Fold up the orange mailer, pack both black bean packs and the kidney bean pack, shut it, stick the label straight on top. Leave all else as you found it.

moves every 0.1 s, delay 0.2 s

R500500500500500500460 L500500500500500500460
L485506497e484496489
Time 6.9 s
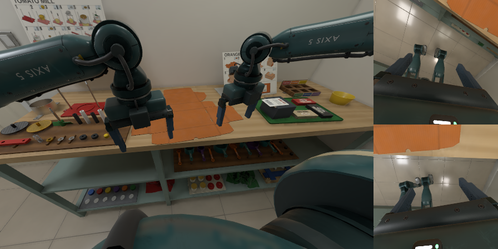C540 R542564334500600499593500537110e604495294 L476559303500600500593500536110e407519276

L461517493501500499500e463502475
L444524490501500498500e448512463
L439527488501499497500
L440526488
L439526488500500498500
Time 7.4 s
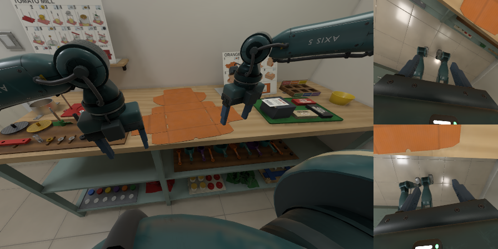C540 R542564334500600499593500537070e604495294 L457567300503600501593497537070e390523263

L439526488500500498500
L440526488501500498500
L455519491
L478509496
L496502500
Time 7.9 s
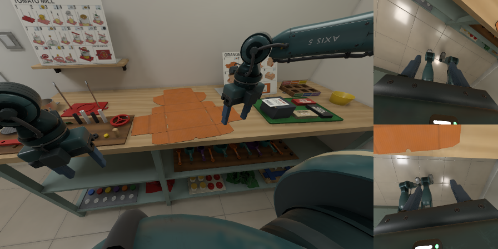C540 R542564334500600499593500537070e604495294 L428580294507600503593493537070e373534238

hold
hold
B502498499
B506494496
B512487492
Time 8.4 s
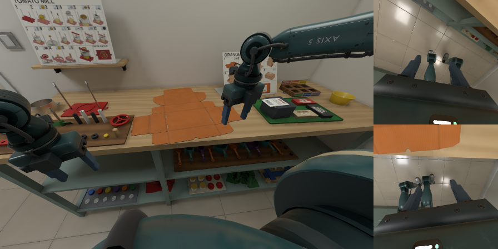C540 R542564334500600499593500537070e604495294 L427580294506600503593493537070e373534237

B519480489
B525474486
B529469483
B532465480
B534463479
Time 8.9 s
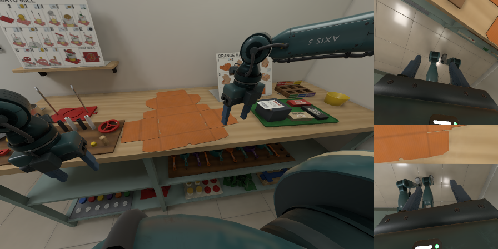C540 R542564334500600499593500537070e603495293 L427580294506600503593493537070e372534234

B535463479
B534464479
B532466480
B529468482
B525472484
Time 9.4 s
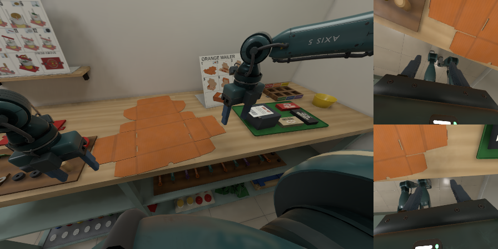C540 R542565334500600499593500537070e604495294 L427580294506600503593493537070e373534237

B520478487
B515485491
B508492495
hold
hold
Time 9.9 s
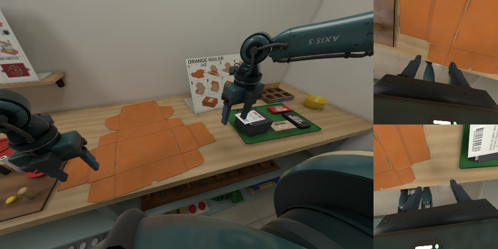C540 R542565334500600499593500537070e603495293 L427580294506600502593493537070e372534236

hold
hold
hold
hold
hold
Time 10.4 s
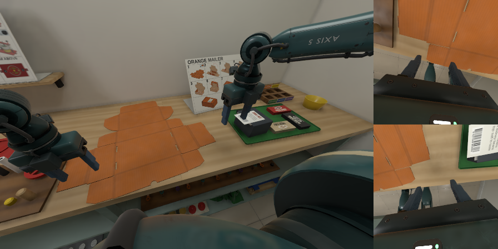C540 R542565334500600499593500537070e604495294 L427580294506600503593493537070e373534237

R501500500
R503500501500501500500
R506500501500503501500
R509499502501505502500
R511499502501506502500e510505491
R514500502500507502500e510505490
R515501502500508503500e513508489
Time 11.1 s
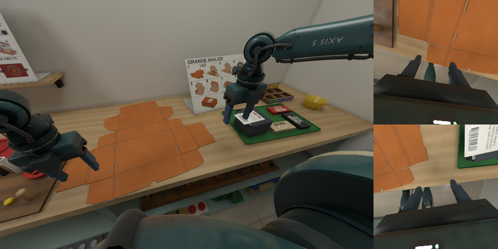C540 R544564334499600500594501533070e606497293 L427580294506600503593493537070e373534237

R517502502500509504500e516513488
R518503501500509505500e517516487
R517505500499510505500e517519487
R515508499499510506500e517523488
R512510498498510506500
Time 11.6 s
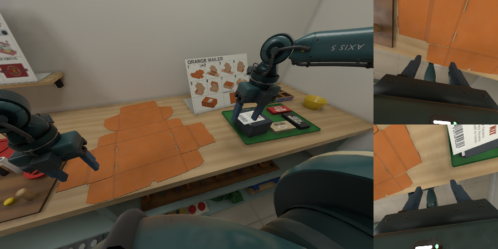C540 R552565335493600500598507519070e614502287 L427580294506600503593493537070e373534237

R509512498498509507500
R504514498497508508500e512531495
R498516497496506508500e510535499
R493517497496505508500e507535502
R487517496496503508500e504535505
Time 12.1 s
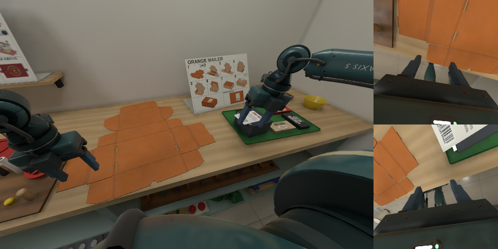C540 R558570335480598499598520502070e622516282 L427580294506600503593493537070e373534237

R480515496496501507500e500536512
R475515496495499506500
R471513496496497506500e492532520
R468511496496496505500e489527522
R465508495497494503500e486520525
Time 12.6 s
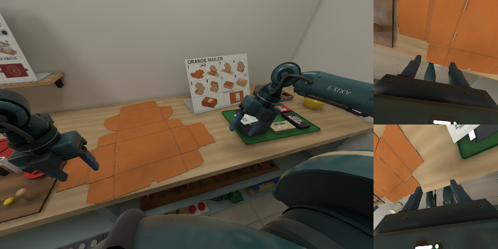C540 R550578333467594493594533496070e623534286 L427580294506600503593493537070e373534237

R463506495498493501500e481516529
R464504494500492500500e478514529
R465502494501491499500e478508528
R467500493502491497500e477500528
R470499494502491496500e476496527
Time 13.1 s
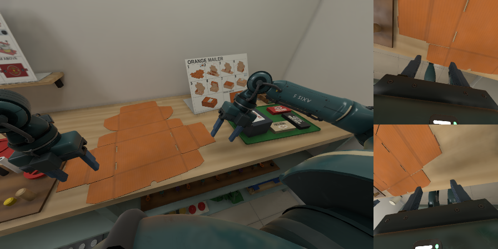C540 R530583330465592484593537507070e612546302 L427580294506600503593493537070e373534237

R473498494503492495500e476493525
R477498495504492494500e476490523
R480497496505492493500e477487521
R484497497506493493500e478485518
R487497498506495494500e481484514
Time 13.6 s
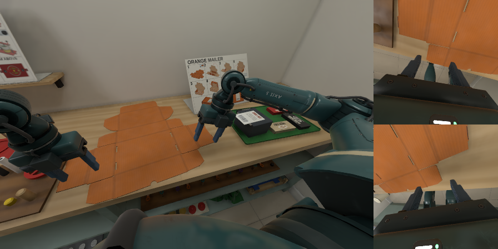C540 R516582327476596485593527523070e599542315 L427580294506600503593493537070e373534237

R490497498506495494500e483484512
R492498499505496494500e484484509
R494499500504497495500e487486507
R495498501504497496500e488489506
R497497501504498496500e492489504
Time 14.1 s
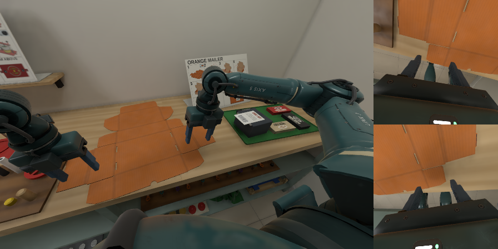C540 R511581326487599492593515533070e592535320 L427581294506600503593493537070e373534237

R498498500503499497500
hold
hold
hold
hold
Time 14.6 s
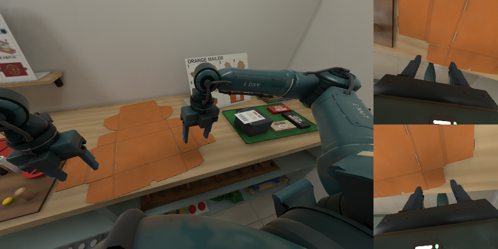C540 R509579326493600497593507536070e588530322 L427579294506600503593493537070e373534237

R500514501 L500514500
R500527501 L501527500
R499534500 L501534499
R499533500 L501534499
R499534500 L501534499e501511500
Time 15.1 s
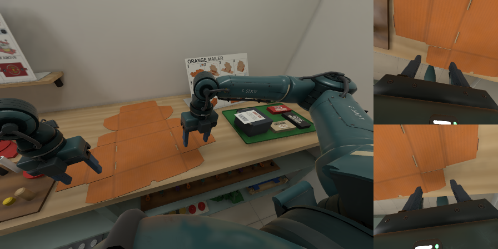C540 R509588326493600497593507536070e588534322 L427588294506600503593493537070e373537237

R500532500 L501532500
R500527500 L501526500
R500520500 L500520499500501500500
R500510500 L500510500
R500507500500499499500
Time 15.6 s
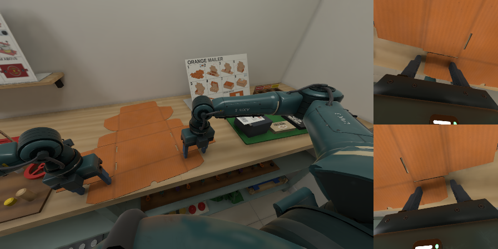C540 R509603326493600498593507536070e587540323 L427603294506600503593493536070e373543237

hold
R500506500499500501500
R499505500
R496503498 L504504501
R492501496 L508501503
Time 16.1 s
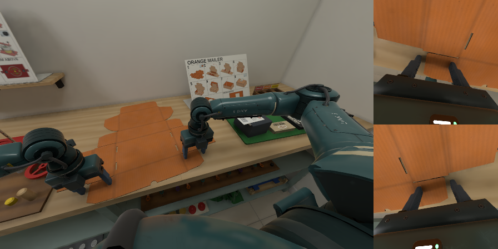C540 R509603327495600498593505537070e586540324 L427603294505600502593495536070e373544238

R490500495 L511500504
R489499495 L511499504
R493494497 L508494503
R495488498500500502496 L506488502501499498495
R494482498 L506482502
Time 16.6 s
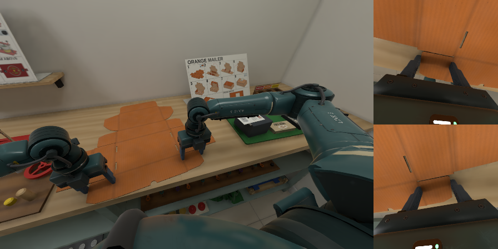C540 R506603325496600498593505536072e583540324 L430602295505600502593495536072e374543240

R492480496499499502491 L508480503501500498491
R490480496 L510480503
R488481495499499503489 L513481505501501497490
R487483494 L514483505
R484485493499500503489 L517485506501501497488
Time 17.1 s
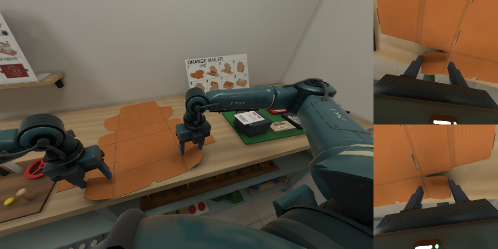C540 R505594325497600498593504537061e582537325 L431594295504600501593496537060e374540241

R483489493 L517489507
R480495492498500503491e485496505 L520494508501500497491
R478502491e484497505 L522502509
R474511489498499504494e481504506 L526511510501500496494e509505517
R473518489495499509500 L528518511503501490500e504510507
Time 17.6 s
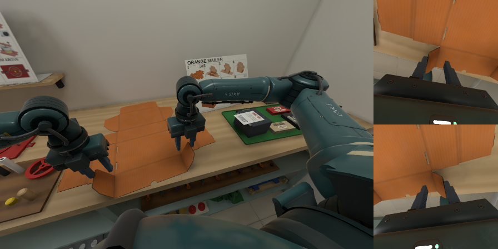C540 R497585322495600499593505536042e574532328 L438585299504600502593496537042e378537250

R473525489492499515497 L527525511505501483497
R478533491491500518500 L522534509506501480500
R484539494491500518500 L516540507505500481500
R486530497493500518500 L513531507507500483500
R491516496496500514500 L510516503507500487500
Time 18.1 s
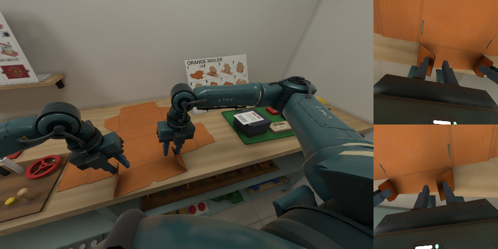C540 R486593316473596489589529535034e576540327 L451593302528596510589471535034e379544248

R494514497498500508500 L505514501504500492500
R496511499 L502512502
R498506500500500501497 L501507501
R499503500500500499510 L501504501500500501500
R500495499500500496500 L500496499498500503500
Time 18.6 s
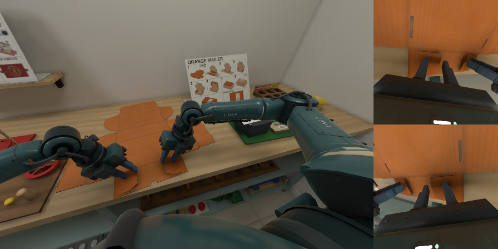C540 R483599316461591485584542534034e579546326 L454599304539591516584458533034e377550244

R504487499502500492500 L498487497497500507500
R511481500505500487500 L495480493495500513500
R516479499507500483486 L490478490493500517496
R521484500507500481500 L484483487492500519500
R524490502508500483476 L481489486494500518481
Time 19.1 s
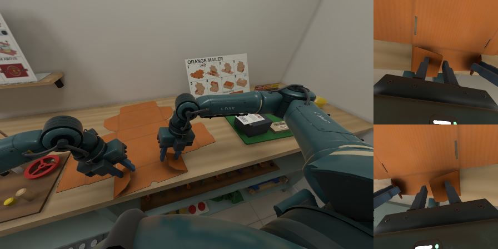C540 R486593315477597491590525536038e574540328 L451592301523597509590475535033e379543250

R519496503512501490500 L484496488502499515500
R512501502516501499500e503490498 L489501492511499512500
R509504501519501503500 L492504495516499510500e495494494
R509504502519501504500 L493504496517499510500e496494495
R508503502519501504500 L493503496517500510500e498496497
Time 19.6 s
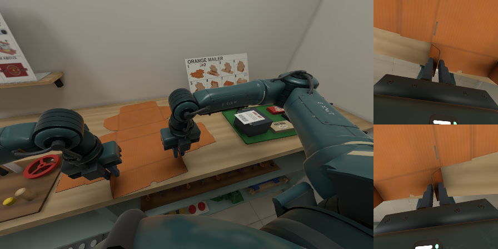C540 R495589316490598515593504537014e573532328 L444589296497598518593496536014e379537250

R508504502518501504486e502501500 L493505495515500510486e499504498
R505502501512500503500e501503500 L495502497510500506500
Re501503500
L500501500
hold
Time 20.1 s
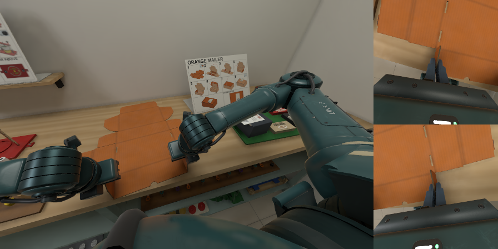C540 R498592317485591539593500537003e574534328 L441592294485591538593500536003e378538249

hold
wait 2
R498499504490500496504 L499498505490499496504
R496495509480500492500 L497495509480499492500
R495494512475500490500 L496494513475499489500
R495495512474500490500 L495494513475500489500
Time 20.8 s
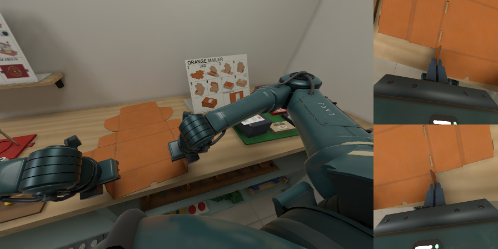C540 R498591318489594531593499537003e574532328 L441591296487595530593501536003e378537250

R495496512475500491500 L495496513476500490500
R494497513475500491500 L496497513476499490500
R494498513475500491500 L496498513475499490500
R494499513475500491500 L495499513475500490500
R494501513475500491500 L495501513476500490500
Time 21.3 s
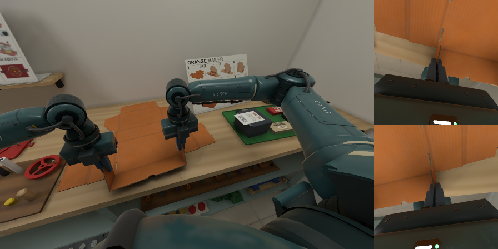C540 R495588325506599487593499537003e565533330 L438588302505599486593500536003e383537257

R494503512475500491500 L496502513476499490500e523500526
R494504512475500490500e460507501 L495504513475499490500e528495528
R494506513477501491500e456502499 L495506514477499491500e533497530
R493510516483501494500e458502497 L494510516484499494500e533503527
R493515517490500497500 L493514517491500496500e530505521
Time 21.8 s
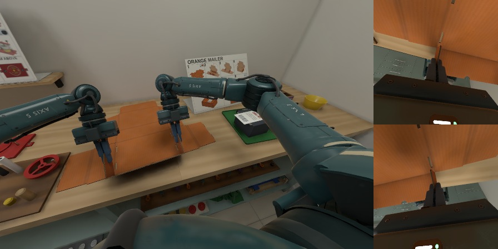C540 R493588331522581446593500538003e546537331 L436588309521581445593500536003e397537271

R492520517497500499504 L493519518497500499504e527505517
R493521516 L494521516
R495516510 L496516510
R498508504503501502500 L499508504503499502500
R500498498508501504500 L501498499508499504500
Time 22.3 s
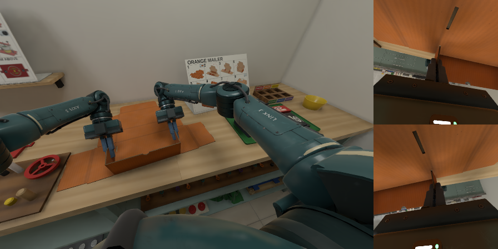C540 R490594339527570434593500538003e531542328 L433594317526570434593500536003e410540280

R501491494513501505500 L503491495514500506500
R503489492517500507500 L503489492518500507500
R503489491519500508500 L504489491519499507500
R503492491519500508500e537477501 L504492491520499507500
R503493490519500508500 L504493491519500508500
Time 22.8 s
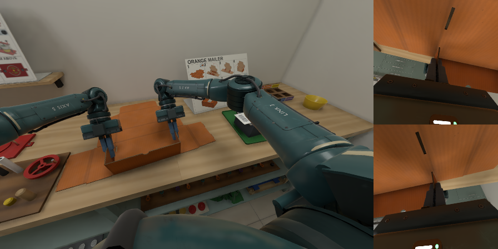C540 R490592337520584450593500537003e547533331 L434591315519584450593500536003e397531271

R503494490519501508500 L504494491519500508500
R503494490518500508500 L504495492518500507500
R502496493511500505500 L503497495512500504500
R500499497
hold
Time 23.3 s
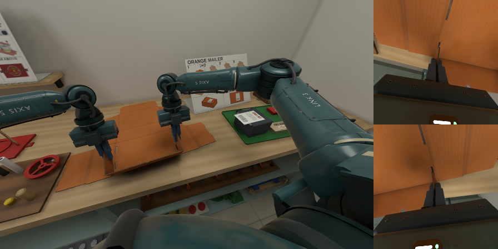C540 R492589333508598482593499537003e561525330 L435588310507598481593500536003e387523260

hold
R499500499499500501521 L500500500500499499521
hold
R500500500499500500500
L500501500
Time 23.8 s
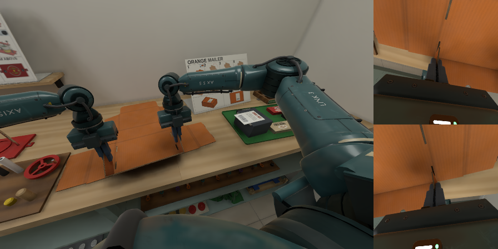C540 R492588332507598483593500537009e562525330 L435588310507598483593500536008e387523259

hold
hold
R499500503500500500540 L499500503500500501540
R492500520502500501540 L492500519502500501540
R486501539504500503540 L483501537505500500540
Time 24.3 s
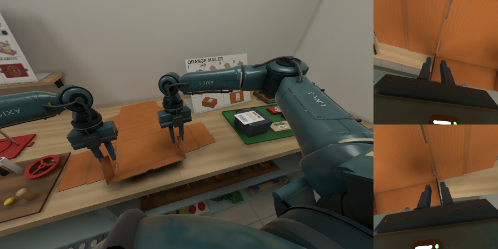C540 R492588332507598482593500537024e562525330 L436588310507598483593499537024e387523260

R486503550505501504537 L476503546506500500534
R490504551505501504500 L472504545506500500500
R495506553505500505500 L468506541507500501500
R499508553505500505500 L464508538507500501500
R502509553506500504500 L462509537507500501500
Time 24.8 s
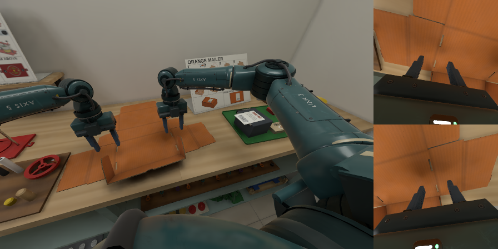C540 R486589353501599489593503537065e554528331 L425589329507599491593497537067e391526265

R503508551506500504500 L463508535506500500500
R503507540504500503500 L471507527505500500500
R502505527503500502500 L480505518504500500500
R501503513 L490502509
L497501503
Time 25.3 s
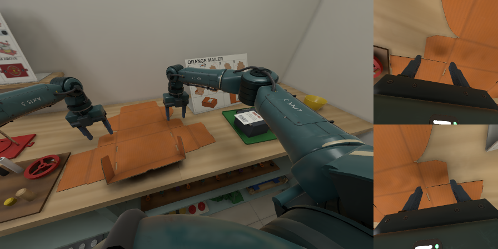C540 R487593377495600496593506537070e547533331 L408593346507600501593493536070e396532271

R500500501
hold
hold
R500512501 L500512501
R500524501500501501500 L501524503
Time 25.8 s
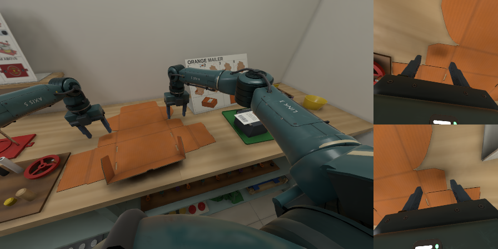C540 R487594379494600497593506537070e546533331 L407593347507600502593493536070e397532271

R501527501500501500500 L501527503
R501520501 L501519501
R500510500 L500510500
hold
hold
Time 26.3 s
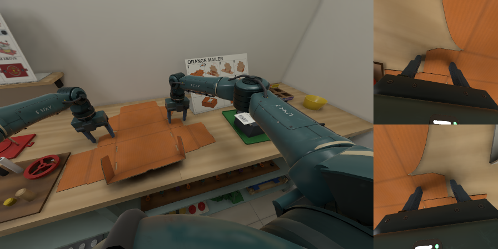C540 R488603380494600498593506536070e546538331 L407603348507600502593493536070e398537272

R496502497e499496500 L503502501500500500500
R492501495 L507501502
R490500494 L510500503
R490499495 L510499503
R493494497 L506494502
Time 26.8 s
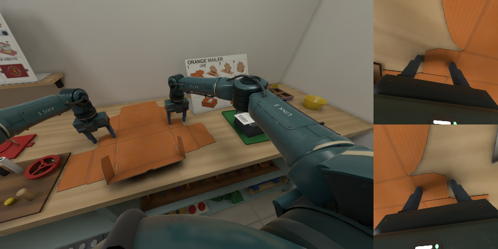C540 R486603379495600498593506536071e544537331 L409603349506600502593494536070e399537273

R494488497499500501496 L506488502500500499496
R493482496 L507482502
R491480496500499502491 L509480503501501498492
R490480495 L511480503
R487481494499499503490 L514481505501501498490
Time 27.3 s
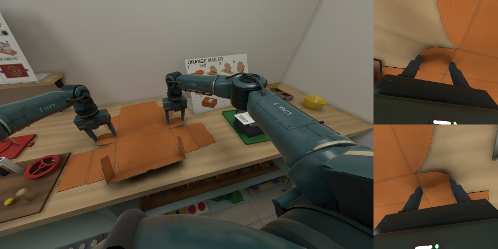C540 R485599379496600498593504536066e544534331 L409598349505600502593495537066e399534273

R486482494 L515482505
R483485493499499502490 L517485506501501498490
R483490493 L517490506
R480495492499500502492 L520495507500500498492
R477502491498500502500 L523502509
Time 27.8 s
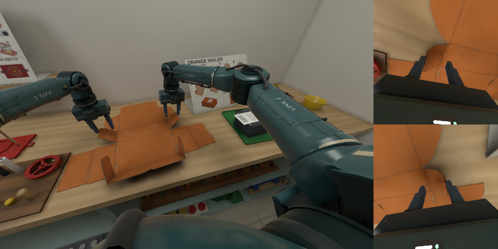C540 R481588377495600499593505536048e541529330 L414588351504600503593495536048e402529275

R473510489498499503495 L526511510500500496495
R471517489495499509500 L528518511502501490500
R472525489492500515497 L527525511504501484497
R477533491491500518500 L523534509505501481500
R484539494491500517500 L516540506505500481500
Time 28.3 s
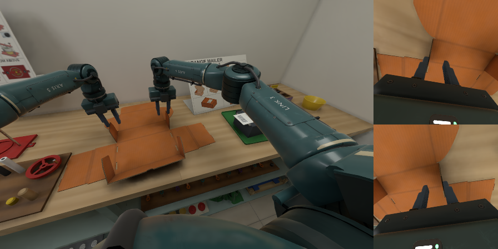C540 R469585374487599497592513537033e535531331 L425584356511599506593487535032e406531279

R486530497493500516500 L512532507506499483500
R490515496496500514500 L509515503506499487500
R495513497497500508500 L506513501504500492500
R497512500 L503513502
R498507500500500500497 L501507501
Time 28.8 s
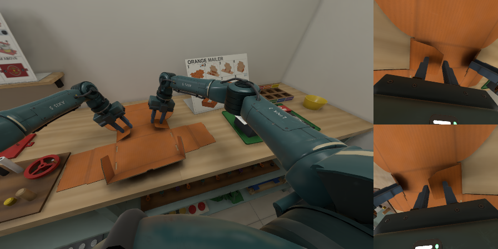C540 R462597369463592486585539534034e540541330 L433596358537592514586461533034e402541276

R499503500
R499495501501500497500 L499496500498500504500
R501486502503500493503 L497487498496500508500
R506479506505500487500 L493479496495500513500
R512479509507500482497 L488478493493500517496e511473506
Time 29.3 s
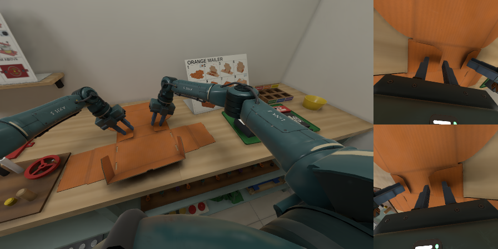C540 R462599369463592485585540533031e540542330 L433598358538591515585460533034e402542275

R517484512507500480500 L482483491492500519500
R520489513507500482500 L480489490493500518500
R514494509504500489500 L486494492496500511500
R506498504502500496500
R500501500
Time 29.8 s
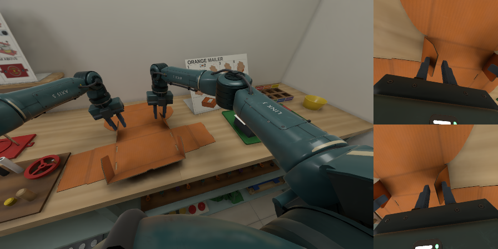C540 R469590375492600497593508537030e530532328 L425589353508600503593492536030e407530278

hold
hold
R500500500
hold
hold
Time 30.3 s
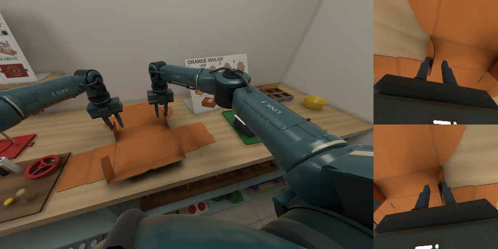C540 R469590375494600498593507537030e530532328 L425589353507600503593493536030e407530278

R509509505503500497484 L500482496503500502540
R517516509506500494470 L503466491505500504540
R514513507 L518469490507500506540
R505504503 L536488491507500505540
L546502492506500505540
L546510493506499505540
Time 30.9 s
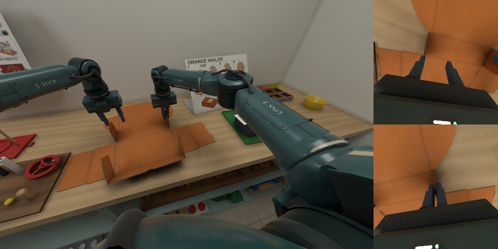C540 R474594378499600503593500537004e533533329 L430579350501599510593496535056e402523274

L538522493506500505500e510499506
L528535494506500504500e508505506
L520544494506500504500
L515544495506500504500
L509535497
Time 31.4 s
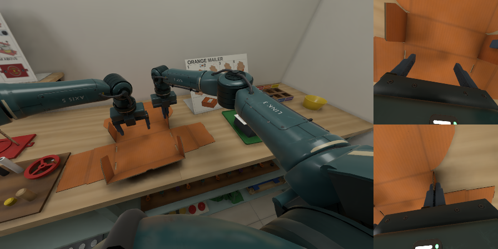C540 R474594378499600503593500537002e533533329 L450592346491597522593500536100e407523277

L503523499
L499515500
L499510500
R500501500 L499510500
hold
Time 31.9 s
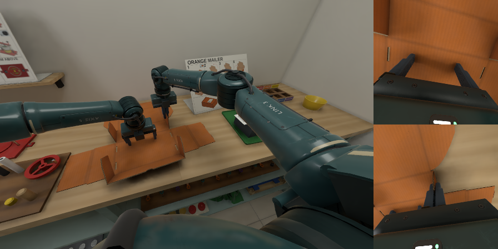C540 R474594378499600503593500537002e533533329 L452602345490596526593500536100e408527279

hold
R500501500500500500505 L499512500
R501500499 L499514500
R503495491 L499515500
R507490483500501500500
R508489481507501502500
R507492483514501505500e542479502
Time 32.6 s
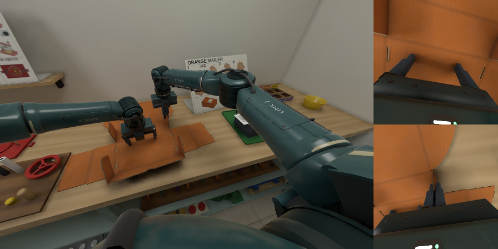C540 R475592376498600505593500537003e538531330 L452602345490596526593500536100e408528279

R506494484520500508500e543480500
R506496484522500509500
R506498484523500509500
R506500484522500509500
R507504480514499506500
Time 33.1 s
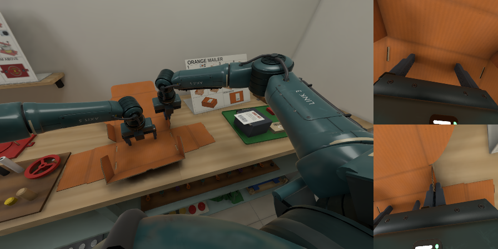C540 R478589368486592537593499536003e558522330 L452602345490596526594500535100e408528279

R508509477503499501500
R508514477489500496500
R508518479478500492500
R507521481473499490500
R506523482472499489500
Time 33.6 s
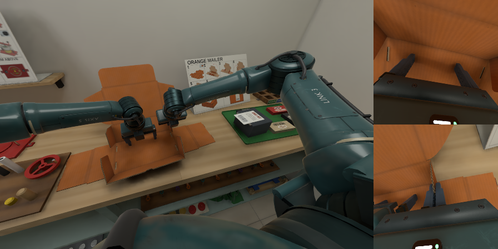C540 R482590359483586547593499536003e563522330 L452602345490596526594500535099e408528279

R505526484473499490500
R504527487477499491500
R502522491485499495500
hold
R500509499496499499500
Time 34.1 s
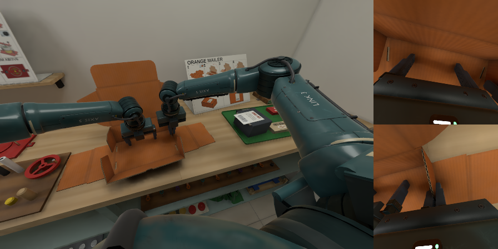C540 R484599352497600509593499536003e557527331 L452602345490596527594500535099e408528279

hold
hold
R499506501498499499490 L495495493500499502460
R499507501 L492475486501499502460
R500508500 L491455483502500501460
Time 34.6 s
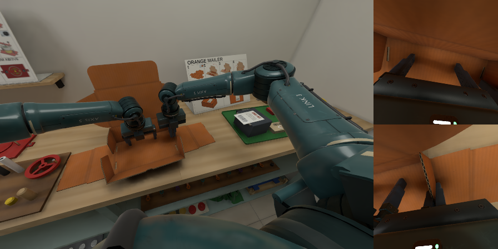C540 R485600351498600506593500536003e556527331 L452602345490596527594500535099e408528279

R501510499499500500500 L492449480502500501464
L490455475502500501500
L488463469502500501500
L485476461502500501500e475480469
L483487455502500501500e473485465
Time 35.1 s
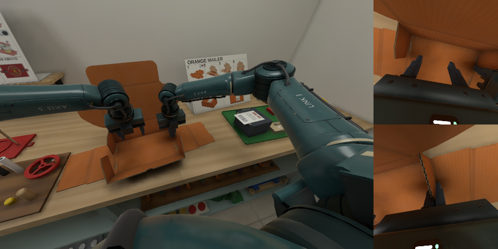C540 R484600351497600507593500536003e557527331 L448583335488595530593501536060e399515270

L482494452502500500500
L483500455502500500500
L486519467
L490540481500500501500
L493552494
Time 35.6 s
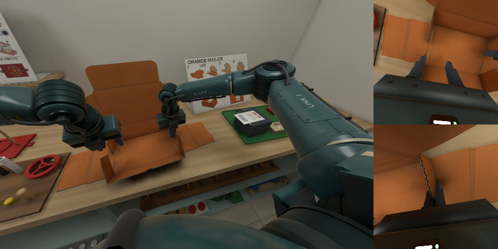C540 R484600351498600507593500536003e557527331 L439576310487593535593500536051e384510250

L495551502e499523511
L494538511e502517511
L492520518e503509508
L492507520
L493503518
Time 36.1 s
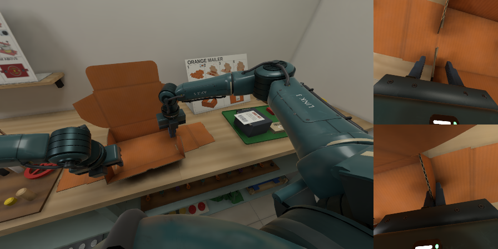C540 R484600351498600507593500536003e557527331 L435597310486593535593500536051e383520254

L493504518
L492507519
L492511520
R500508499 L492515520
L492520518
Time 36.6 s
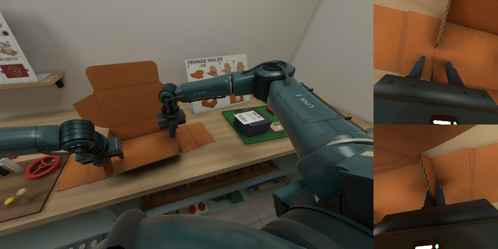C540 R484601351498600507593500536003e556528331 L432598319487593535594500535051e384521256

L493521515501499501460
L495518508501499501460
L498515502501500501460
L500512498501500501460
hold
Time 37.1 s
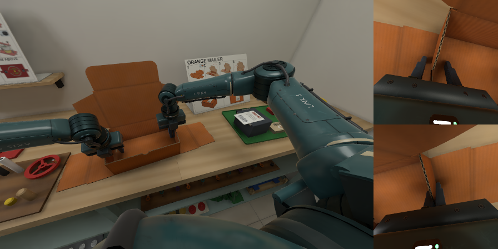C540 R484601351498600507593500536003e556527331 L429601327487593534593500536040e386523259

hold
hold
hold
hold
hold
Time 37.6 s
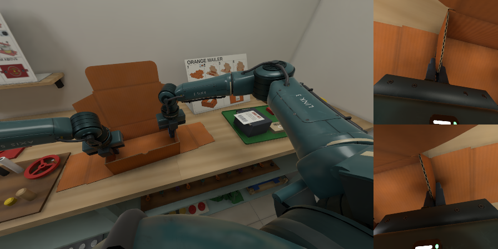C540 R484601351497600507593500536003e556527331 L429601327487594532593501537003e386523260

R499501501500500500500
hold
hold
hold
hold
hold
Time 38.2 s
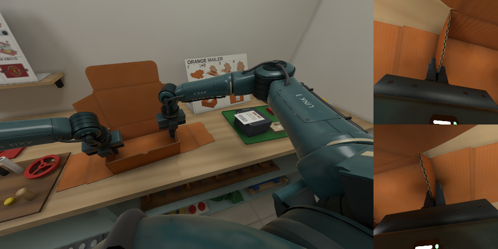C540 R484601351498600507593500536003e556527331 L429601327487594533593500537003e386523259

hold
hold
R499501501500500500520
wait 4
R501498499498499499500 L499509498
R501495498497499499487 L499503499
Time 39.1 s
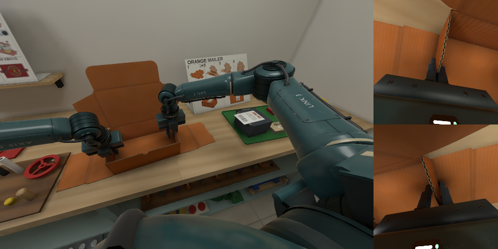C540 R484601351498600508593500536023e556527331 L429601327487594533593500537003e386523259

R501478498 L499501500
R501454498
R506438499
R515437501500500501500
R528444507499500502500 L500501500502501499500
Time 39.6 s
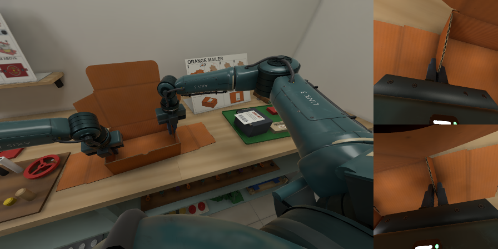C540 R485591350498600505593500536009e558523330 L429600327487593534593500536003e386523258

R541452512499499503500e538483488 L499500500504501496500
R548457515499500503500 L498499500506500490500
R550459516499500503500 L497499499507500484500
R550460516499500503500 L497499499509500480500
R550459516499500503500 L498499499510500477500
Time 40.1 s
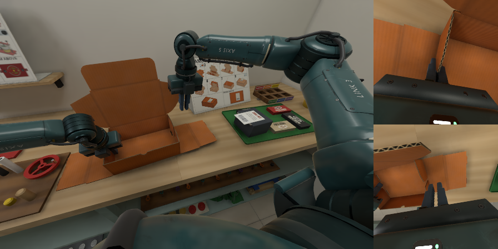C540 R501563354494600504593504537009e574513324 L429600327493593537593493536003e383524255

R538470512500500502500 L498500499510500478500
R518486506 L498500499509500480500
L498501500506500486500
R499501501 L499501501504500493500
hold
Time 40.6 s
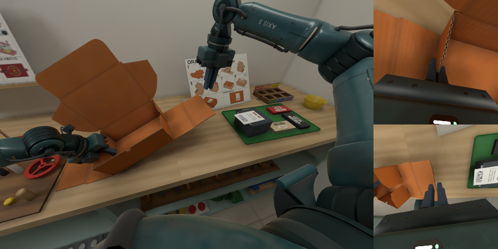C540 R521546360489599503593509537009e587512319 L428599326528581551582452532003e373534237

hold
hold
hold
hold
hold
hold
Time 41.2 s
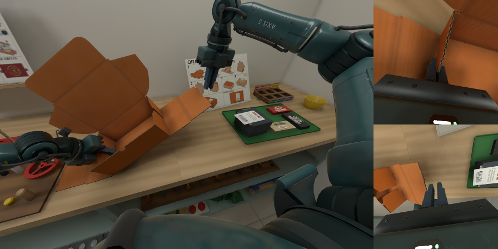C540 R521546361490599504593508537009e587512319 L428599326531580552580449531003e372534236

R494518499
R488532498500500500505e499508503
R484523497501500501500e497504503 L500501501500500502500
R484500496504500502517e496496501 L500500501499499505500
R487494496505500503500 L501500501498500509500
R488503496505500504521 L502500502497500513500
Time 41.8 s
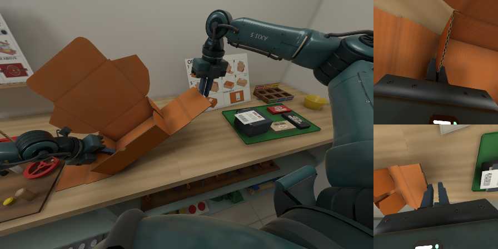C540 R517554360489599505593508536016e586514319 L427599326529581551581451531003e373534236

R491513498505500506500 L502500502495500516500e512484524
R490521497505500507524 L503500502494500518500
R486527496505500505500 L503501502494500519500
R480530494505501503522 L502502502494500518500
R474526491505501500500 L502503502495500515500
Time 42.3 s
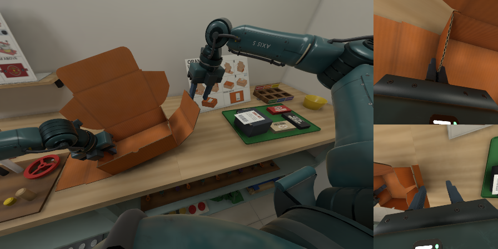C540 R510560358480597515592513537058e589517319 L428600327502591540592482535003e380526250

R469518488506501498514 L501503502497500511500
R462508483509500494500e466488512 L500502501500499506500
R458503478512500492504e456480511 L500502501501499502500
R458510478511500495500
R462524483506500500497
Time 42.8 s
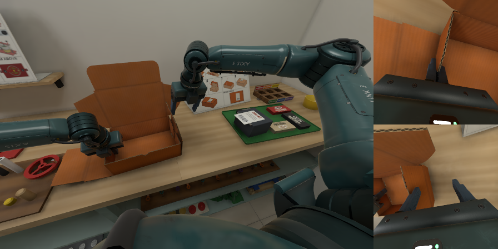C540 R495568352484595527593505537084e580516323 L429600327488593534594499535003e385523258

R470537490502500501500
R477543495501500501491
R487542499
R497537502500500500487
R503532504
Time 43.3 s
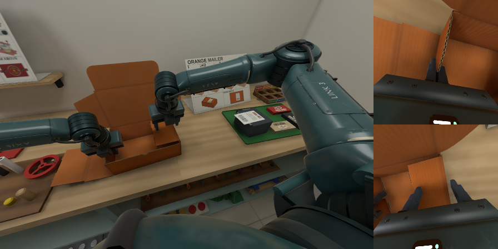C540 R479585345486592536593499537071e560519329 L429600327487593534593500536003e386523258

R504528505499499500482
R505524505
R505519505499499501490 L500502501
R505516505499500500490
R506512505499500500460
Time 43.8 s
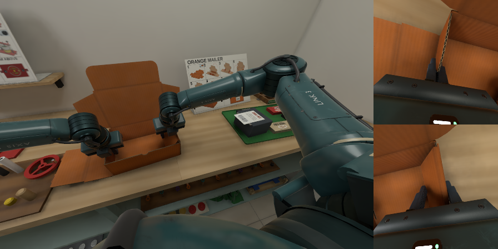C540 R482597348486592536593499537042e561525330 L429600327487593534593500536003e385523258

R505505504499500500463
R503501503
R501500502
R501498502
hold
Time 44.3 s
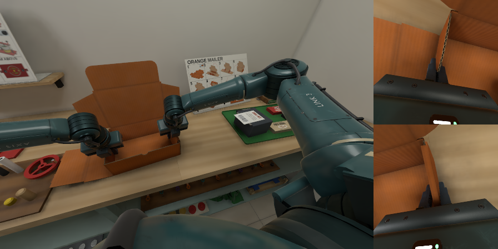C540 R484599349487593535593500536016e563526330 L429600327487593534593500537003e385523258

hold
hold
hold
hold
R498501501501499500497
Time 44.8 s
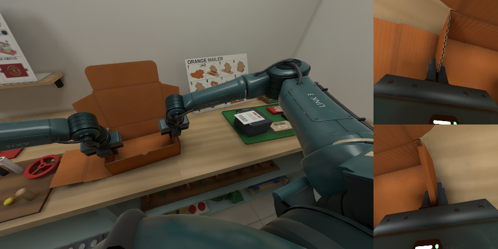C540 R485599350486593534593500536009e564526330 L429600327487593534593500537003e385523258

R498504503
R498507503
R499509503e495502501
R499514502e496503501
R499519502
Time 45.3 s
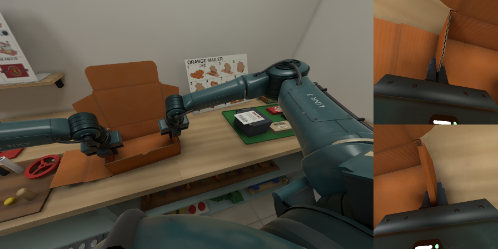C540 R484600350486593535593500537009e564527330 L428601327487593534593500537003e386524259

R499520502500500500507
hold
hold
hold
R499520502
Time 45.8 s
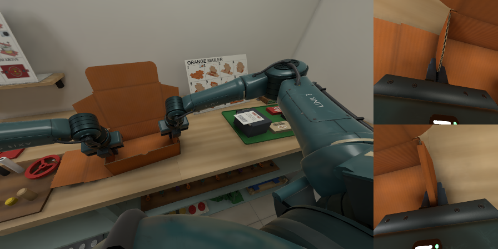C540 R484601351486593535593500537010e563527330 L428601327487593534593500537003e385524259

R499523502
hold
hold
hold
R500512502501500500490
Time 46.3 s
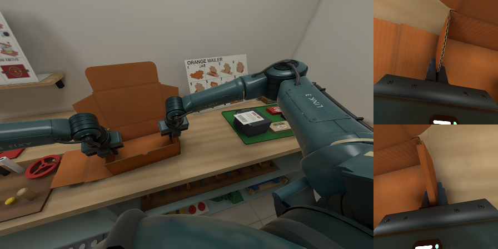C540 R484601351486593534593500537010e563527331 L428601327486593534593500537003e385524259

R500503501
R500500500501500499500
R500498500502500498500
hold
hold
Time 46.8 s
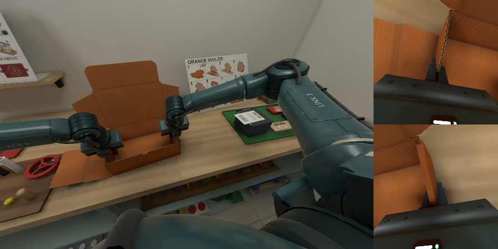C540 R485600350487593534593500537009e564526330 L429600327487593534593500537003e386523258

hold
R499502502501500500507
R498506503
R498514503501500500500
R499523503
R500524503
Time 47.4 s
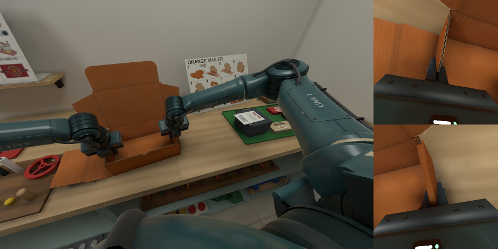C540 R485601350487593534593500537010e563527330 L428601327487593534593500537003e386523259

R500524503
hold
hold
R500524503501500500490 L501502503502502501519
hold
hold
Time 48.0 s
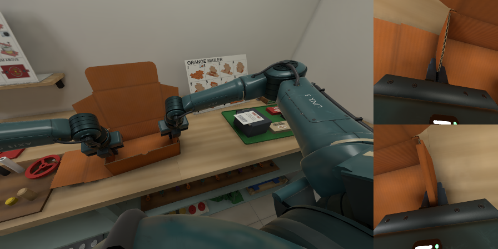C540 R484601351487593534593500537010e563527331 L428601327486593534593500537003e385524260

hold
L499503502500500500500
hold
R500518502 L499500501
R499507501 L501494498
R499502500 L503478493500500500487
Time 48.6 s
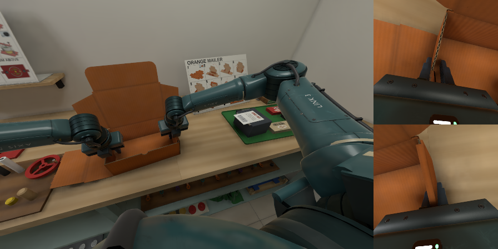C540 R484601351487593534593500537009e563527331 L429600328486593535593500536022e385524260

R499501500 L506457485
L504443481500500499500
R500501501 L499441479498500498500
R502501502501501502500 L485445482495500496500
R507500504500501505500 L469451486491500494500
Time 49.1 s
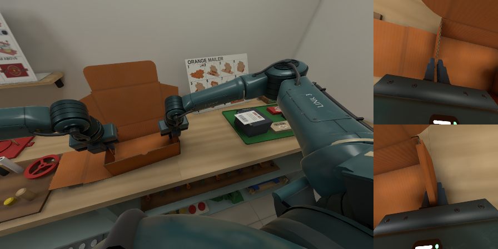C540 R484600349487593534593500538009e563527330 L431585321487593535593500536008e384516253

R510500505498501509500 L458456489489500492500e488492469
R511499506496500513500 L455458490489500491500
R512498506495500517500 L455458490489500492500
R511497506493500520500 L454459490488500492500
R509498505493500520500 L464468492491500494500
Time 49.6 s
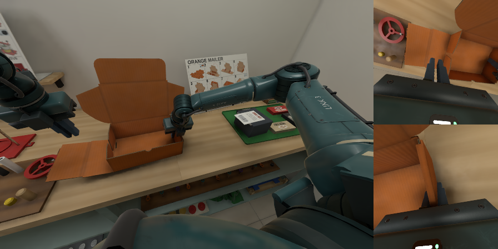C540 R487600351477593530592511537009e572529328 L415559314497598522593495536008e378510238

R507499503493500517500 L482484496
R505500502495500512500 L495497499
R502499502498500506500 L500501500499500500500
hold
hold
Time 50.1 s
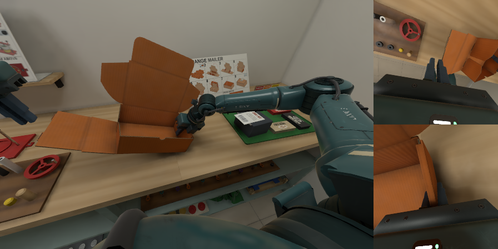C540 R492600353449584519584544533009e590535321 L401546311505599510593491537008e377508235

hold
hold
hold
R501500499 L500501500
hold
L500501500
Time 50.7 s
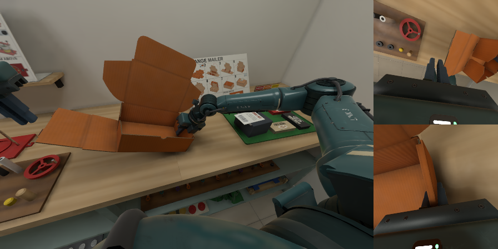C540 R492599353449584520584543534009e590535321 L401546311506599509593491537008e378509235

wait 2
L504518503
L509532506501500501506
R499500501500500499500 L515522509502499501500e502502506
R499500500501500496500e495494503 L518500509504499501517
R498498499503500493500e488490506 L515495507506500501500
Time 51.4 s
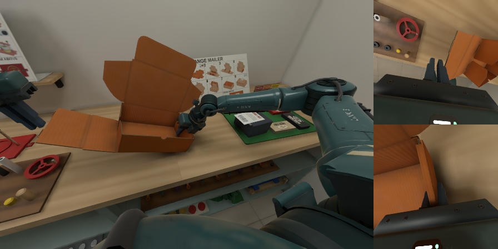C540 R492600352449584520584543533009e590535321 L404555312505599510593492537013e377511237

R496497497504500491500 L509506505507500501521
R495499498505500488500 L505517504508499500500
R496500498506499486500 L507522505508499499524
R497501499507499485500 L511526506507499499500
R497502498507499485500 L515527508506499501521
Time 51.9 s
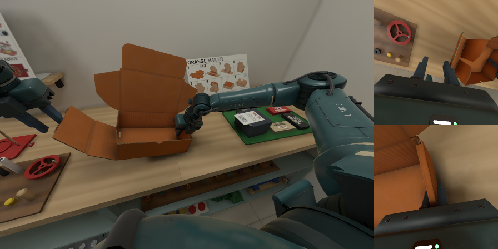C540 R492600352463590525590527535009e583531325 L409556315504598520592489537042e377511236

R497503499505500487500 L523522511504499504500
R498503499504500491500 L531513514503500506514
R499502500503500497500 L541504514503500511500
R500502500502500500500 L547501513504499514504
L545510513504499511500e531486538
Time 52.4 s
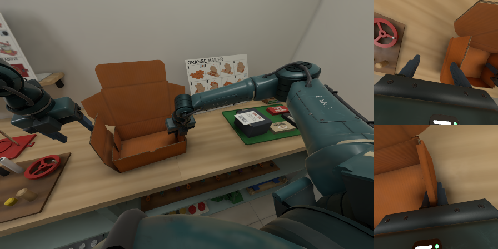C540 R491601352486593533593500537009e570527329 L419568320500596529592489537080e378513241

Re499499500 L538524514504500505497e526497533
L529536514
L521543512501501499488
L510543509
L500538504500500500487
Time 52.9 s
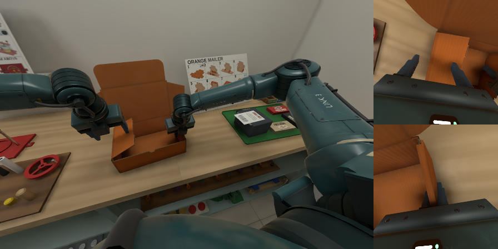C540 R491600352487593534593500537009e569526329 L440578327485593534593501538076e392512262

L494531501
L494527500500500500481
L493525500
L494522500500500499480
L494518500
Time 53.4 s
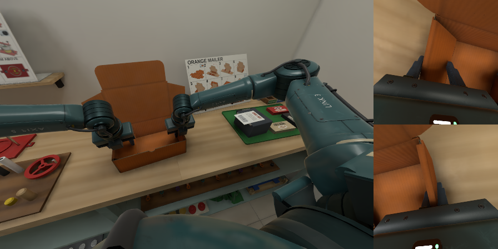C540 R491601352488594533593499536009e569526329 L439594329485592535593501538048e392519264

L495511500500500500461
L495506499
L495503499
L495502500
L495501500
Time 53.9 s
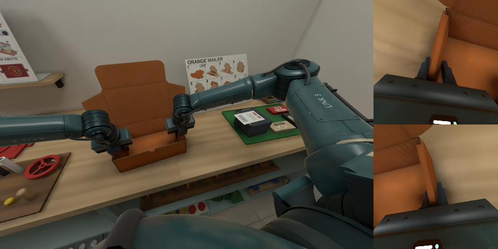C540 R491601352488594533593499536009e569526329 L436598328487593536593499537026e389521263

hold
hold
hold
hold
L500503502499499500497
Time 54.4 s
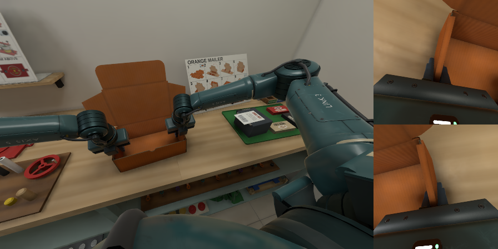C540 R491601352488593533593499536009e569526329 L435598328487593536593499537009e389521262

L499505503
L498509503
L498514503499499501507
L498522502
L499524501e505508507
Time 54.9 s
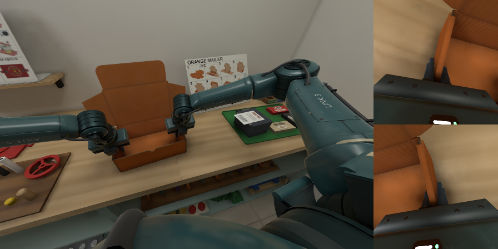C540 R491601352488593533593499536009e569526329 L434599329487593535593500537010e389522262

L499524501
hold
L498523502
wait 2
R496501500502498501517 L498522502501499502516
hold
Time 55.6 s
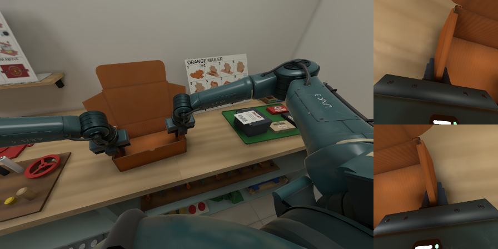C540 R491600353488593533593499536009e568526330 L434600329487593534593499536010e389522263

L498522502502499502500
hold
hold
hold
R500500501 L497518501
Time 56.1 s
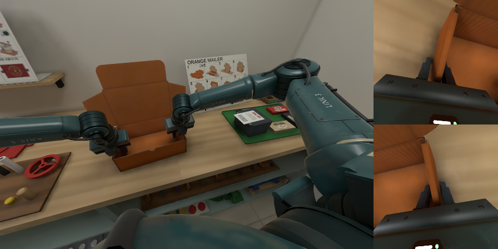C540 R490600352487593535593499537026e569526329 L435600329489594533593498536026e389522263

R501495498 L498512499
R504480493500500500540 L501496493
R507459486 L505472484
R517448486498505503500 L504448478503499502500
R531451493495514507500 L497438471501499501500
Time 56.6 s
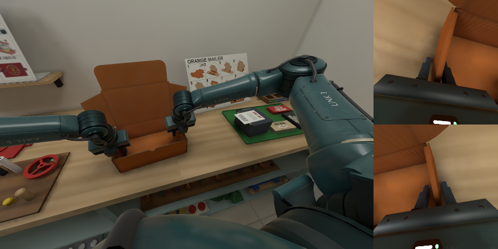C540 R492591348487593535593499537040e572522327 L436596324487594533593500537026e389519260

R544466507490524510500e545494480 L484448467497499499500
R552482519487530511500e548503477 L468460463495500498500
R556493526486533512500e545510476 L455472460493500497500
R558498528485534511500 L449480459492500497500
R558499530485535510500 L447484460492501497500
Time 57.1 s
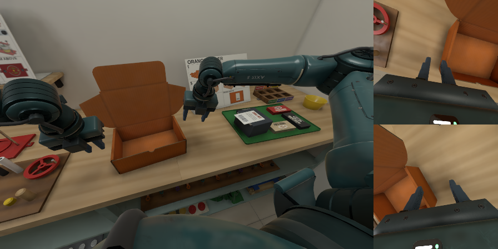C540 R514575353483595525598518495066e595520317 L425573308489595529593500537026e378510239

R558500530485535509500 L446486459492501497500e483515441
R557499529485535508500 L446487459492500497500e489516446
R557498529485535507500 L446486460492500497500e493518451
R557499529484535506500 L458489468493501498500
R557499529484534505500 L478495482
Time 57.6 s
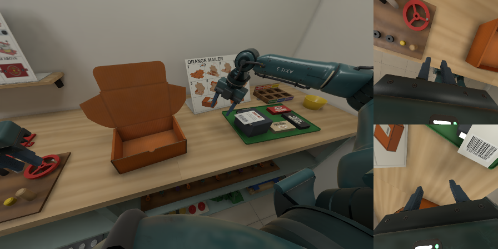C540 R540575367479597512575524439066e606525309 L401566290493598518593500537026e371516215

R557500529483534503500 L494499495498500500500
R557500530483535502500 L499500499
R543499523487527501500e485495512
R522499511494514500500
hold
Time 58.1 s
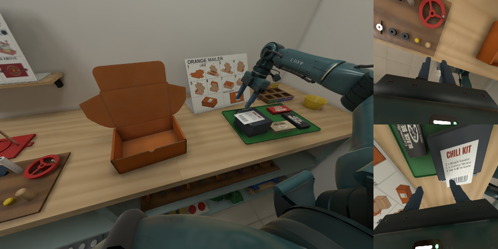C540 R570574382474597497523503403066e604527310 L392563283494599513593500537026e370520206

hold
hold
hold
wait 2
L500499500
hold
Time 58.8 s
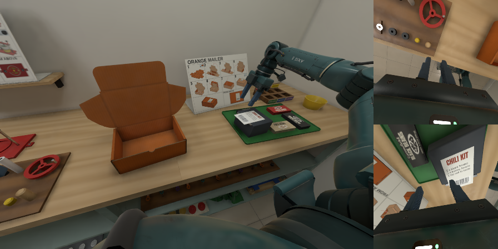C540 R573574383475597496516500401066e602525312 L392563283495599513593500537026e370520206

hold
hold
B500498500
B500494502
B500487504
B499479505
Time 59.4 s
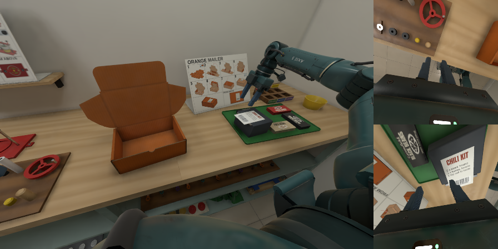C540 R573574383475597496517500401066e603526312 L392563283495599513593500537026e371520206

B499473506
B499469508
B499466509
B499464509
L500500500 B499465509
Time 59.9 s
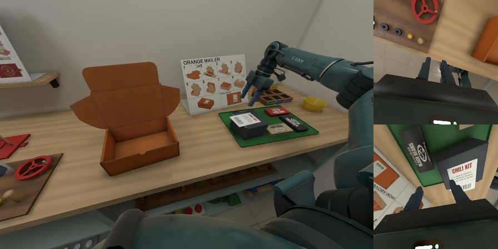C540 R573574383475597496517500401066e604526313 L392563283495599513593500537026e372520206

B499467509
B499471508
B500475506
B500482504
B500489503
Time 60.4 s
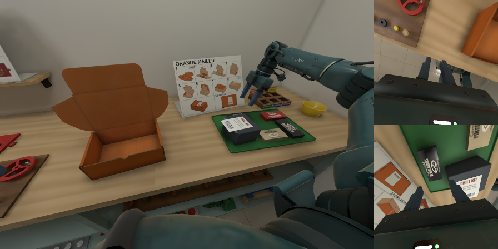C540 R573574383475597496517500401066e603525313 L392563283494599513593501537026e371520206

B500496502
hold
hold
hold
hold
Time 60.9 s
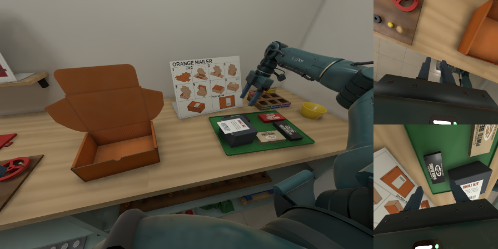C540 R573574383475597496517500401066e602525312 L392563283495599513593500537026e370520206

R500517498
R499533496500501500500
R500535496
R500523497
R499511498
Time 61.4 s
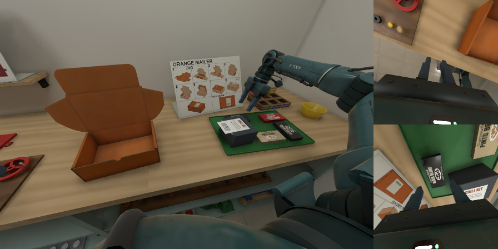C540 R572584382475597496516500401066e604529311 L392563283495599513593500537026e370520206

hold
hold
hold
R497512502
R493523504
R492527503
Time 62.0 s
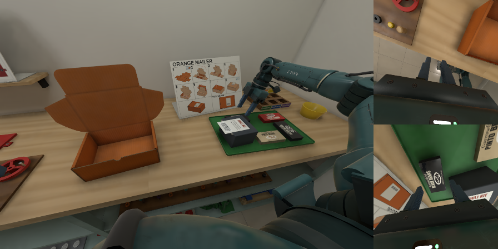C540 R572587381475597496516500401066e604530311 L392563283495599513593500537026e370520206

R494521501
R496516499
R497513499
R497512500
R497510500
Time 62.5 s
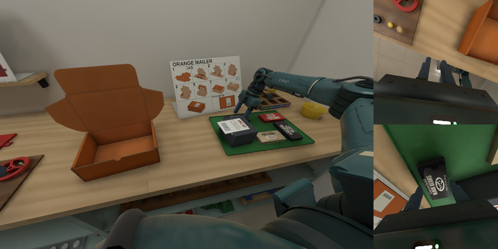C540 R569598382475597496516500401066e602533313 L392563283495599513593500537026e370520206

R498506500
hold
hold
hold
R500500500500499500496
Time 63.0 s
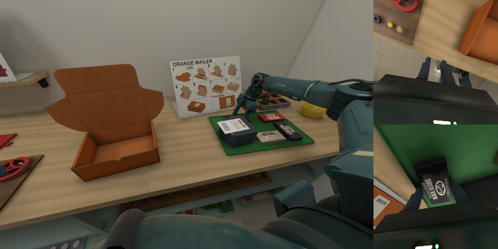C540 R568601382475597496516500401066e602534313 L392563283495599513593500537026e370520206

hold
R500500500500500500496
R500500500500500500496
R500500500500500500496
R500500500500500500496
hold
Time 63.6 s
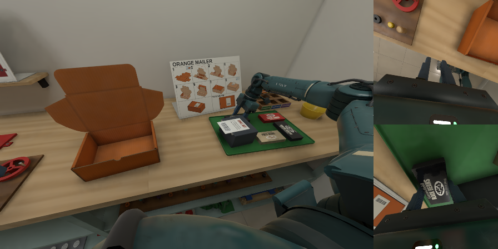C540 R568601382475597496516500401058e602534313 L392563283495599513593500537026e370520206

R500500500500500500496
R500500500500500500505
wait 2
R500475500
R499450499e503481496
R495436497
R489440493
R474452486
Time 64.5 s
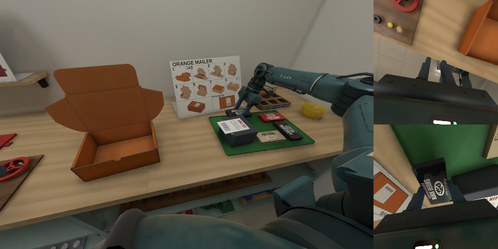C540 R568588382475597496516500401057e603531312 L392563283495599513593500537026e370520206

R460467478500499500500
R450483472500498500500
R447493470499498501500
R446498469499498501500e494494504
R445500469e491492506
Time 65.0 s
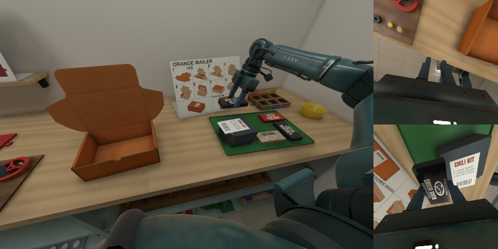C540 R550570372475597496518500402057e603524311 L392563283495599513593500537026e370520206

R444500469500498500500
R445500469
R445500469500498501500
R445499469500498501500e475490514
R445500469e471489515
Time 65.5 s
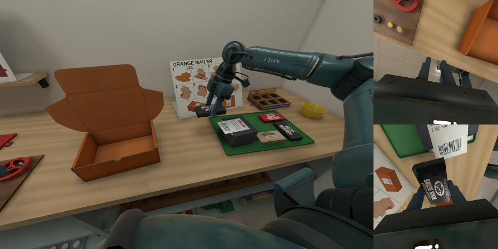C540 R522570356476597495521500402057e598521315 L392563283495599513593500537026e370520206

R445500469500498500500e467488515
R444500470e463489515
R444500471499498501500e458489514
R443502474499498501500
R442503478
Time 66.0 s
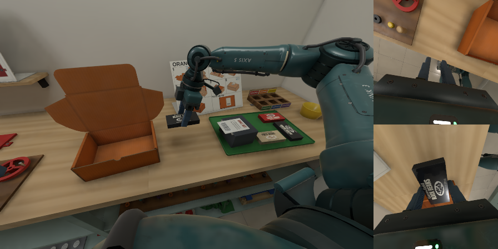C540 R493570340476597494524500403057e582516322 L392563283494599513593501537026e370520206

R440506483500498500500
R439507487
R439509491500498501500
R439509493e441504497
R439510494501499501500
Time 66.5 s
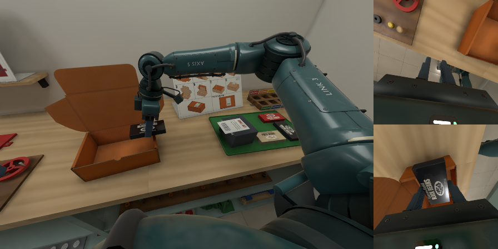C540 R460574330476597493527499404057e548514328 L392563283494599513593501537026e370520206

R443509495501499500500
R464506497
R486502500500499501500
hold
hold
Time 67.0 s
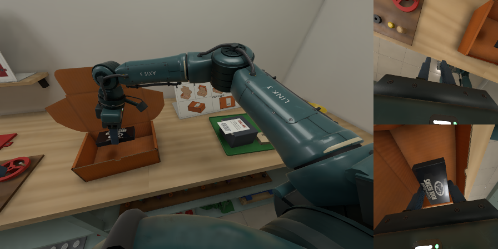C540 R437578327476597493529500404057e525518324 L392564283495599513593500537026e370520206

hold
hold
R501518501
R501536501
R500547500
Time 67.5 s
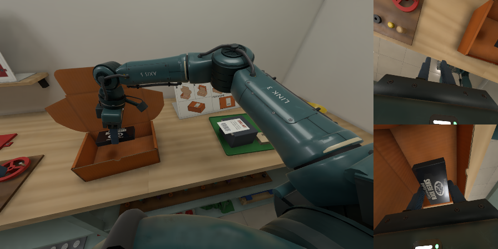C540 R437578328475597492529500404057e526518324 L392563283495599513593500537026e370520206

R500544500
R500534500
R500523500
R500513500
R500508500500500500517
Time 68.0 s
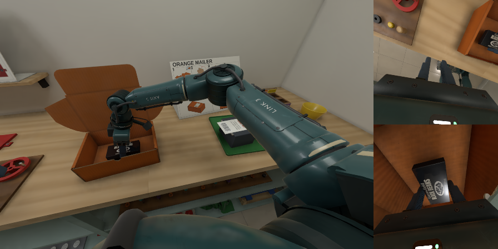C540 R438599328475597492529500404057e524529325 L392563283495599513593500537026e370520206

hold
hold
hold
hold
hold
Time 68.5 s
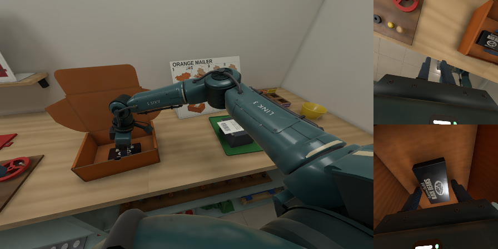C540 R438601328475597492529500404074e524530325 L392563283495599513593500537026e370520206

R501473500
R504448501500501500500
R516439503499505499497e519463500
R533451506497509497500
R549468510495513496500
R560485512494516496500
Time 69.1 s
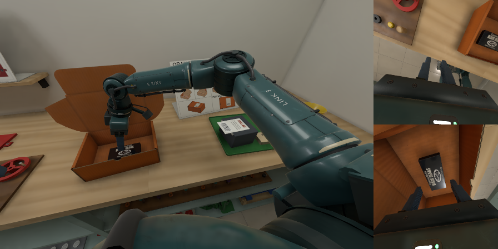C540 R442583328476597493525499403071e528521326 L392563283495599513593500537026e370520206

R566496513494517495500
R567499513494517495500
R567501513494517495500e556498497
R566502513494517495500e554499493
R567501513494517494500e553500489
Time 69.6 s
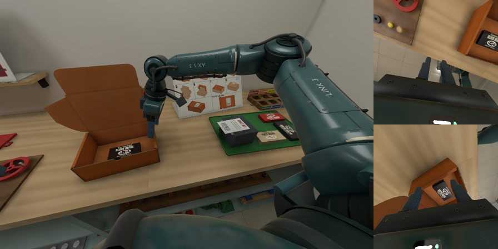C540 R477576335481598489493488401071e561514327 L392563283495599513593500537026e370520206

R567501513494517494500e550502486
R567501514495518494500
R566501514496517494500
R566501513496517494500
R567501513495517493500
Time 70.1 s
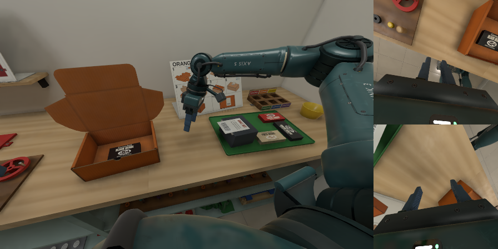C540 R511576342486598486462481410071e587515320 L392563283495599513593500537026e370520206

R567500513495517493500e534507478
R567500514496517493500
R566500514497517493500
R566501513497517493500
R566501513497517493500
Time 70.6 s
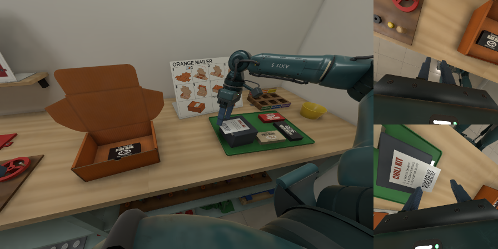C540 R545576349491598482434480427071e605521308 L392563283495599513593500537026e370520206

R567500513497518493500
R567500514497518493500
R567500514497517493500e509504489
R567501514498517492500e506501492
R567500514498517492500
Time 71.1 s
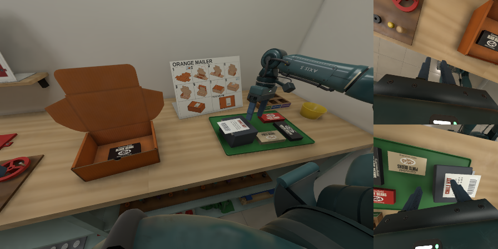C540 R575576355495598479415485450071e613526301 L392563283495599513593500537026e370520206

R567500513498517492500
R566502513498516492500
R564509513499515492500
R557517512499513493500
R537523508499508495500
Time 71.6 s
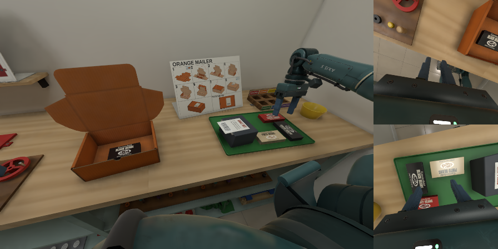C540 R609577361500597475403495478071e614527299 L392563283495599513593500537026e370520206

R515524505
R502515503
hold
R500500501
hold
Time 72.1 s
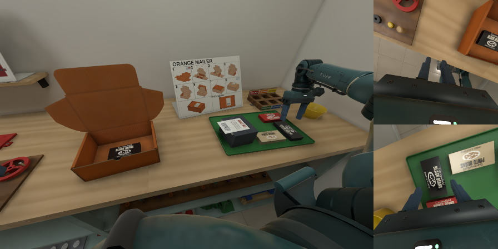C540 R622586364503596474401500487071e611528304 L392563283495599513593500537026e370520206

R500502500
R502513496500497500500
R504523493500495500500
R505526492
R502522494
R501516496
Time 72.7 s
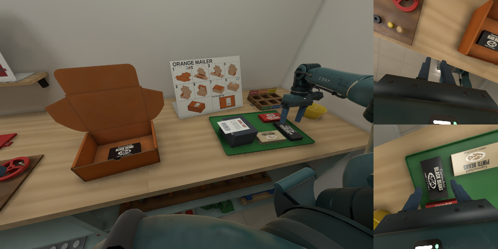C540 R623591362504596474401500484071e612530302 L392563283495599513593500537026e370520206

R500512497
R501511497
R501510497
R501507498
hold
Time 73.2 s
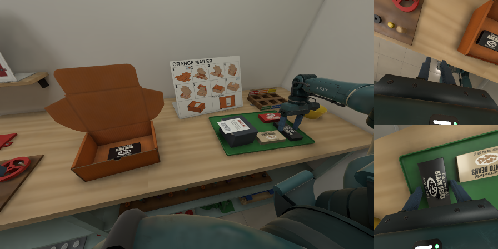C540 R623599360504597474401500483071e614532301 L392563283495599513593500537026e370520206

hold
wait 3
R499499501
hold
hold
hold
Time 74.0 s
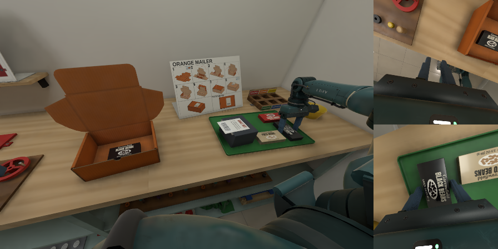C540 R624601360504597474401500483071e614533301 L392563283495599513593500537026e370520206

R500500500500500500496
hold
R500500500500500500496
R500500500500500500496
R500500500500500500496
R500500500500500500496
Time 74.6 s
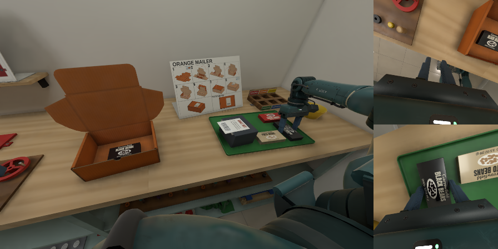C540 R623601360504597474401500483063e614533301 L392563283495599513593500537026e370520206

R500500500500500500496
R500501500500500500496
hold
R500500500500500500496
R500500500500500500496
R500500500500500500505
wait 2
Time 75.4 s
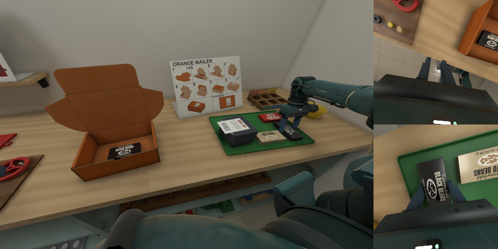C540 R623601360504597474401500483057e614533301 L392563283495599513593500537026e370520206

R500474499
R499448499500499500500
R492434498501496501500
R484439497501491503500
R466453495502481505500
R450470492503473507500
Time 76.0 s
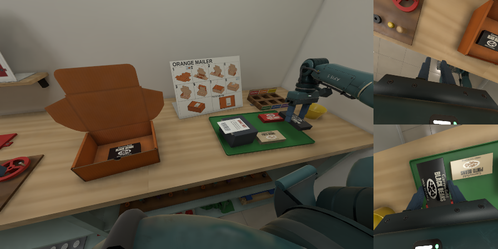C540 R620578359504597476403498477057e616529297 L392563283495599513593500537026e370520206

R440485490503469508500
R435494490503468508500
R434500490503467507500
R433501489504467507500e496494505
R433501489504467507500e494489507
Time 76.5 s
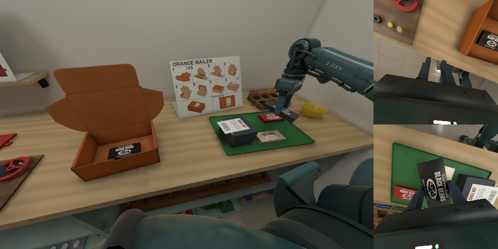C540 R591570355503599484429491430057e617529295 L392563283495599513593501537026e370520206

R433500489505467506500e490488512
R433501490504467505500
R433501490504467505500
R432501490505467504500
R432501489505467504500
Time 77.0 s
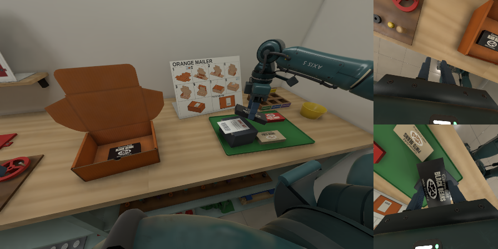C540 R561570350501600492474493404057e613525300 L392563283494599513593501537026e370520206

R432501489505467503500e468483526
R433501489505467502500e463481526
R433500489505467501500
R432500489505467501500
R433501489505467501500
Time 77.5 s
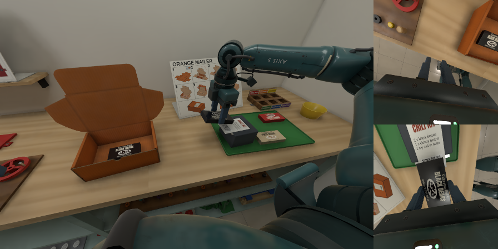C540 R523570344499600503538503408057e594515315 L392563283494599513593501537026e370520206

R433501489506467500500e447489520
R433501489506467499500e444490517
R433500489506467499500e441492513
R433500489506467498500e440495509
R434500490507468497500e439497504
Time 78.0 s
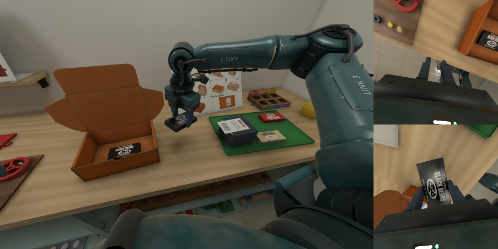C540 R489570338496599511583509445057e566510325 L392563283494599513593501537026e370520206

R434500489507468497500e438499500
R435501489507468496500e438501495
R434501489507467496500e437503490
R436504490507469495500
R443514492506475496500
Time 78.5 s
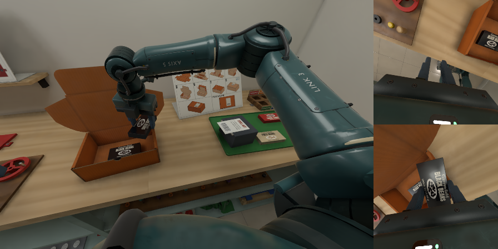C540 R456570332494598520600506501057e534510324 L392563283494599513593501537026e370520206

R454524493505482497500
R474519497503491499500
R491508500501497500500
hold
hold
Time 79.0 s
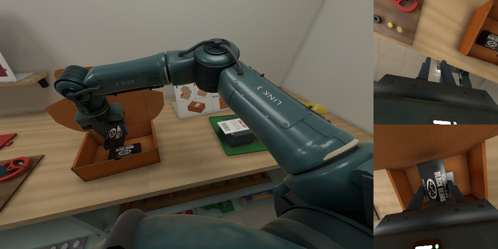C540 R437577329493597525596500529057e515515318 L392563283495599513593500537026e370520206

hold
hold
R500514500
R500527500
R500535499
R500533500
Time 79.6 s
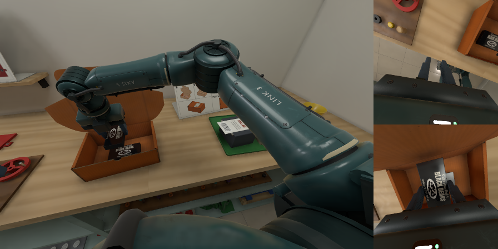C540 R437581330493597525596500529057e515518319 L392563283495599513593500537026e370520206

R500528500
R500520500
R500513500
R500508500500500500517
hold
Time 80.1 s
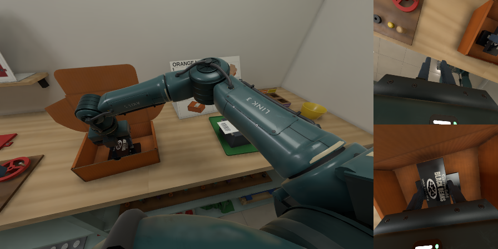C540 R437595329493597525596500529057e514525320 L392563283495599513593500537026e370520206

hold
hold
hold
hold
R501474500
R506451501500501500500
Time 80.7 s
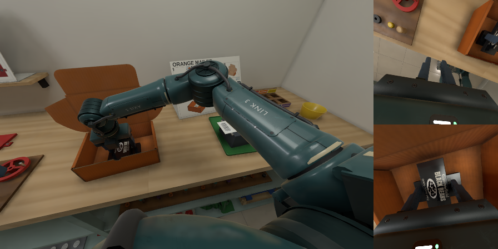C540 R437597329493597525596500529074e514525320 L392563283495599513593500537026e370520206

R523447505499506501497
R542463508497511502500
R555480512496514503500
R562492513496516503500e560488514
R564499514496517503500e562492510
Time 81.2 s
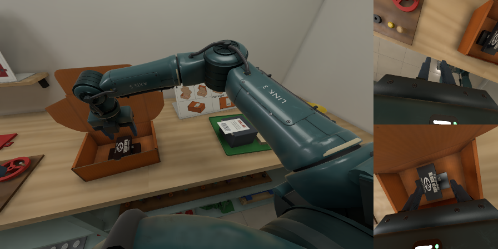C540 R448577332493597524598503519071e530514324 L392563283495599513593500537026e370520206

R564500514496517502500
R564501513496516502500
R565501513496516502500
R565501514496517502500
R565501514496517502500
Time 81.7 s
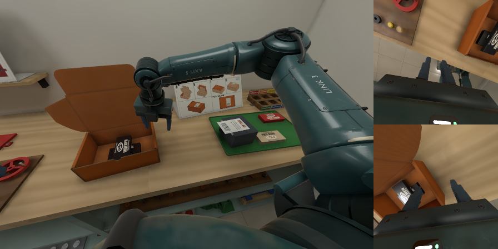C540 R477576338494598520599508493071e555512327 L392563283495599513593500537026e370520206

R564501513497517501500e557506483
R564501513497517501500e553507479
R563500513497517501500e551510476
R564500513496516501500
R564500513497516501500
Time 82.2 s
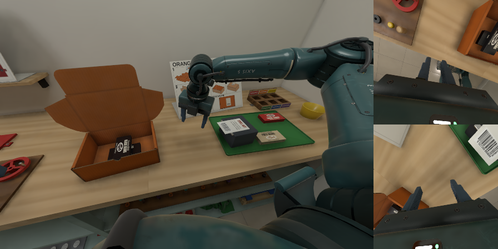C540 R511576345495599516592511463071e586516320 L392563283495599513593500537026e370520206

R564501513497517501500
R563500514497517500500
R563500515497517500500
R563501516497517500500
R563503518497517500500
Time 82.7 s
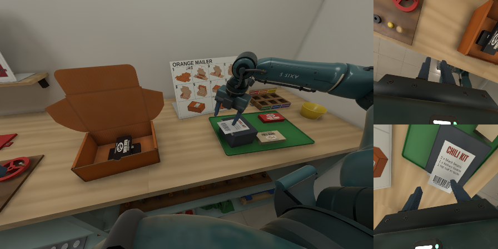C540 R543576352496599511577510437071e609525305 L392563283495599513593500537026e370520206

R561505521497517500500
R559507525497517500500
R557508528497516500500
R556509530498516500500e496497505
R556510532498517500500e492493511
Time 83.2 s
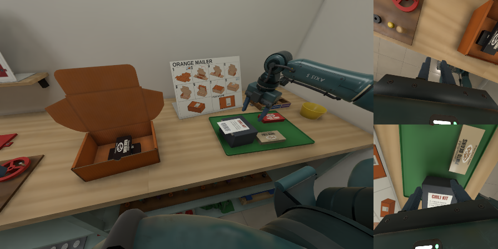C540 R575578362498600506554506416071e617531296 L392563283495599513593500537026e370520206

R555510532498517499500
R552510531498516499500
R550510530498515499500
R540508525499512499500
R529506519500509499500
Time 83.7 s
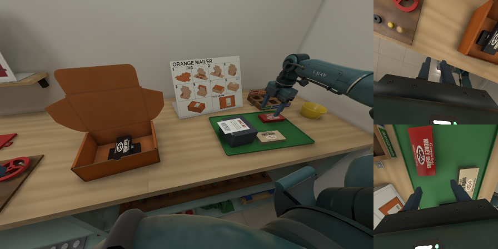C540 R607584379499600501524501403071e610528305 L392563283495599513593500537026e370520206

R515502511500505499500
R505501505
hold
hold
R500512502
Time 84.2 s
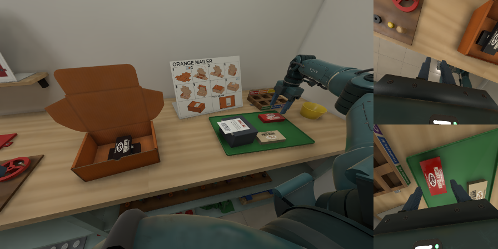C540 R617586385499600500513500401071e603529312 L392563283495599513593500537026e370520206

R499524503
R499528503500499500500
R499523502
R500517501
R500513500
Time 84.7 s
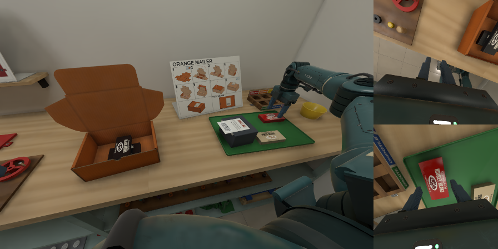C540 R617594386500600500514500401071e601533313 L392563283495599513593500537026e370520206

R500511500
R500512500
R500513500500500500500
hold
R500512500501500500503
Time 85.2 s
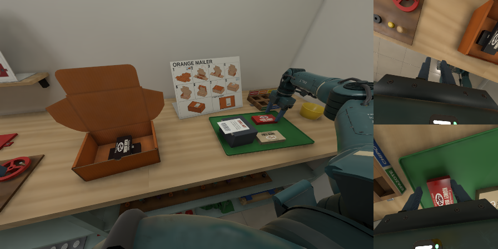C540 R618598387500600500514500401070e601535315 L392564284495599513593500537026e370520207

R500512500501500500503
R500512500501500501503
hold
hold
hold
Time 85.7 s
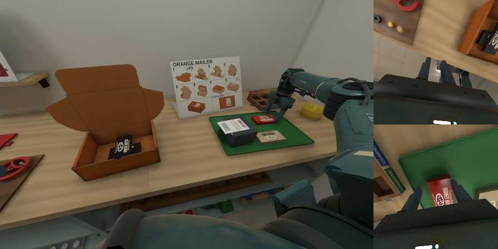C540 R617598387500600499514499401073e601535315 L392564284495599513593500537026e370520207

R501491501
R501471501
R501463501
R500470499
R500485500
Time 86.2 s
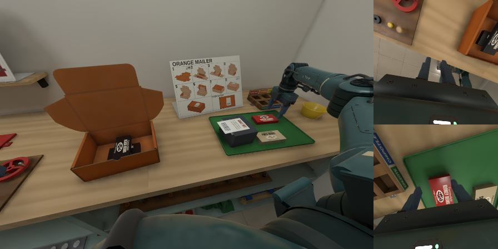C540 R617589386500600500514500401073e602531313 L392563283494599513593500537026e370520206

hold
hold
hold
R486500495
R473500489e518494482
R473500488
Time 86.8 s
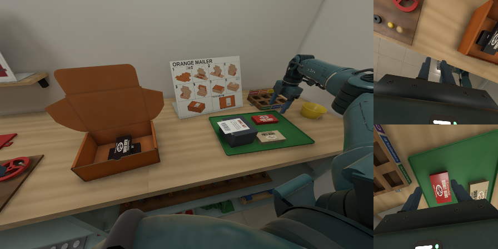C540 R617586386500600500514500401073e603529311 L392563283495599513593500537026e370520206

R482500492
R491501497
hold
hold
hold
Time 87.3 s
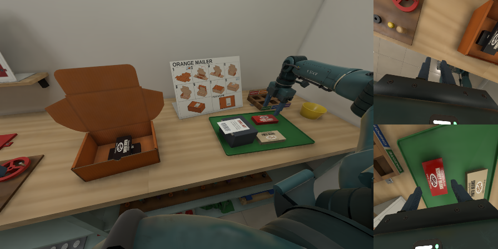C540 R607586382500600500514500401073e608528307 L392563283495599513593500537026e370520206

hold
R499513500500501500500
R497524499
R498528499
R499522500
R500517500
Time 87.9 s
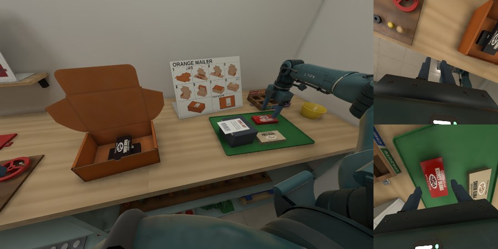C540 R606592382500600500513500401073e608530307 L392563283495599513593500537026e370520206

R500513500
R500512500
R500511500
hold
R500502500
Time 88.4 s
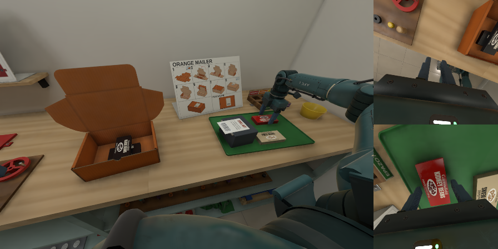C540 R606600382500600500513500401073e608532308 L392563283495599513593500537026e370520206

hold
hold
R500500500500500500496
hold
R500500500500500500496
hold
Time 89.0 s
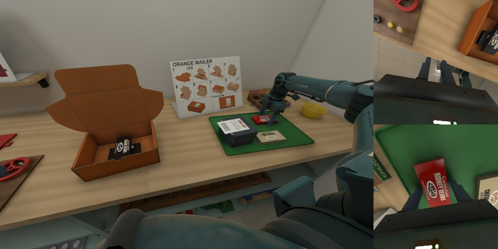C540 R606601382500600500513500401069e608533308 L392563283495599513593500537026e370520206

R500500500500500500496
hold
R500500500500500500496
hold
R500500500500500500496
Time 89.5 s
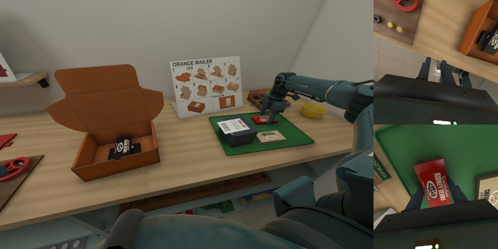C540 R606601382500600500513500401061e608533308 L392563283495599513593500537026e370520206

hold
R500500500500500500496
R500500500500500500505
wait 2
R500474500
R499447500
R493433497
R485439492
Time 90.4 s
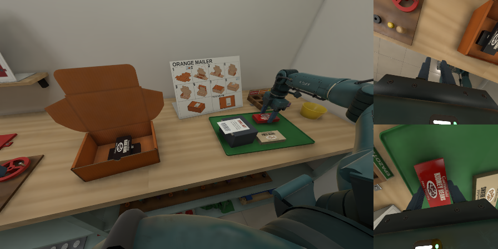C540 R606591382500600500513500401057e608530307 L392563283495599513593501537026e370520206

R469454486499499500500e504487493
R454469480e505490492
R444485476500498500500e505495494
R440495474500498500500
R439500474
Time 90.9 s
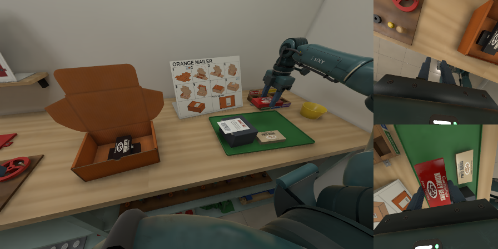C540 R591570375500600500514500401057e610524304 L392563283495599513593500537026e370520206

R438501473499498501500
R438501474
R438501474500498501500e487491512
R438501474e483487514
R438500473500498500500e479487517
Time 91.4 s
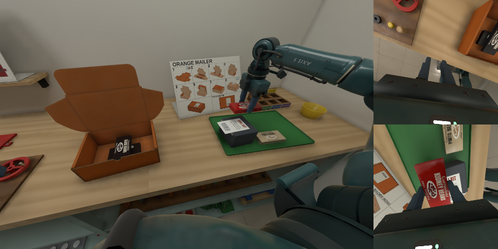C540 R557570361500600500518500402057e608522306 L392563283494599513593501537026e370520206

R438500473499498500500e475486519
R437501473499498501500e469485521
R438501474e465485521
R438500473500498501500e462486520
R439500474500498501500e457486519
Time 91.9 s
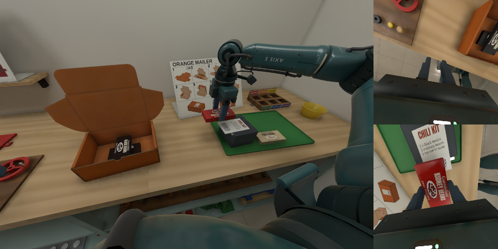C540 R529570348501600500520500402057e598516313 L392563283494599513593501537026e370520206

R439501474499498501500e452487518
R438501477499498501500
R437502479
R436504483500498500500
R435505486
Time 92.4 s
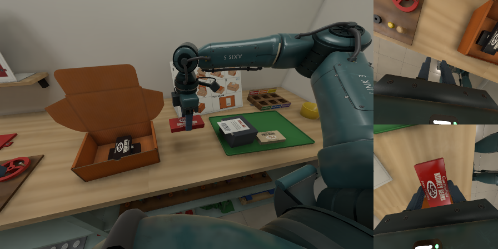C540 R494571334500600500524500403057e568509324 L392563283494599513593501537026e370520206

R436507491500498501500e437499501
R436508494e437503497
R435508495501498501500
R434508495
R435508496500498500500
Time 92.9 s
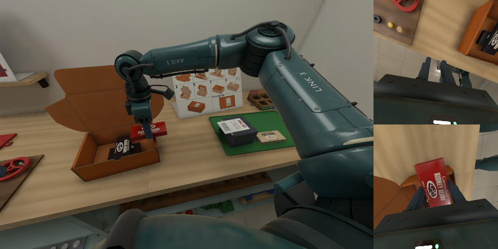C540 R464574329500600499526499403057e542509325 L392563283494599513593501537026e370520206

R441508497500498500500
R462505498
R486501500
hold
R501499502
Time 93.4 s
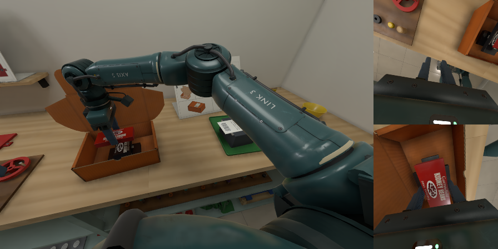C540 R437577327501600500529500404057e511517316 L392563283495599513593500537026e370520206

hold
R500503501
R501518501
R501533501
R500534500
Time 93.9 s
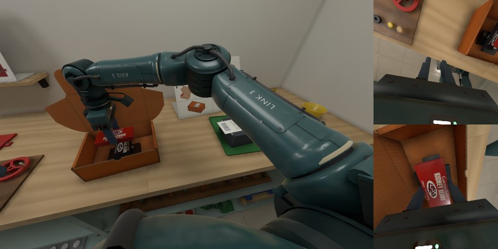C540 R437578327500600500529500404057e511517317 L392563283495599513593500537026e370520206

R500524500
R500514500
R500508500500500500517
R500503500
R500501500
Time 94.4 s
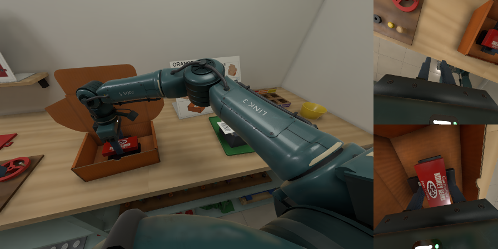C540 R437591327500600500529500404058e511524318 L392563283495599513593500537026e370520206

hold
hold
hold
R509479503500500501460 L499493518500485494508
R519460508499500503500 L498486536500470488500
R533456515498500506500 L499482546499463486500
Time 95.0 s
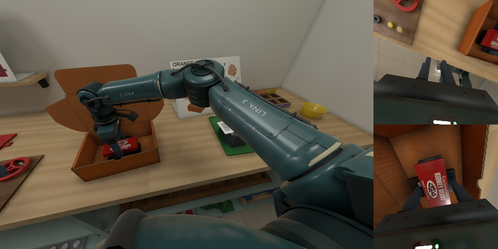C540 R438592327500600500529500404074e511524318 L392563284495599513593500538026e370520206

R543466518497500508500e559479518 L499482546498463486500
R549471519497500509500 L498482546497462486500e511483540
R550473520497500510500 L498482545496463486500e514484540
R551474520497500510500 L498482545494463486500e516488542
R551475521497500509500 L498483545493463486500e519491545
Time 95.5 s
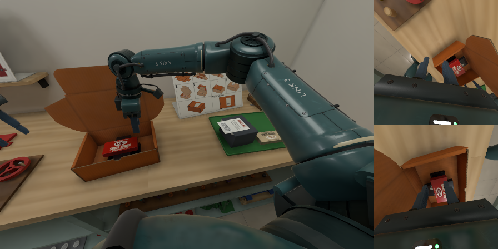C540 R457572335488599496529500404034e535513325 L391554307513599511547484587034e373512225

R550474521497500509500 L498483545491463486500
R550475520497500509500 L497484542491465487500
R548473524497500509500 L498487534493473490500
R540474528497500509500 L498490523495481494500
R511480533497500509500 L498495512497490497500
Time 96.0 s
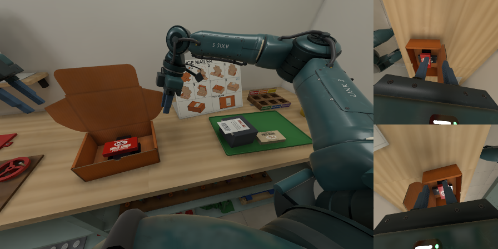C540 R486557347469594491529500404034e572514325 L390545331531595510479497598034e387508253

R482488535497500509500
R469496528497500507500
R475500517499500505500
R486500508
R495499503500500501500
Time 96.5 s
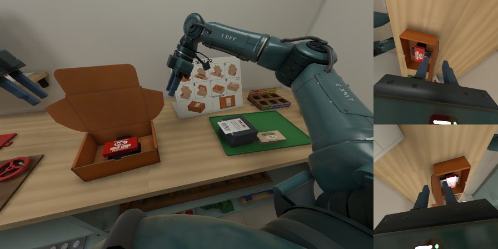C540 R482551362456589486529500404034e567517327 L390544334533594510471500596034e390508257

hold
hold
hold
hold
R496509502497502499496 L501509504497496499496
R491517503494503498500 L503518508494493498500
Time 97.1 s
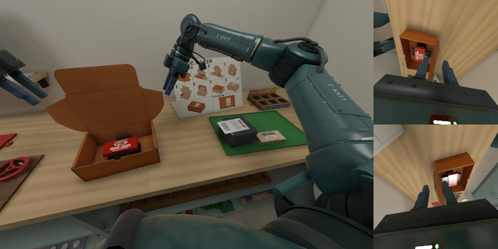C540 R480551363455588486529500404034e565517328 L390544334533594510471500596034e390508257

R487525501 L506526509495494499500
R487524498e491506503 L508526505
R492516496 L506517500
hold
hold
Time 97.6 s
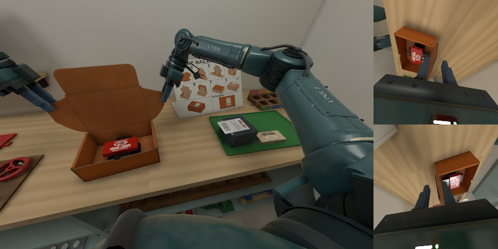C540 R475561362456588483526494404030e560521329 L393554337533594507464506593030e390513260

R501500501500500500470 L500500501500500500470
R500500500
L500500500
hold
hold
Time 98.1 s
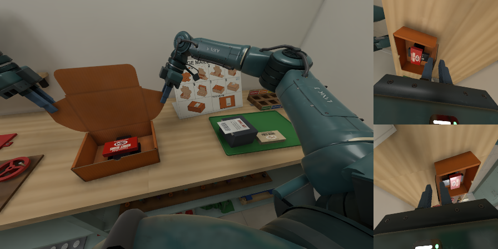C540 R475561362456588483526494404016e560521329 L393554337533594507464506593011e390513260

hold
hold
hold
R501500493501513500500 L502499495500488501500
R502499486501526499500 L505499490500475501500
R501499480502532499500 L508499487501469502500e480484462
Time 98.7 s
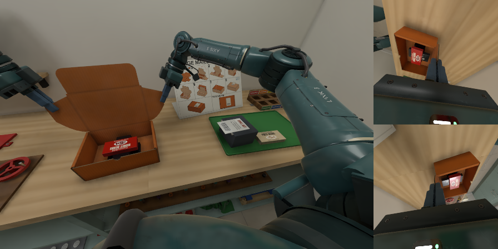C540 R475561361456588485521494402002e562520328 L393554336532594509459506591002e389512258

R499499481502532499500 L509499489501468501500
R497499481501532499500 L511499491501468501500
R494499481501532499500 L512499491500468501500
R492499482501532499500 L513499492500469501500
R490500483501532499500e482472493 L513499493500469501500
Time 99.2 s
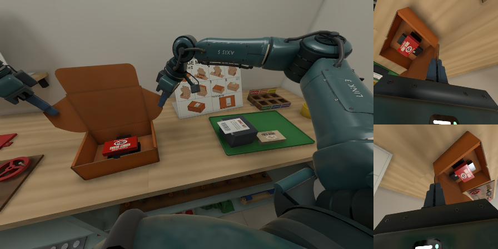C540 R475561352457589514464497407002e571511324 L398554330520595526417502555002e381505241

R488500484501532499500e474472493 L514499495501469501500
R487500485500532499500e468474493 L515499496501469501500e505488496
R486500487500532500500 L515499498501469500500
R484500489501532500500 L515499500501469500500
R483501491501532500500 L515499502501469500500e511490510
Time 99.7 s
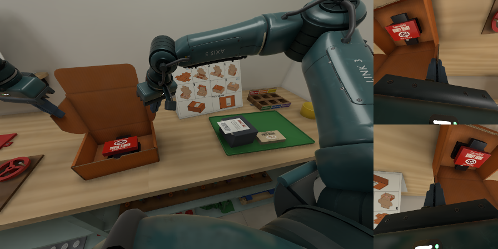C540 R469561344472589537419499441002e558498321 L404554327501595533400500502002e383498237

R483501492502530501500 L514499502502471501500e510492511
R490505491507519502500 L510503496508481502500
R498509490512507504500 L507506490513493504500e491502483
R503511488515501505500 L505508486516499505500e483512477
R503512489515500505500 L505509486516500505500e482517478
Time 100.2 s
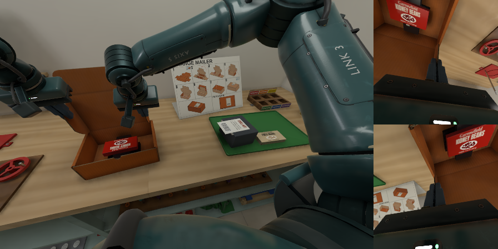C540 R464563339487583554403500478002e541492316 L410556325485590540407500464002e385495236

R502513491516500505500 L504510487516500505500e483519481
R502513491516500504500 L504511487515501505500e485518484
R502514492516500504500 L504512488515501505500e486520487
R501514493515500504500 L504512489514500504500e487523490
R501510495509500503500 L503508493509500503500
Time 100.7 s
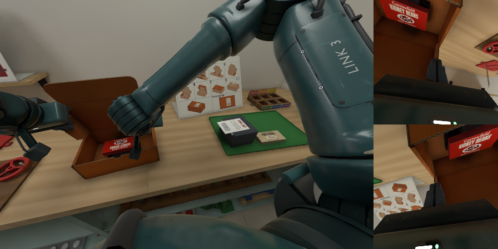C540 R465569334481563575403497477002e533490313 L412561319477573565407503465002e377504227

R500504498
hold
hold
L500500501499500500512
hold
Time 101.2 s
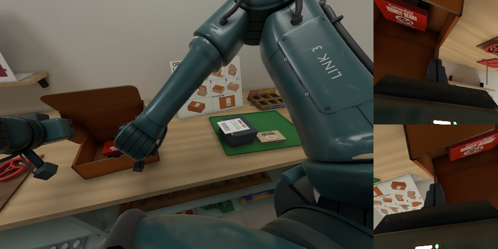C540 R466571333479556580403496477002e529491312 L413563317476567570407503464002e375509226

hold
hold
L500499498
L505495485
L507490473499502500540
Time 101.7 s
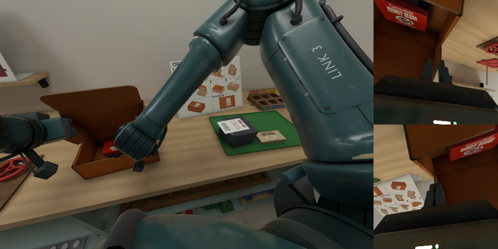C540 R466571333479556580403497477002e529491312 L413563317476567570407503464014e375508226

L498485473494512503540e496501463
L485482482488522506540e496503456
L479480490484528508540
L481480496484530508500
L482480500483532509500
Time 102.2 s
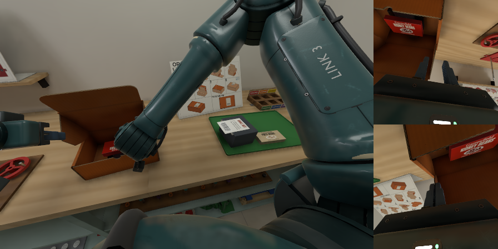C540 R466571333479556580403496477002e529491312 L410555306488575565401493490043e373510209

L482479503482534510500
L483479506481535510500
L485480511481535510500
L486481518481535510500
L487482528481536510500
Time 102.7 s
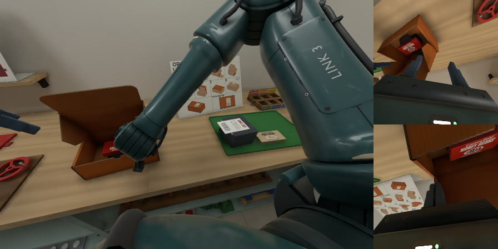C540 R466571333479556580403496477002e529491312 L401545308505590543412484544065e374507212

L489484536482534510500
L495488540485530509500
L499490541487526508500
L513493538490520506500
R500501501500500500500 L537496533493513504500
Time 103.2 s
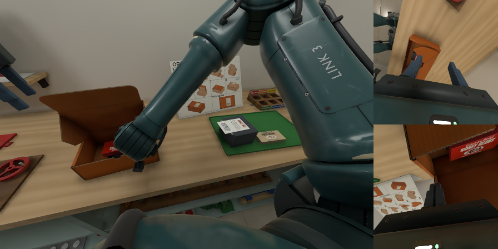C540 R466571333479556580403497477002e529491312 L397537326504600507458495591065e390498249

L555499525497507503500
L563502518
L550503510e520494511
L526502504
hold
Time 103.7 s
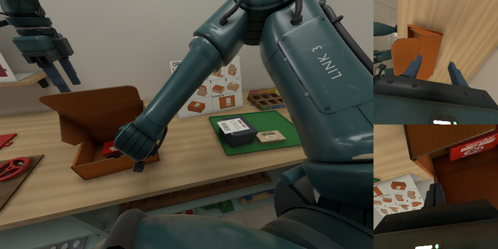C540 R466571333479556580403497477002e529491312 L422537338500600499471500596065e407497266

hold
hold
hold
L503501488
L506504476500499500500
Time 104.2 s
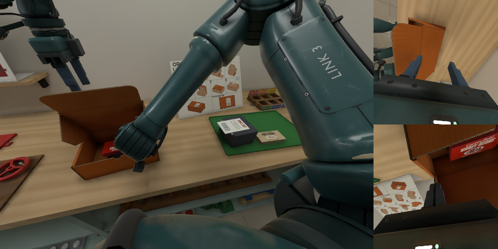C540 R466571333479556580403497477002e529491312 L423536338500600500470500596065e408496266

L506511473
L506520478
L505527482
L504533486
L501535496e492508499
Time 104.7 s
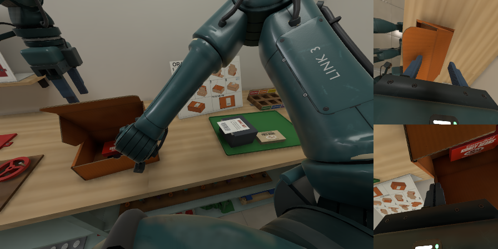C540 R466572333478555580403496476002e529491312 L426541328500600500469499595065e400494258

L498533505500500500488
L498526505
L500519501
L500511499
hold
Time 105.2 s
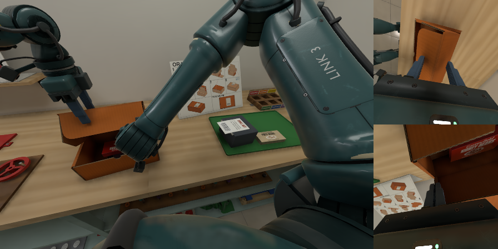C540 R466572333479557580403496476002e529492313 L426555326500600500469500595053e396498257

hold
hold
R500499499501500500511
hold
hold
R499501500
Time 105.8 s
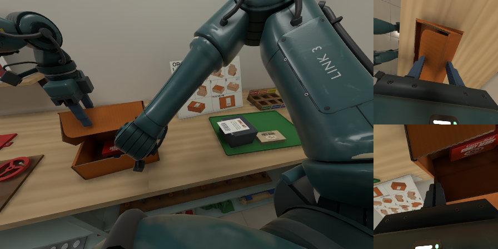C540 R466571333479556580403496477008e529491313 L427556326500600500469500595053e396499257

R501501493e496497496
R503500480e492495493
R515496477498493494500e511488494
R534491485494482485500e549479498
R545487494490474478500e578476497 L500504500504500502494
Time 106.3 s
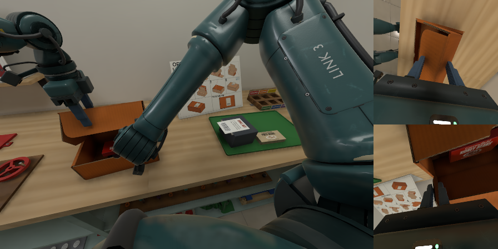C540 R466571330479556580403497477014e528490311 L427556326500600500469500595053e395499257

R542486497489470475500e582481491 L501509497511500505500
R533486496490469475500e572488486 L502513492516500506493
R528486496490471476500 L503515489516500505500
R526486497490472477500e548506494 L503516489515500504497
R525486498490471476500e541517503 L503517490513500504500
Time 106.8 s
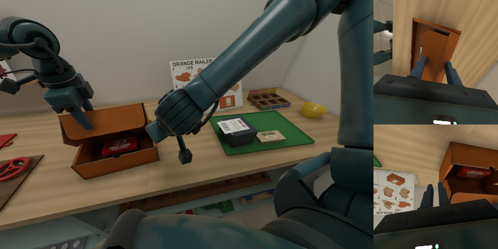C540 R485565325472576559425521437013e560481307 L427559324495599513470486594048e392497252

R527487498490470475500 L503518489510500504496
R527487497490470475500 L503520490508500503500
R524488496491473478500 L503520491506500502497
R514493497494483486500 L503521492504500501500
R505499500 L502518494502500500500e499501501
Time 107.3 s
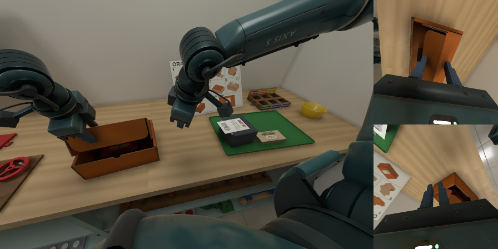C540 R499557323487595529484527405013e580487307 L429567317488592536472462588043e387497243

L501511498e501500502
L499505500
hold
hold
L502507490498501500529
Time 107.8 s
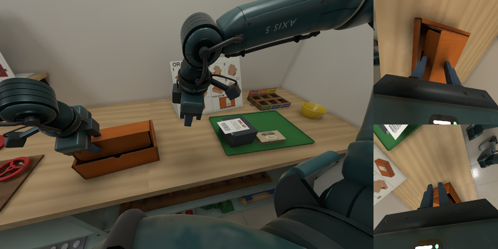C540 R502556322492597525495524403013e580487307 L430572315488591539472459587043e386497243

L504512480497501500500
L503513482
L501512490497500499500
L501514495496500499500
L500515497495500499500
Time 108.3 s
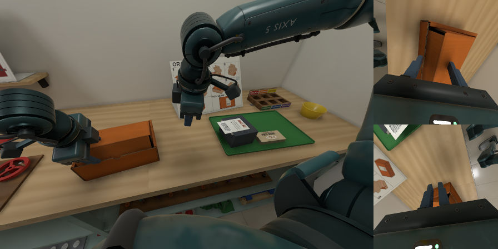C540 R502556322492597525495524403013e580487307 L432576309489592538473461588072e385499242

L500515498494500499500
L500514499495500499500
L500513500497500499500
L500512500
hold
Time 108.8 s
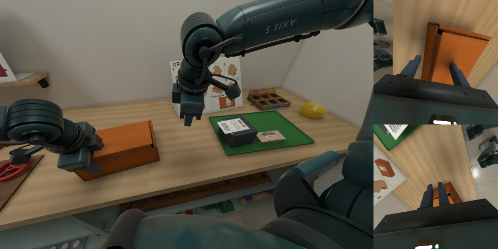C540 R502556322492597525495524403013e580487307 L432582307490595531472468591072e385501244

hold
hold
R512507509499513496526 L498482498498493497460e501491492
R524514518497527493500 L495466496498484494460e499486483
R530518522498534491500e492503507 L488470500497475492460e497491485
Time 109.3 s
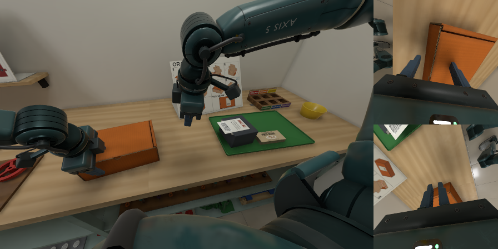C540 R502556322492597525495524403013e580487307 L432585307491595530472468591072e385502245

R531518522500534490500e493510512 L481487506496468490468e497500494
R530519522503534490500e494515515 L478497516495464489500e500503503
R530518523505534490500e495519516 L479499522496463490500e503503511
R530518522507533489500e494517515 L481499525495464491500e507503516
R530518522508532489500e491513512 L481500526495464492500
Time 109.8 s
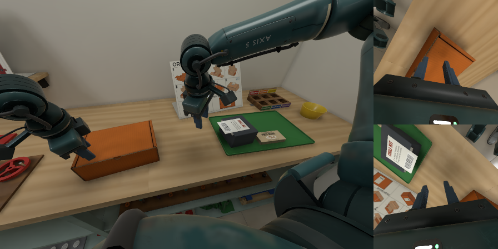C540 R516564332520596521449528419039e577491311 L425575309494598521431481570033e384500241

R530518522511531489500e492515513 L482500526495463493500
R529516521512529489500e492515512 L482499526495463495500
R523513516510523491500 L482499526494463496500
R515509511508516494500 L482499525494465496500
R507504505505508497500 L486499520495472497500e509511519
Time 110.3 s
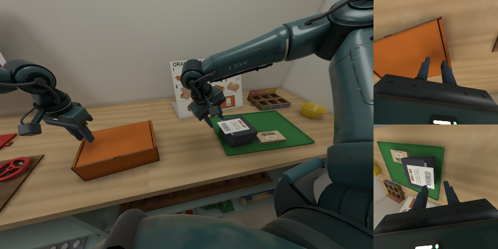C540 R533574345550585515421553468039e572500319 L415574324498600507400497506028e390502253

L491499513497481499500e504512513
R500500500 L495500506499490500500
hold
L500500500500500500500
hold
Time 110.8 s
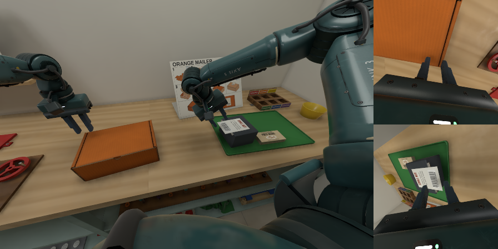C540 R536576347555582515421557480039e571500320 L410574331500600500405500469028e393506259

hold
R503506500
R507512499
R510515500e508512503
R510514502e511516504
R510514503e510515504
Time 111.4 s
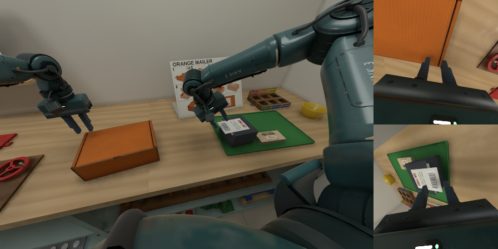C540 R537578347555582515421557479039e572501320 L410574331500600500405500469028e393506259

R508513502
R505508501
hold
hold
hold
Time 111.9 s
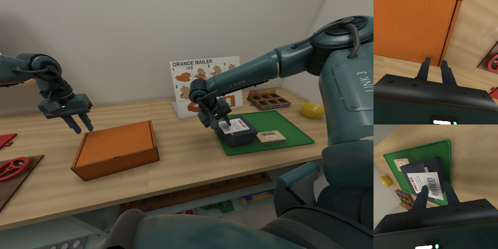C540 R541585347555582515421557479039e576507321 L410574331500600500405500469028e393506259

R501498500500500500461
R501496500
R501494500
R501492500
R502490501
R503490501
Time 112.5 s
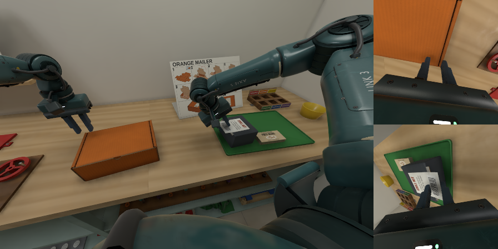C540 R542583348555582515421557479021e577507321 L410574331500600500405500469028e393506259

R501493500
R498494499
R497482499
R500470500 L500500500
R501464500
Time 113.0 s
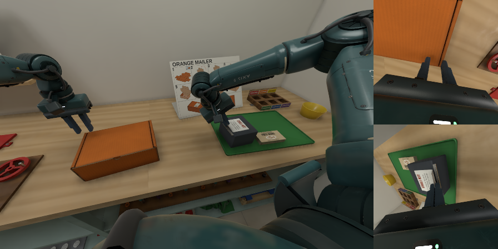C540 R543579348556582515421558479000e579505319 L410574331500600500405500469028e393506259

R500463500
R500463500
R500466500
R500479500e499490494
R500492500
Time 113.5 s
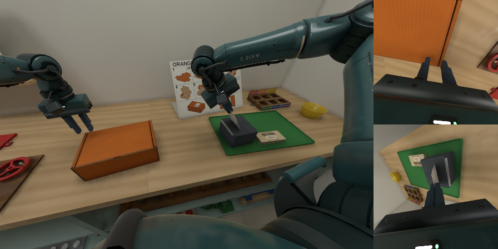C540 R543560348555582515420557479000e582498314 L409574332500600500405500469028e393506259

hold
hold
hold
hold
R490483494499497501500
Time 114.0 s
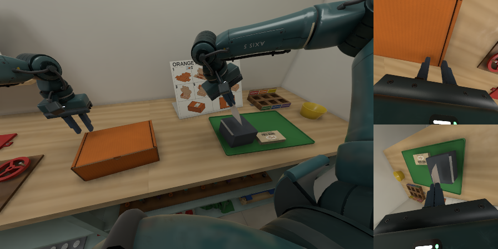C540 R543556348555582515421557479000e581497314 L409574332500600500405500469028e393506259

R479468487497492502500
R464472478496484504500
R454487473494478506500
R448498473494474507500e479490501
R445502476495473507500e475492502
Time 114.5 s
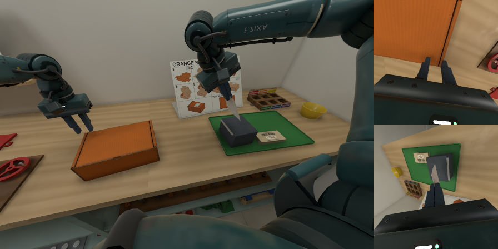C540 R535547343551584518422554468000e578492312 L409574332500600500405500469028e393506259

R442505482496472506500e470495505
R441507488497472505500e467499507
R440507495499472504500e465501508
R440508499500473504500e464503507
R439509501502472504500
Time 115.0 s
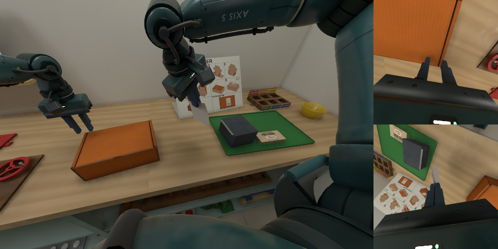C540 R503548332528591532445542428000e561489314 L409574332500600500405500469028e393506259

R439509502503472503500
R440508502504472502500
R440508502506472501500
R440508502507473501500
R439509502508473500500
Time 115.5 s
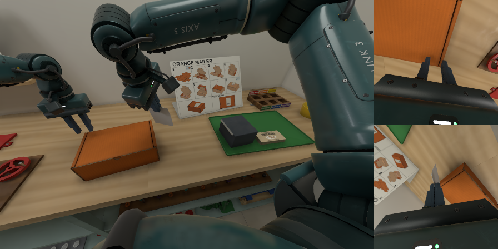C540 R472552332505590543484544411000e542492317 L410574332500600500405500469028e393506259

R439508502510473499500e462508494
R444508502510475499500e465508492
R464505502507484500500
R486502502
R498499502501499501500
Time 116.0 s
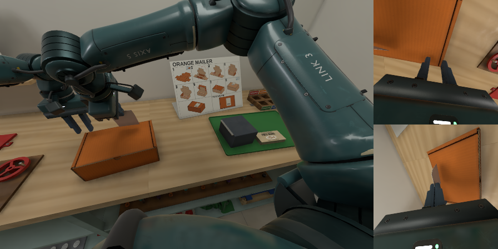C540 R443556332484583553524556421000e524497314 L410574332500600500405500469028e393506259

hold
R500502501
R499511501500499501500
R499521500
R502524493
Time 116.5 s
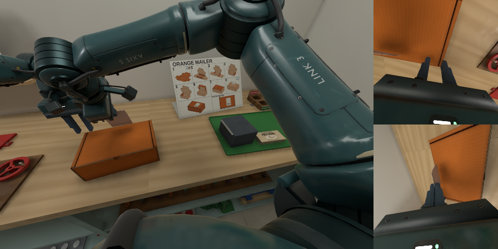C540 R441556333482582554525557422000e524497314 L410574332500600500405500469028e393506259

R505521484500499500500 L503500501
R506521481 L520501506
R505523484 L539502511
R504526489 L550503514
R503525492 L550504514500499500500
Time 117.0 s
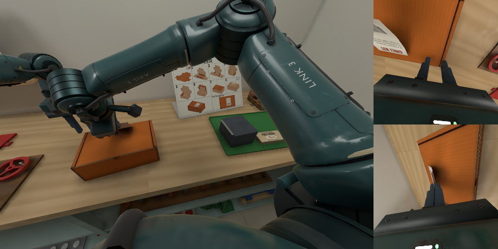C540 R443568327480582554526557422000e522501316 L415574333500600500405500469028e396506263

R501516495 L549509512
L544516508
L528521504
L510521502
R500500500 L500514500
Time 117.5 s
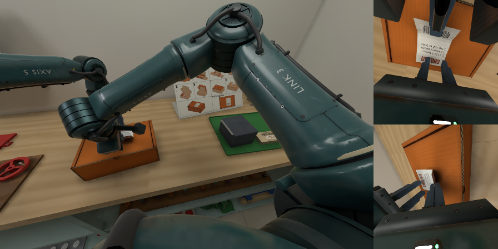C540 R443576324480582554526557422000e520503316 L439579339500600500405500468028e408508273

hold
L499508500
hold
hold
R500500500499500500514
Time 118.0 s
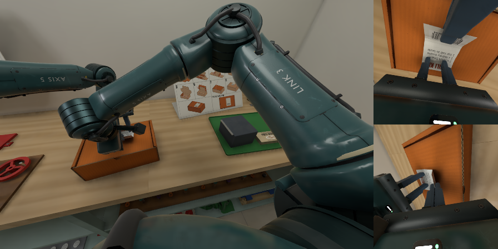C540 R443576324481582554526558423000e520504317 L440582339500600500405500468028e408509273

hold
hold
hold
R501499496
R504497487
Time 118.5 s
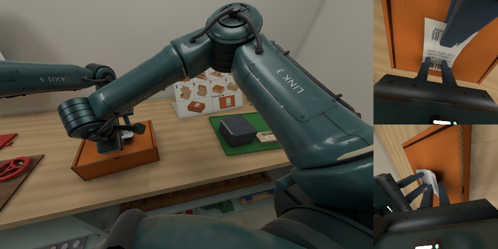C540 R444576324481582554526557422014e520503317 L440582339500600501405500468028e408509273

R507495480
R508495478
R516491484500500500540 L499503500
R532485495500500500540 L499494499
R546479503500500500540e545480506 L503490490
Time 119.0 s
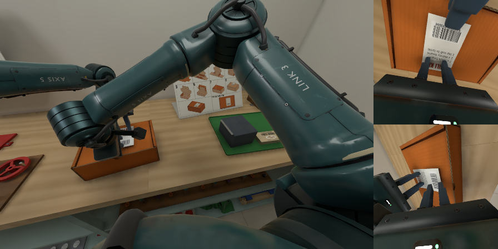C540 R447574316480582554526557422014e522500315 L440582339500600501405500468028e408509273

R551477504500500500540e552480504 L509492475e491482486
R551477503500500500534e554484502 L510502471
R551478504e557489500 L505514483
R541483505e546493498 L501516496
R522492503 L500510500
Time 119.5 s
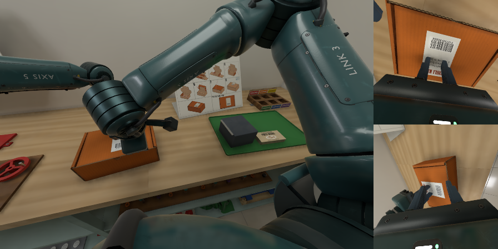C540 R468564316480582554526558423054e542492317 L442580331500600500405500468028e405504269

L500503499
L500494499
L503489490
L508490476
L510502472
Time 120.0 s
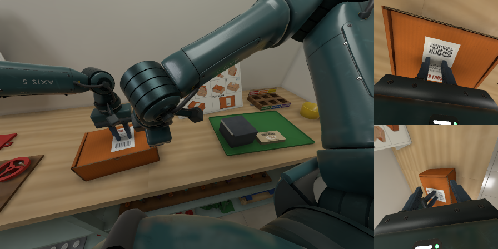C540 R478560317480582554526557422070e554491316 L443581329500600500405500468028e405503267

L506514484
L502517496500500500500
hold
L500507499
hold
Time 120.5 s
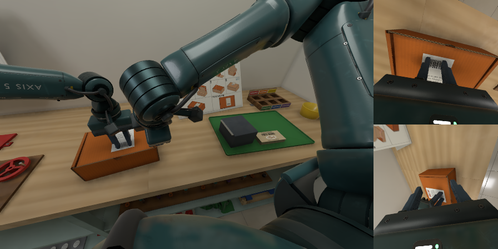C540 R478560317480582554526557422070e554491317 L446583321500600501405500468028e402502265

hold
hold
L500496499
L499483499499500499540
L496465500499500499540
L491455497500500500540
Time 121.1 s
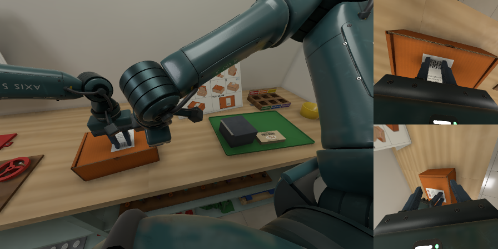C540 R478560317480582554526557422070e554491316 L446582321500600500405500468028e402501265

L479459492
L466469488e482489473
L456477485e478494470
L454481484e478498470
R500500500 L454482484
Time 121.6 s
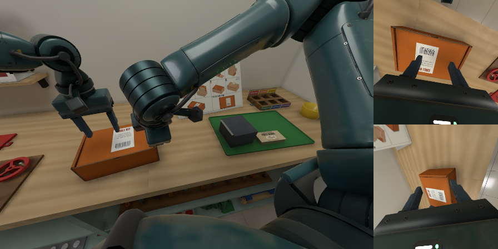C540 R478560317480582554526557422070e554491316 L435563317500600501405500468069e397495255

L457484485
L472490491499500500500
hold
hold
L501501500
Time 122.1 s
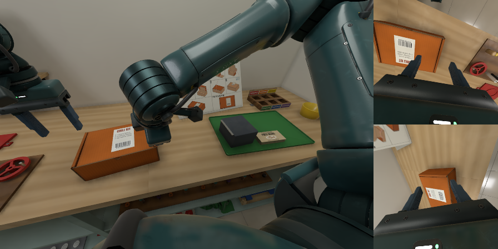C540 R478560317480582554526557422070e554491316 L416555311500600500405500468069e387496241

hold
hold
hold
hold
hold
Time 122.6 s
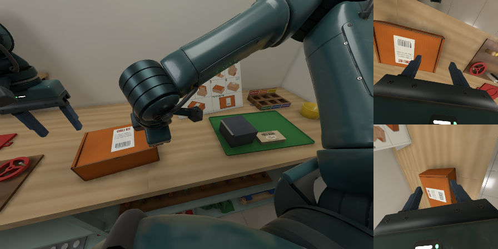C540 R478560317480582554526557422070e554491316 L416556311500600500405500468069e387496241

hold
hold
hold
hold
hold
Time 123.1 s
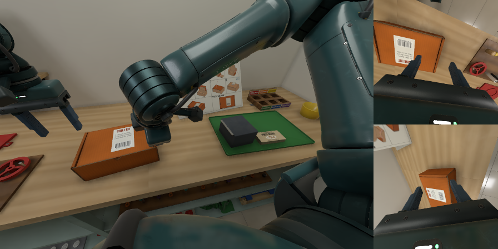C540 R478560317480582554526557422070e554491316 L416556311500600500405500468069e387495241

done
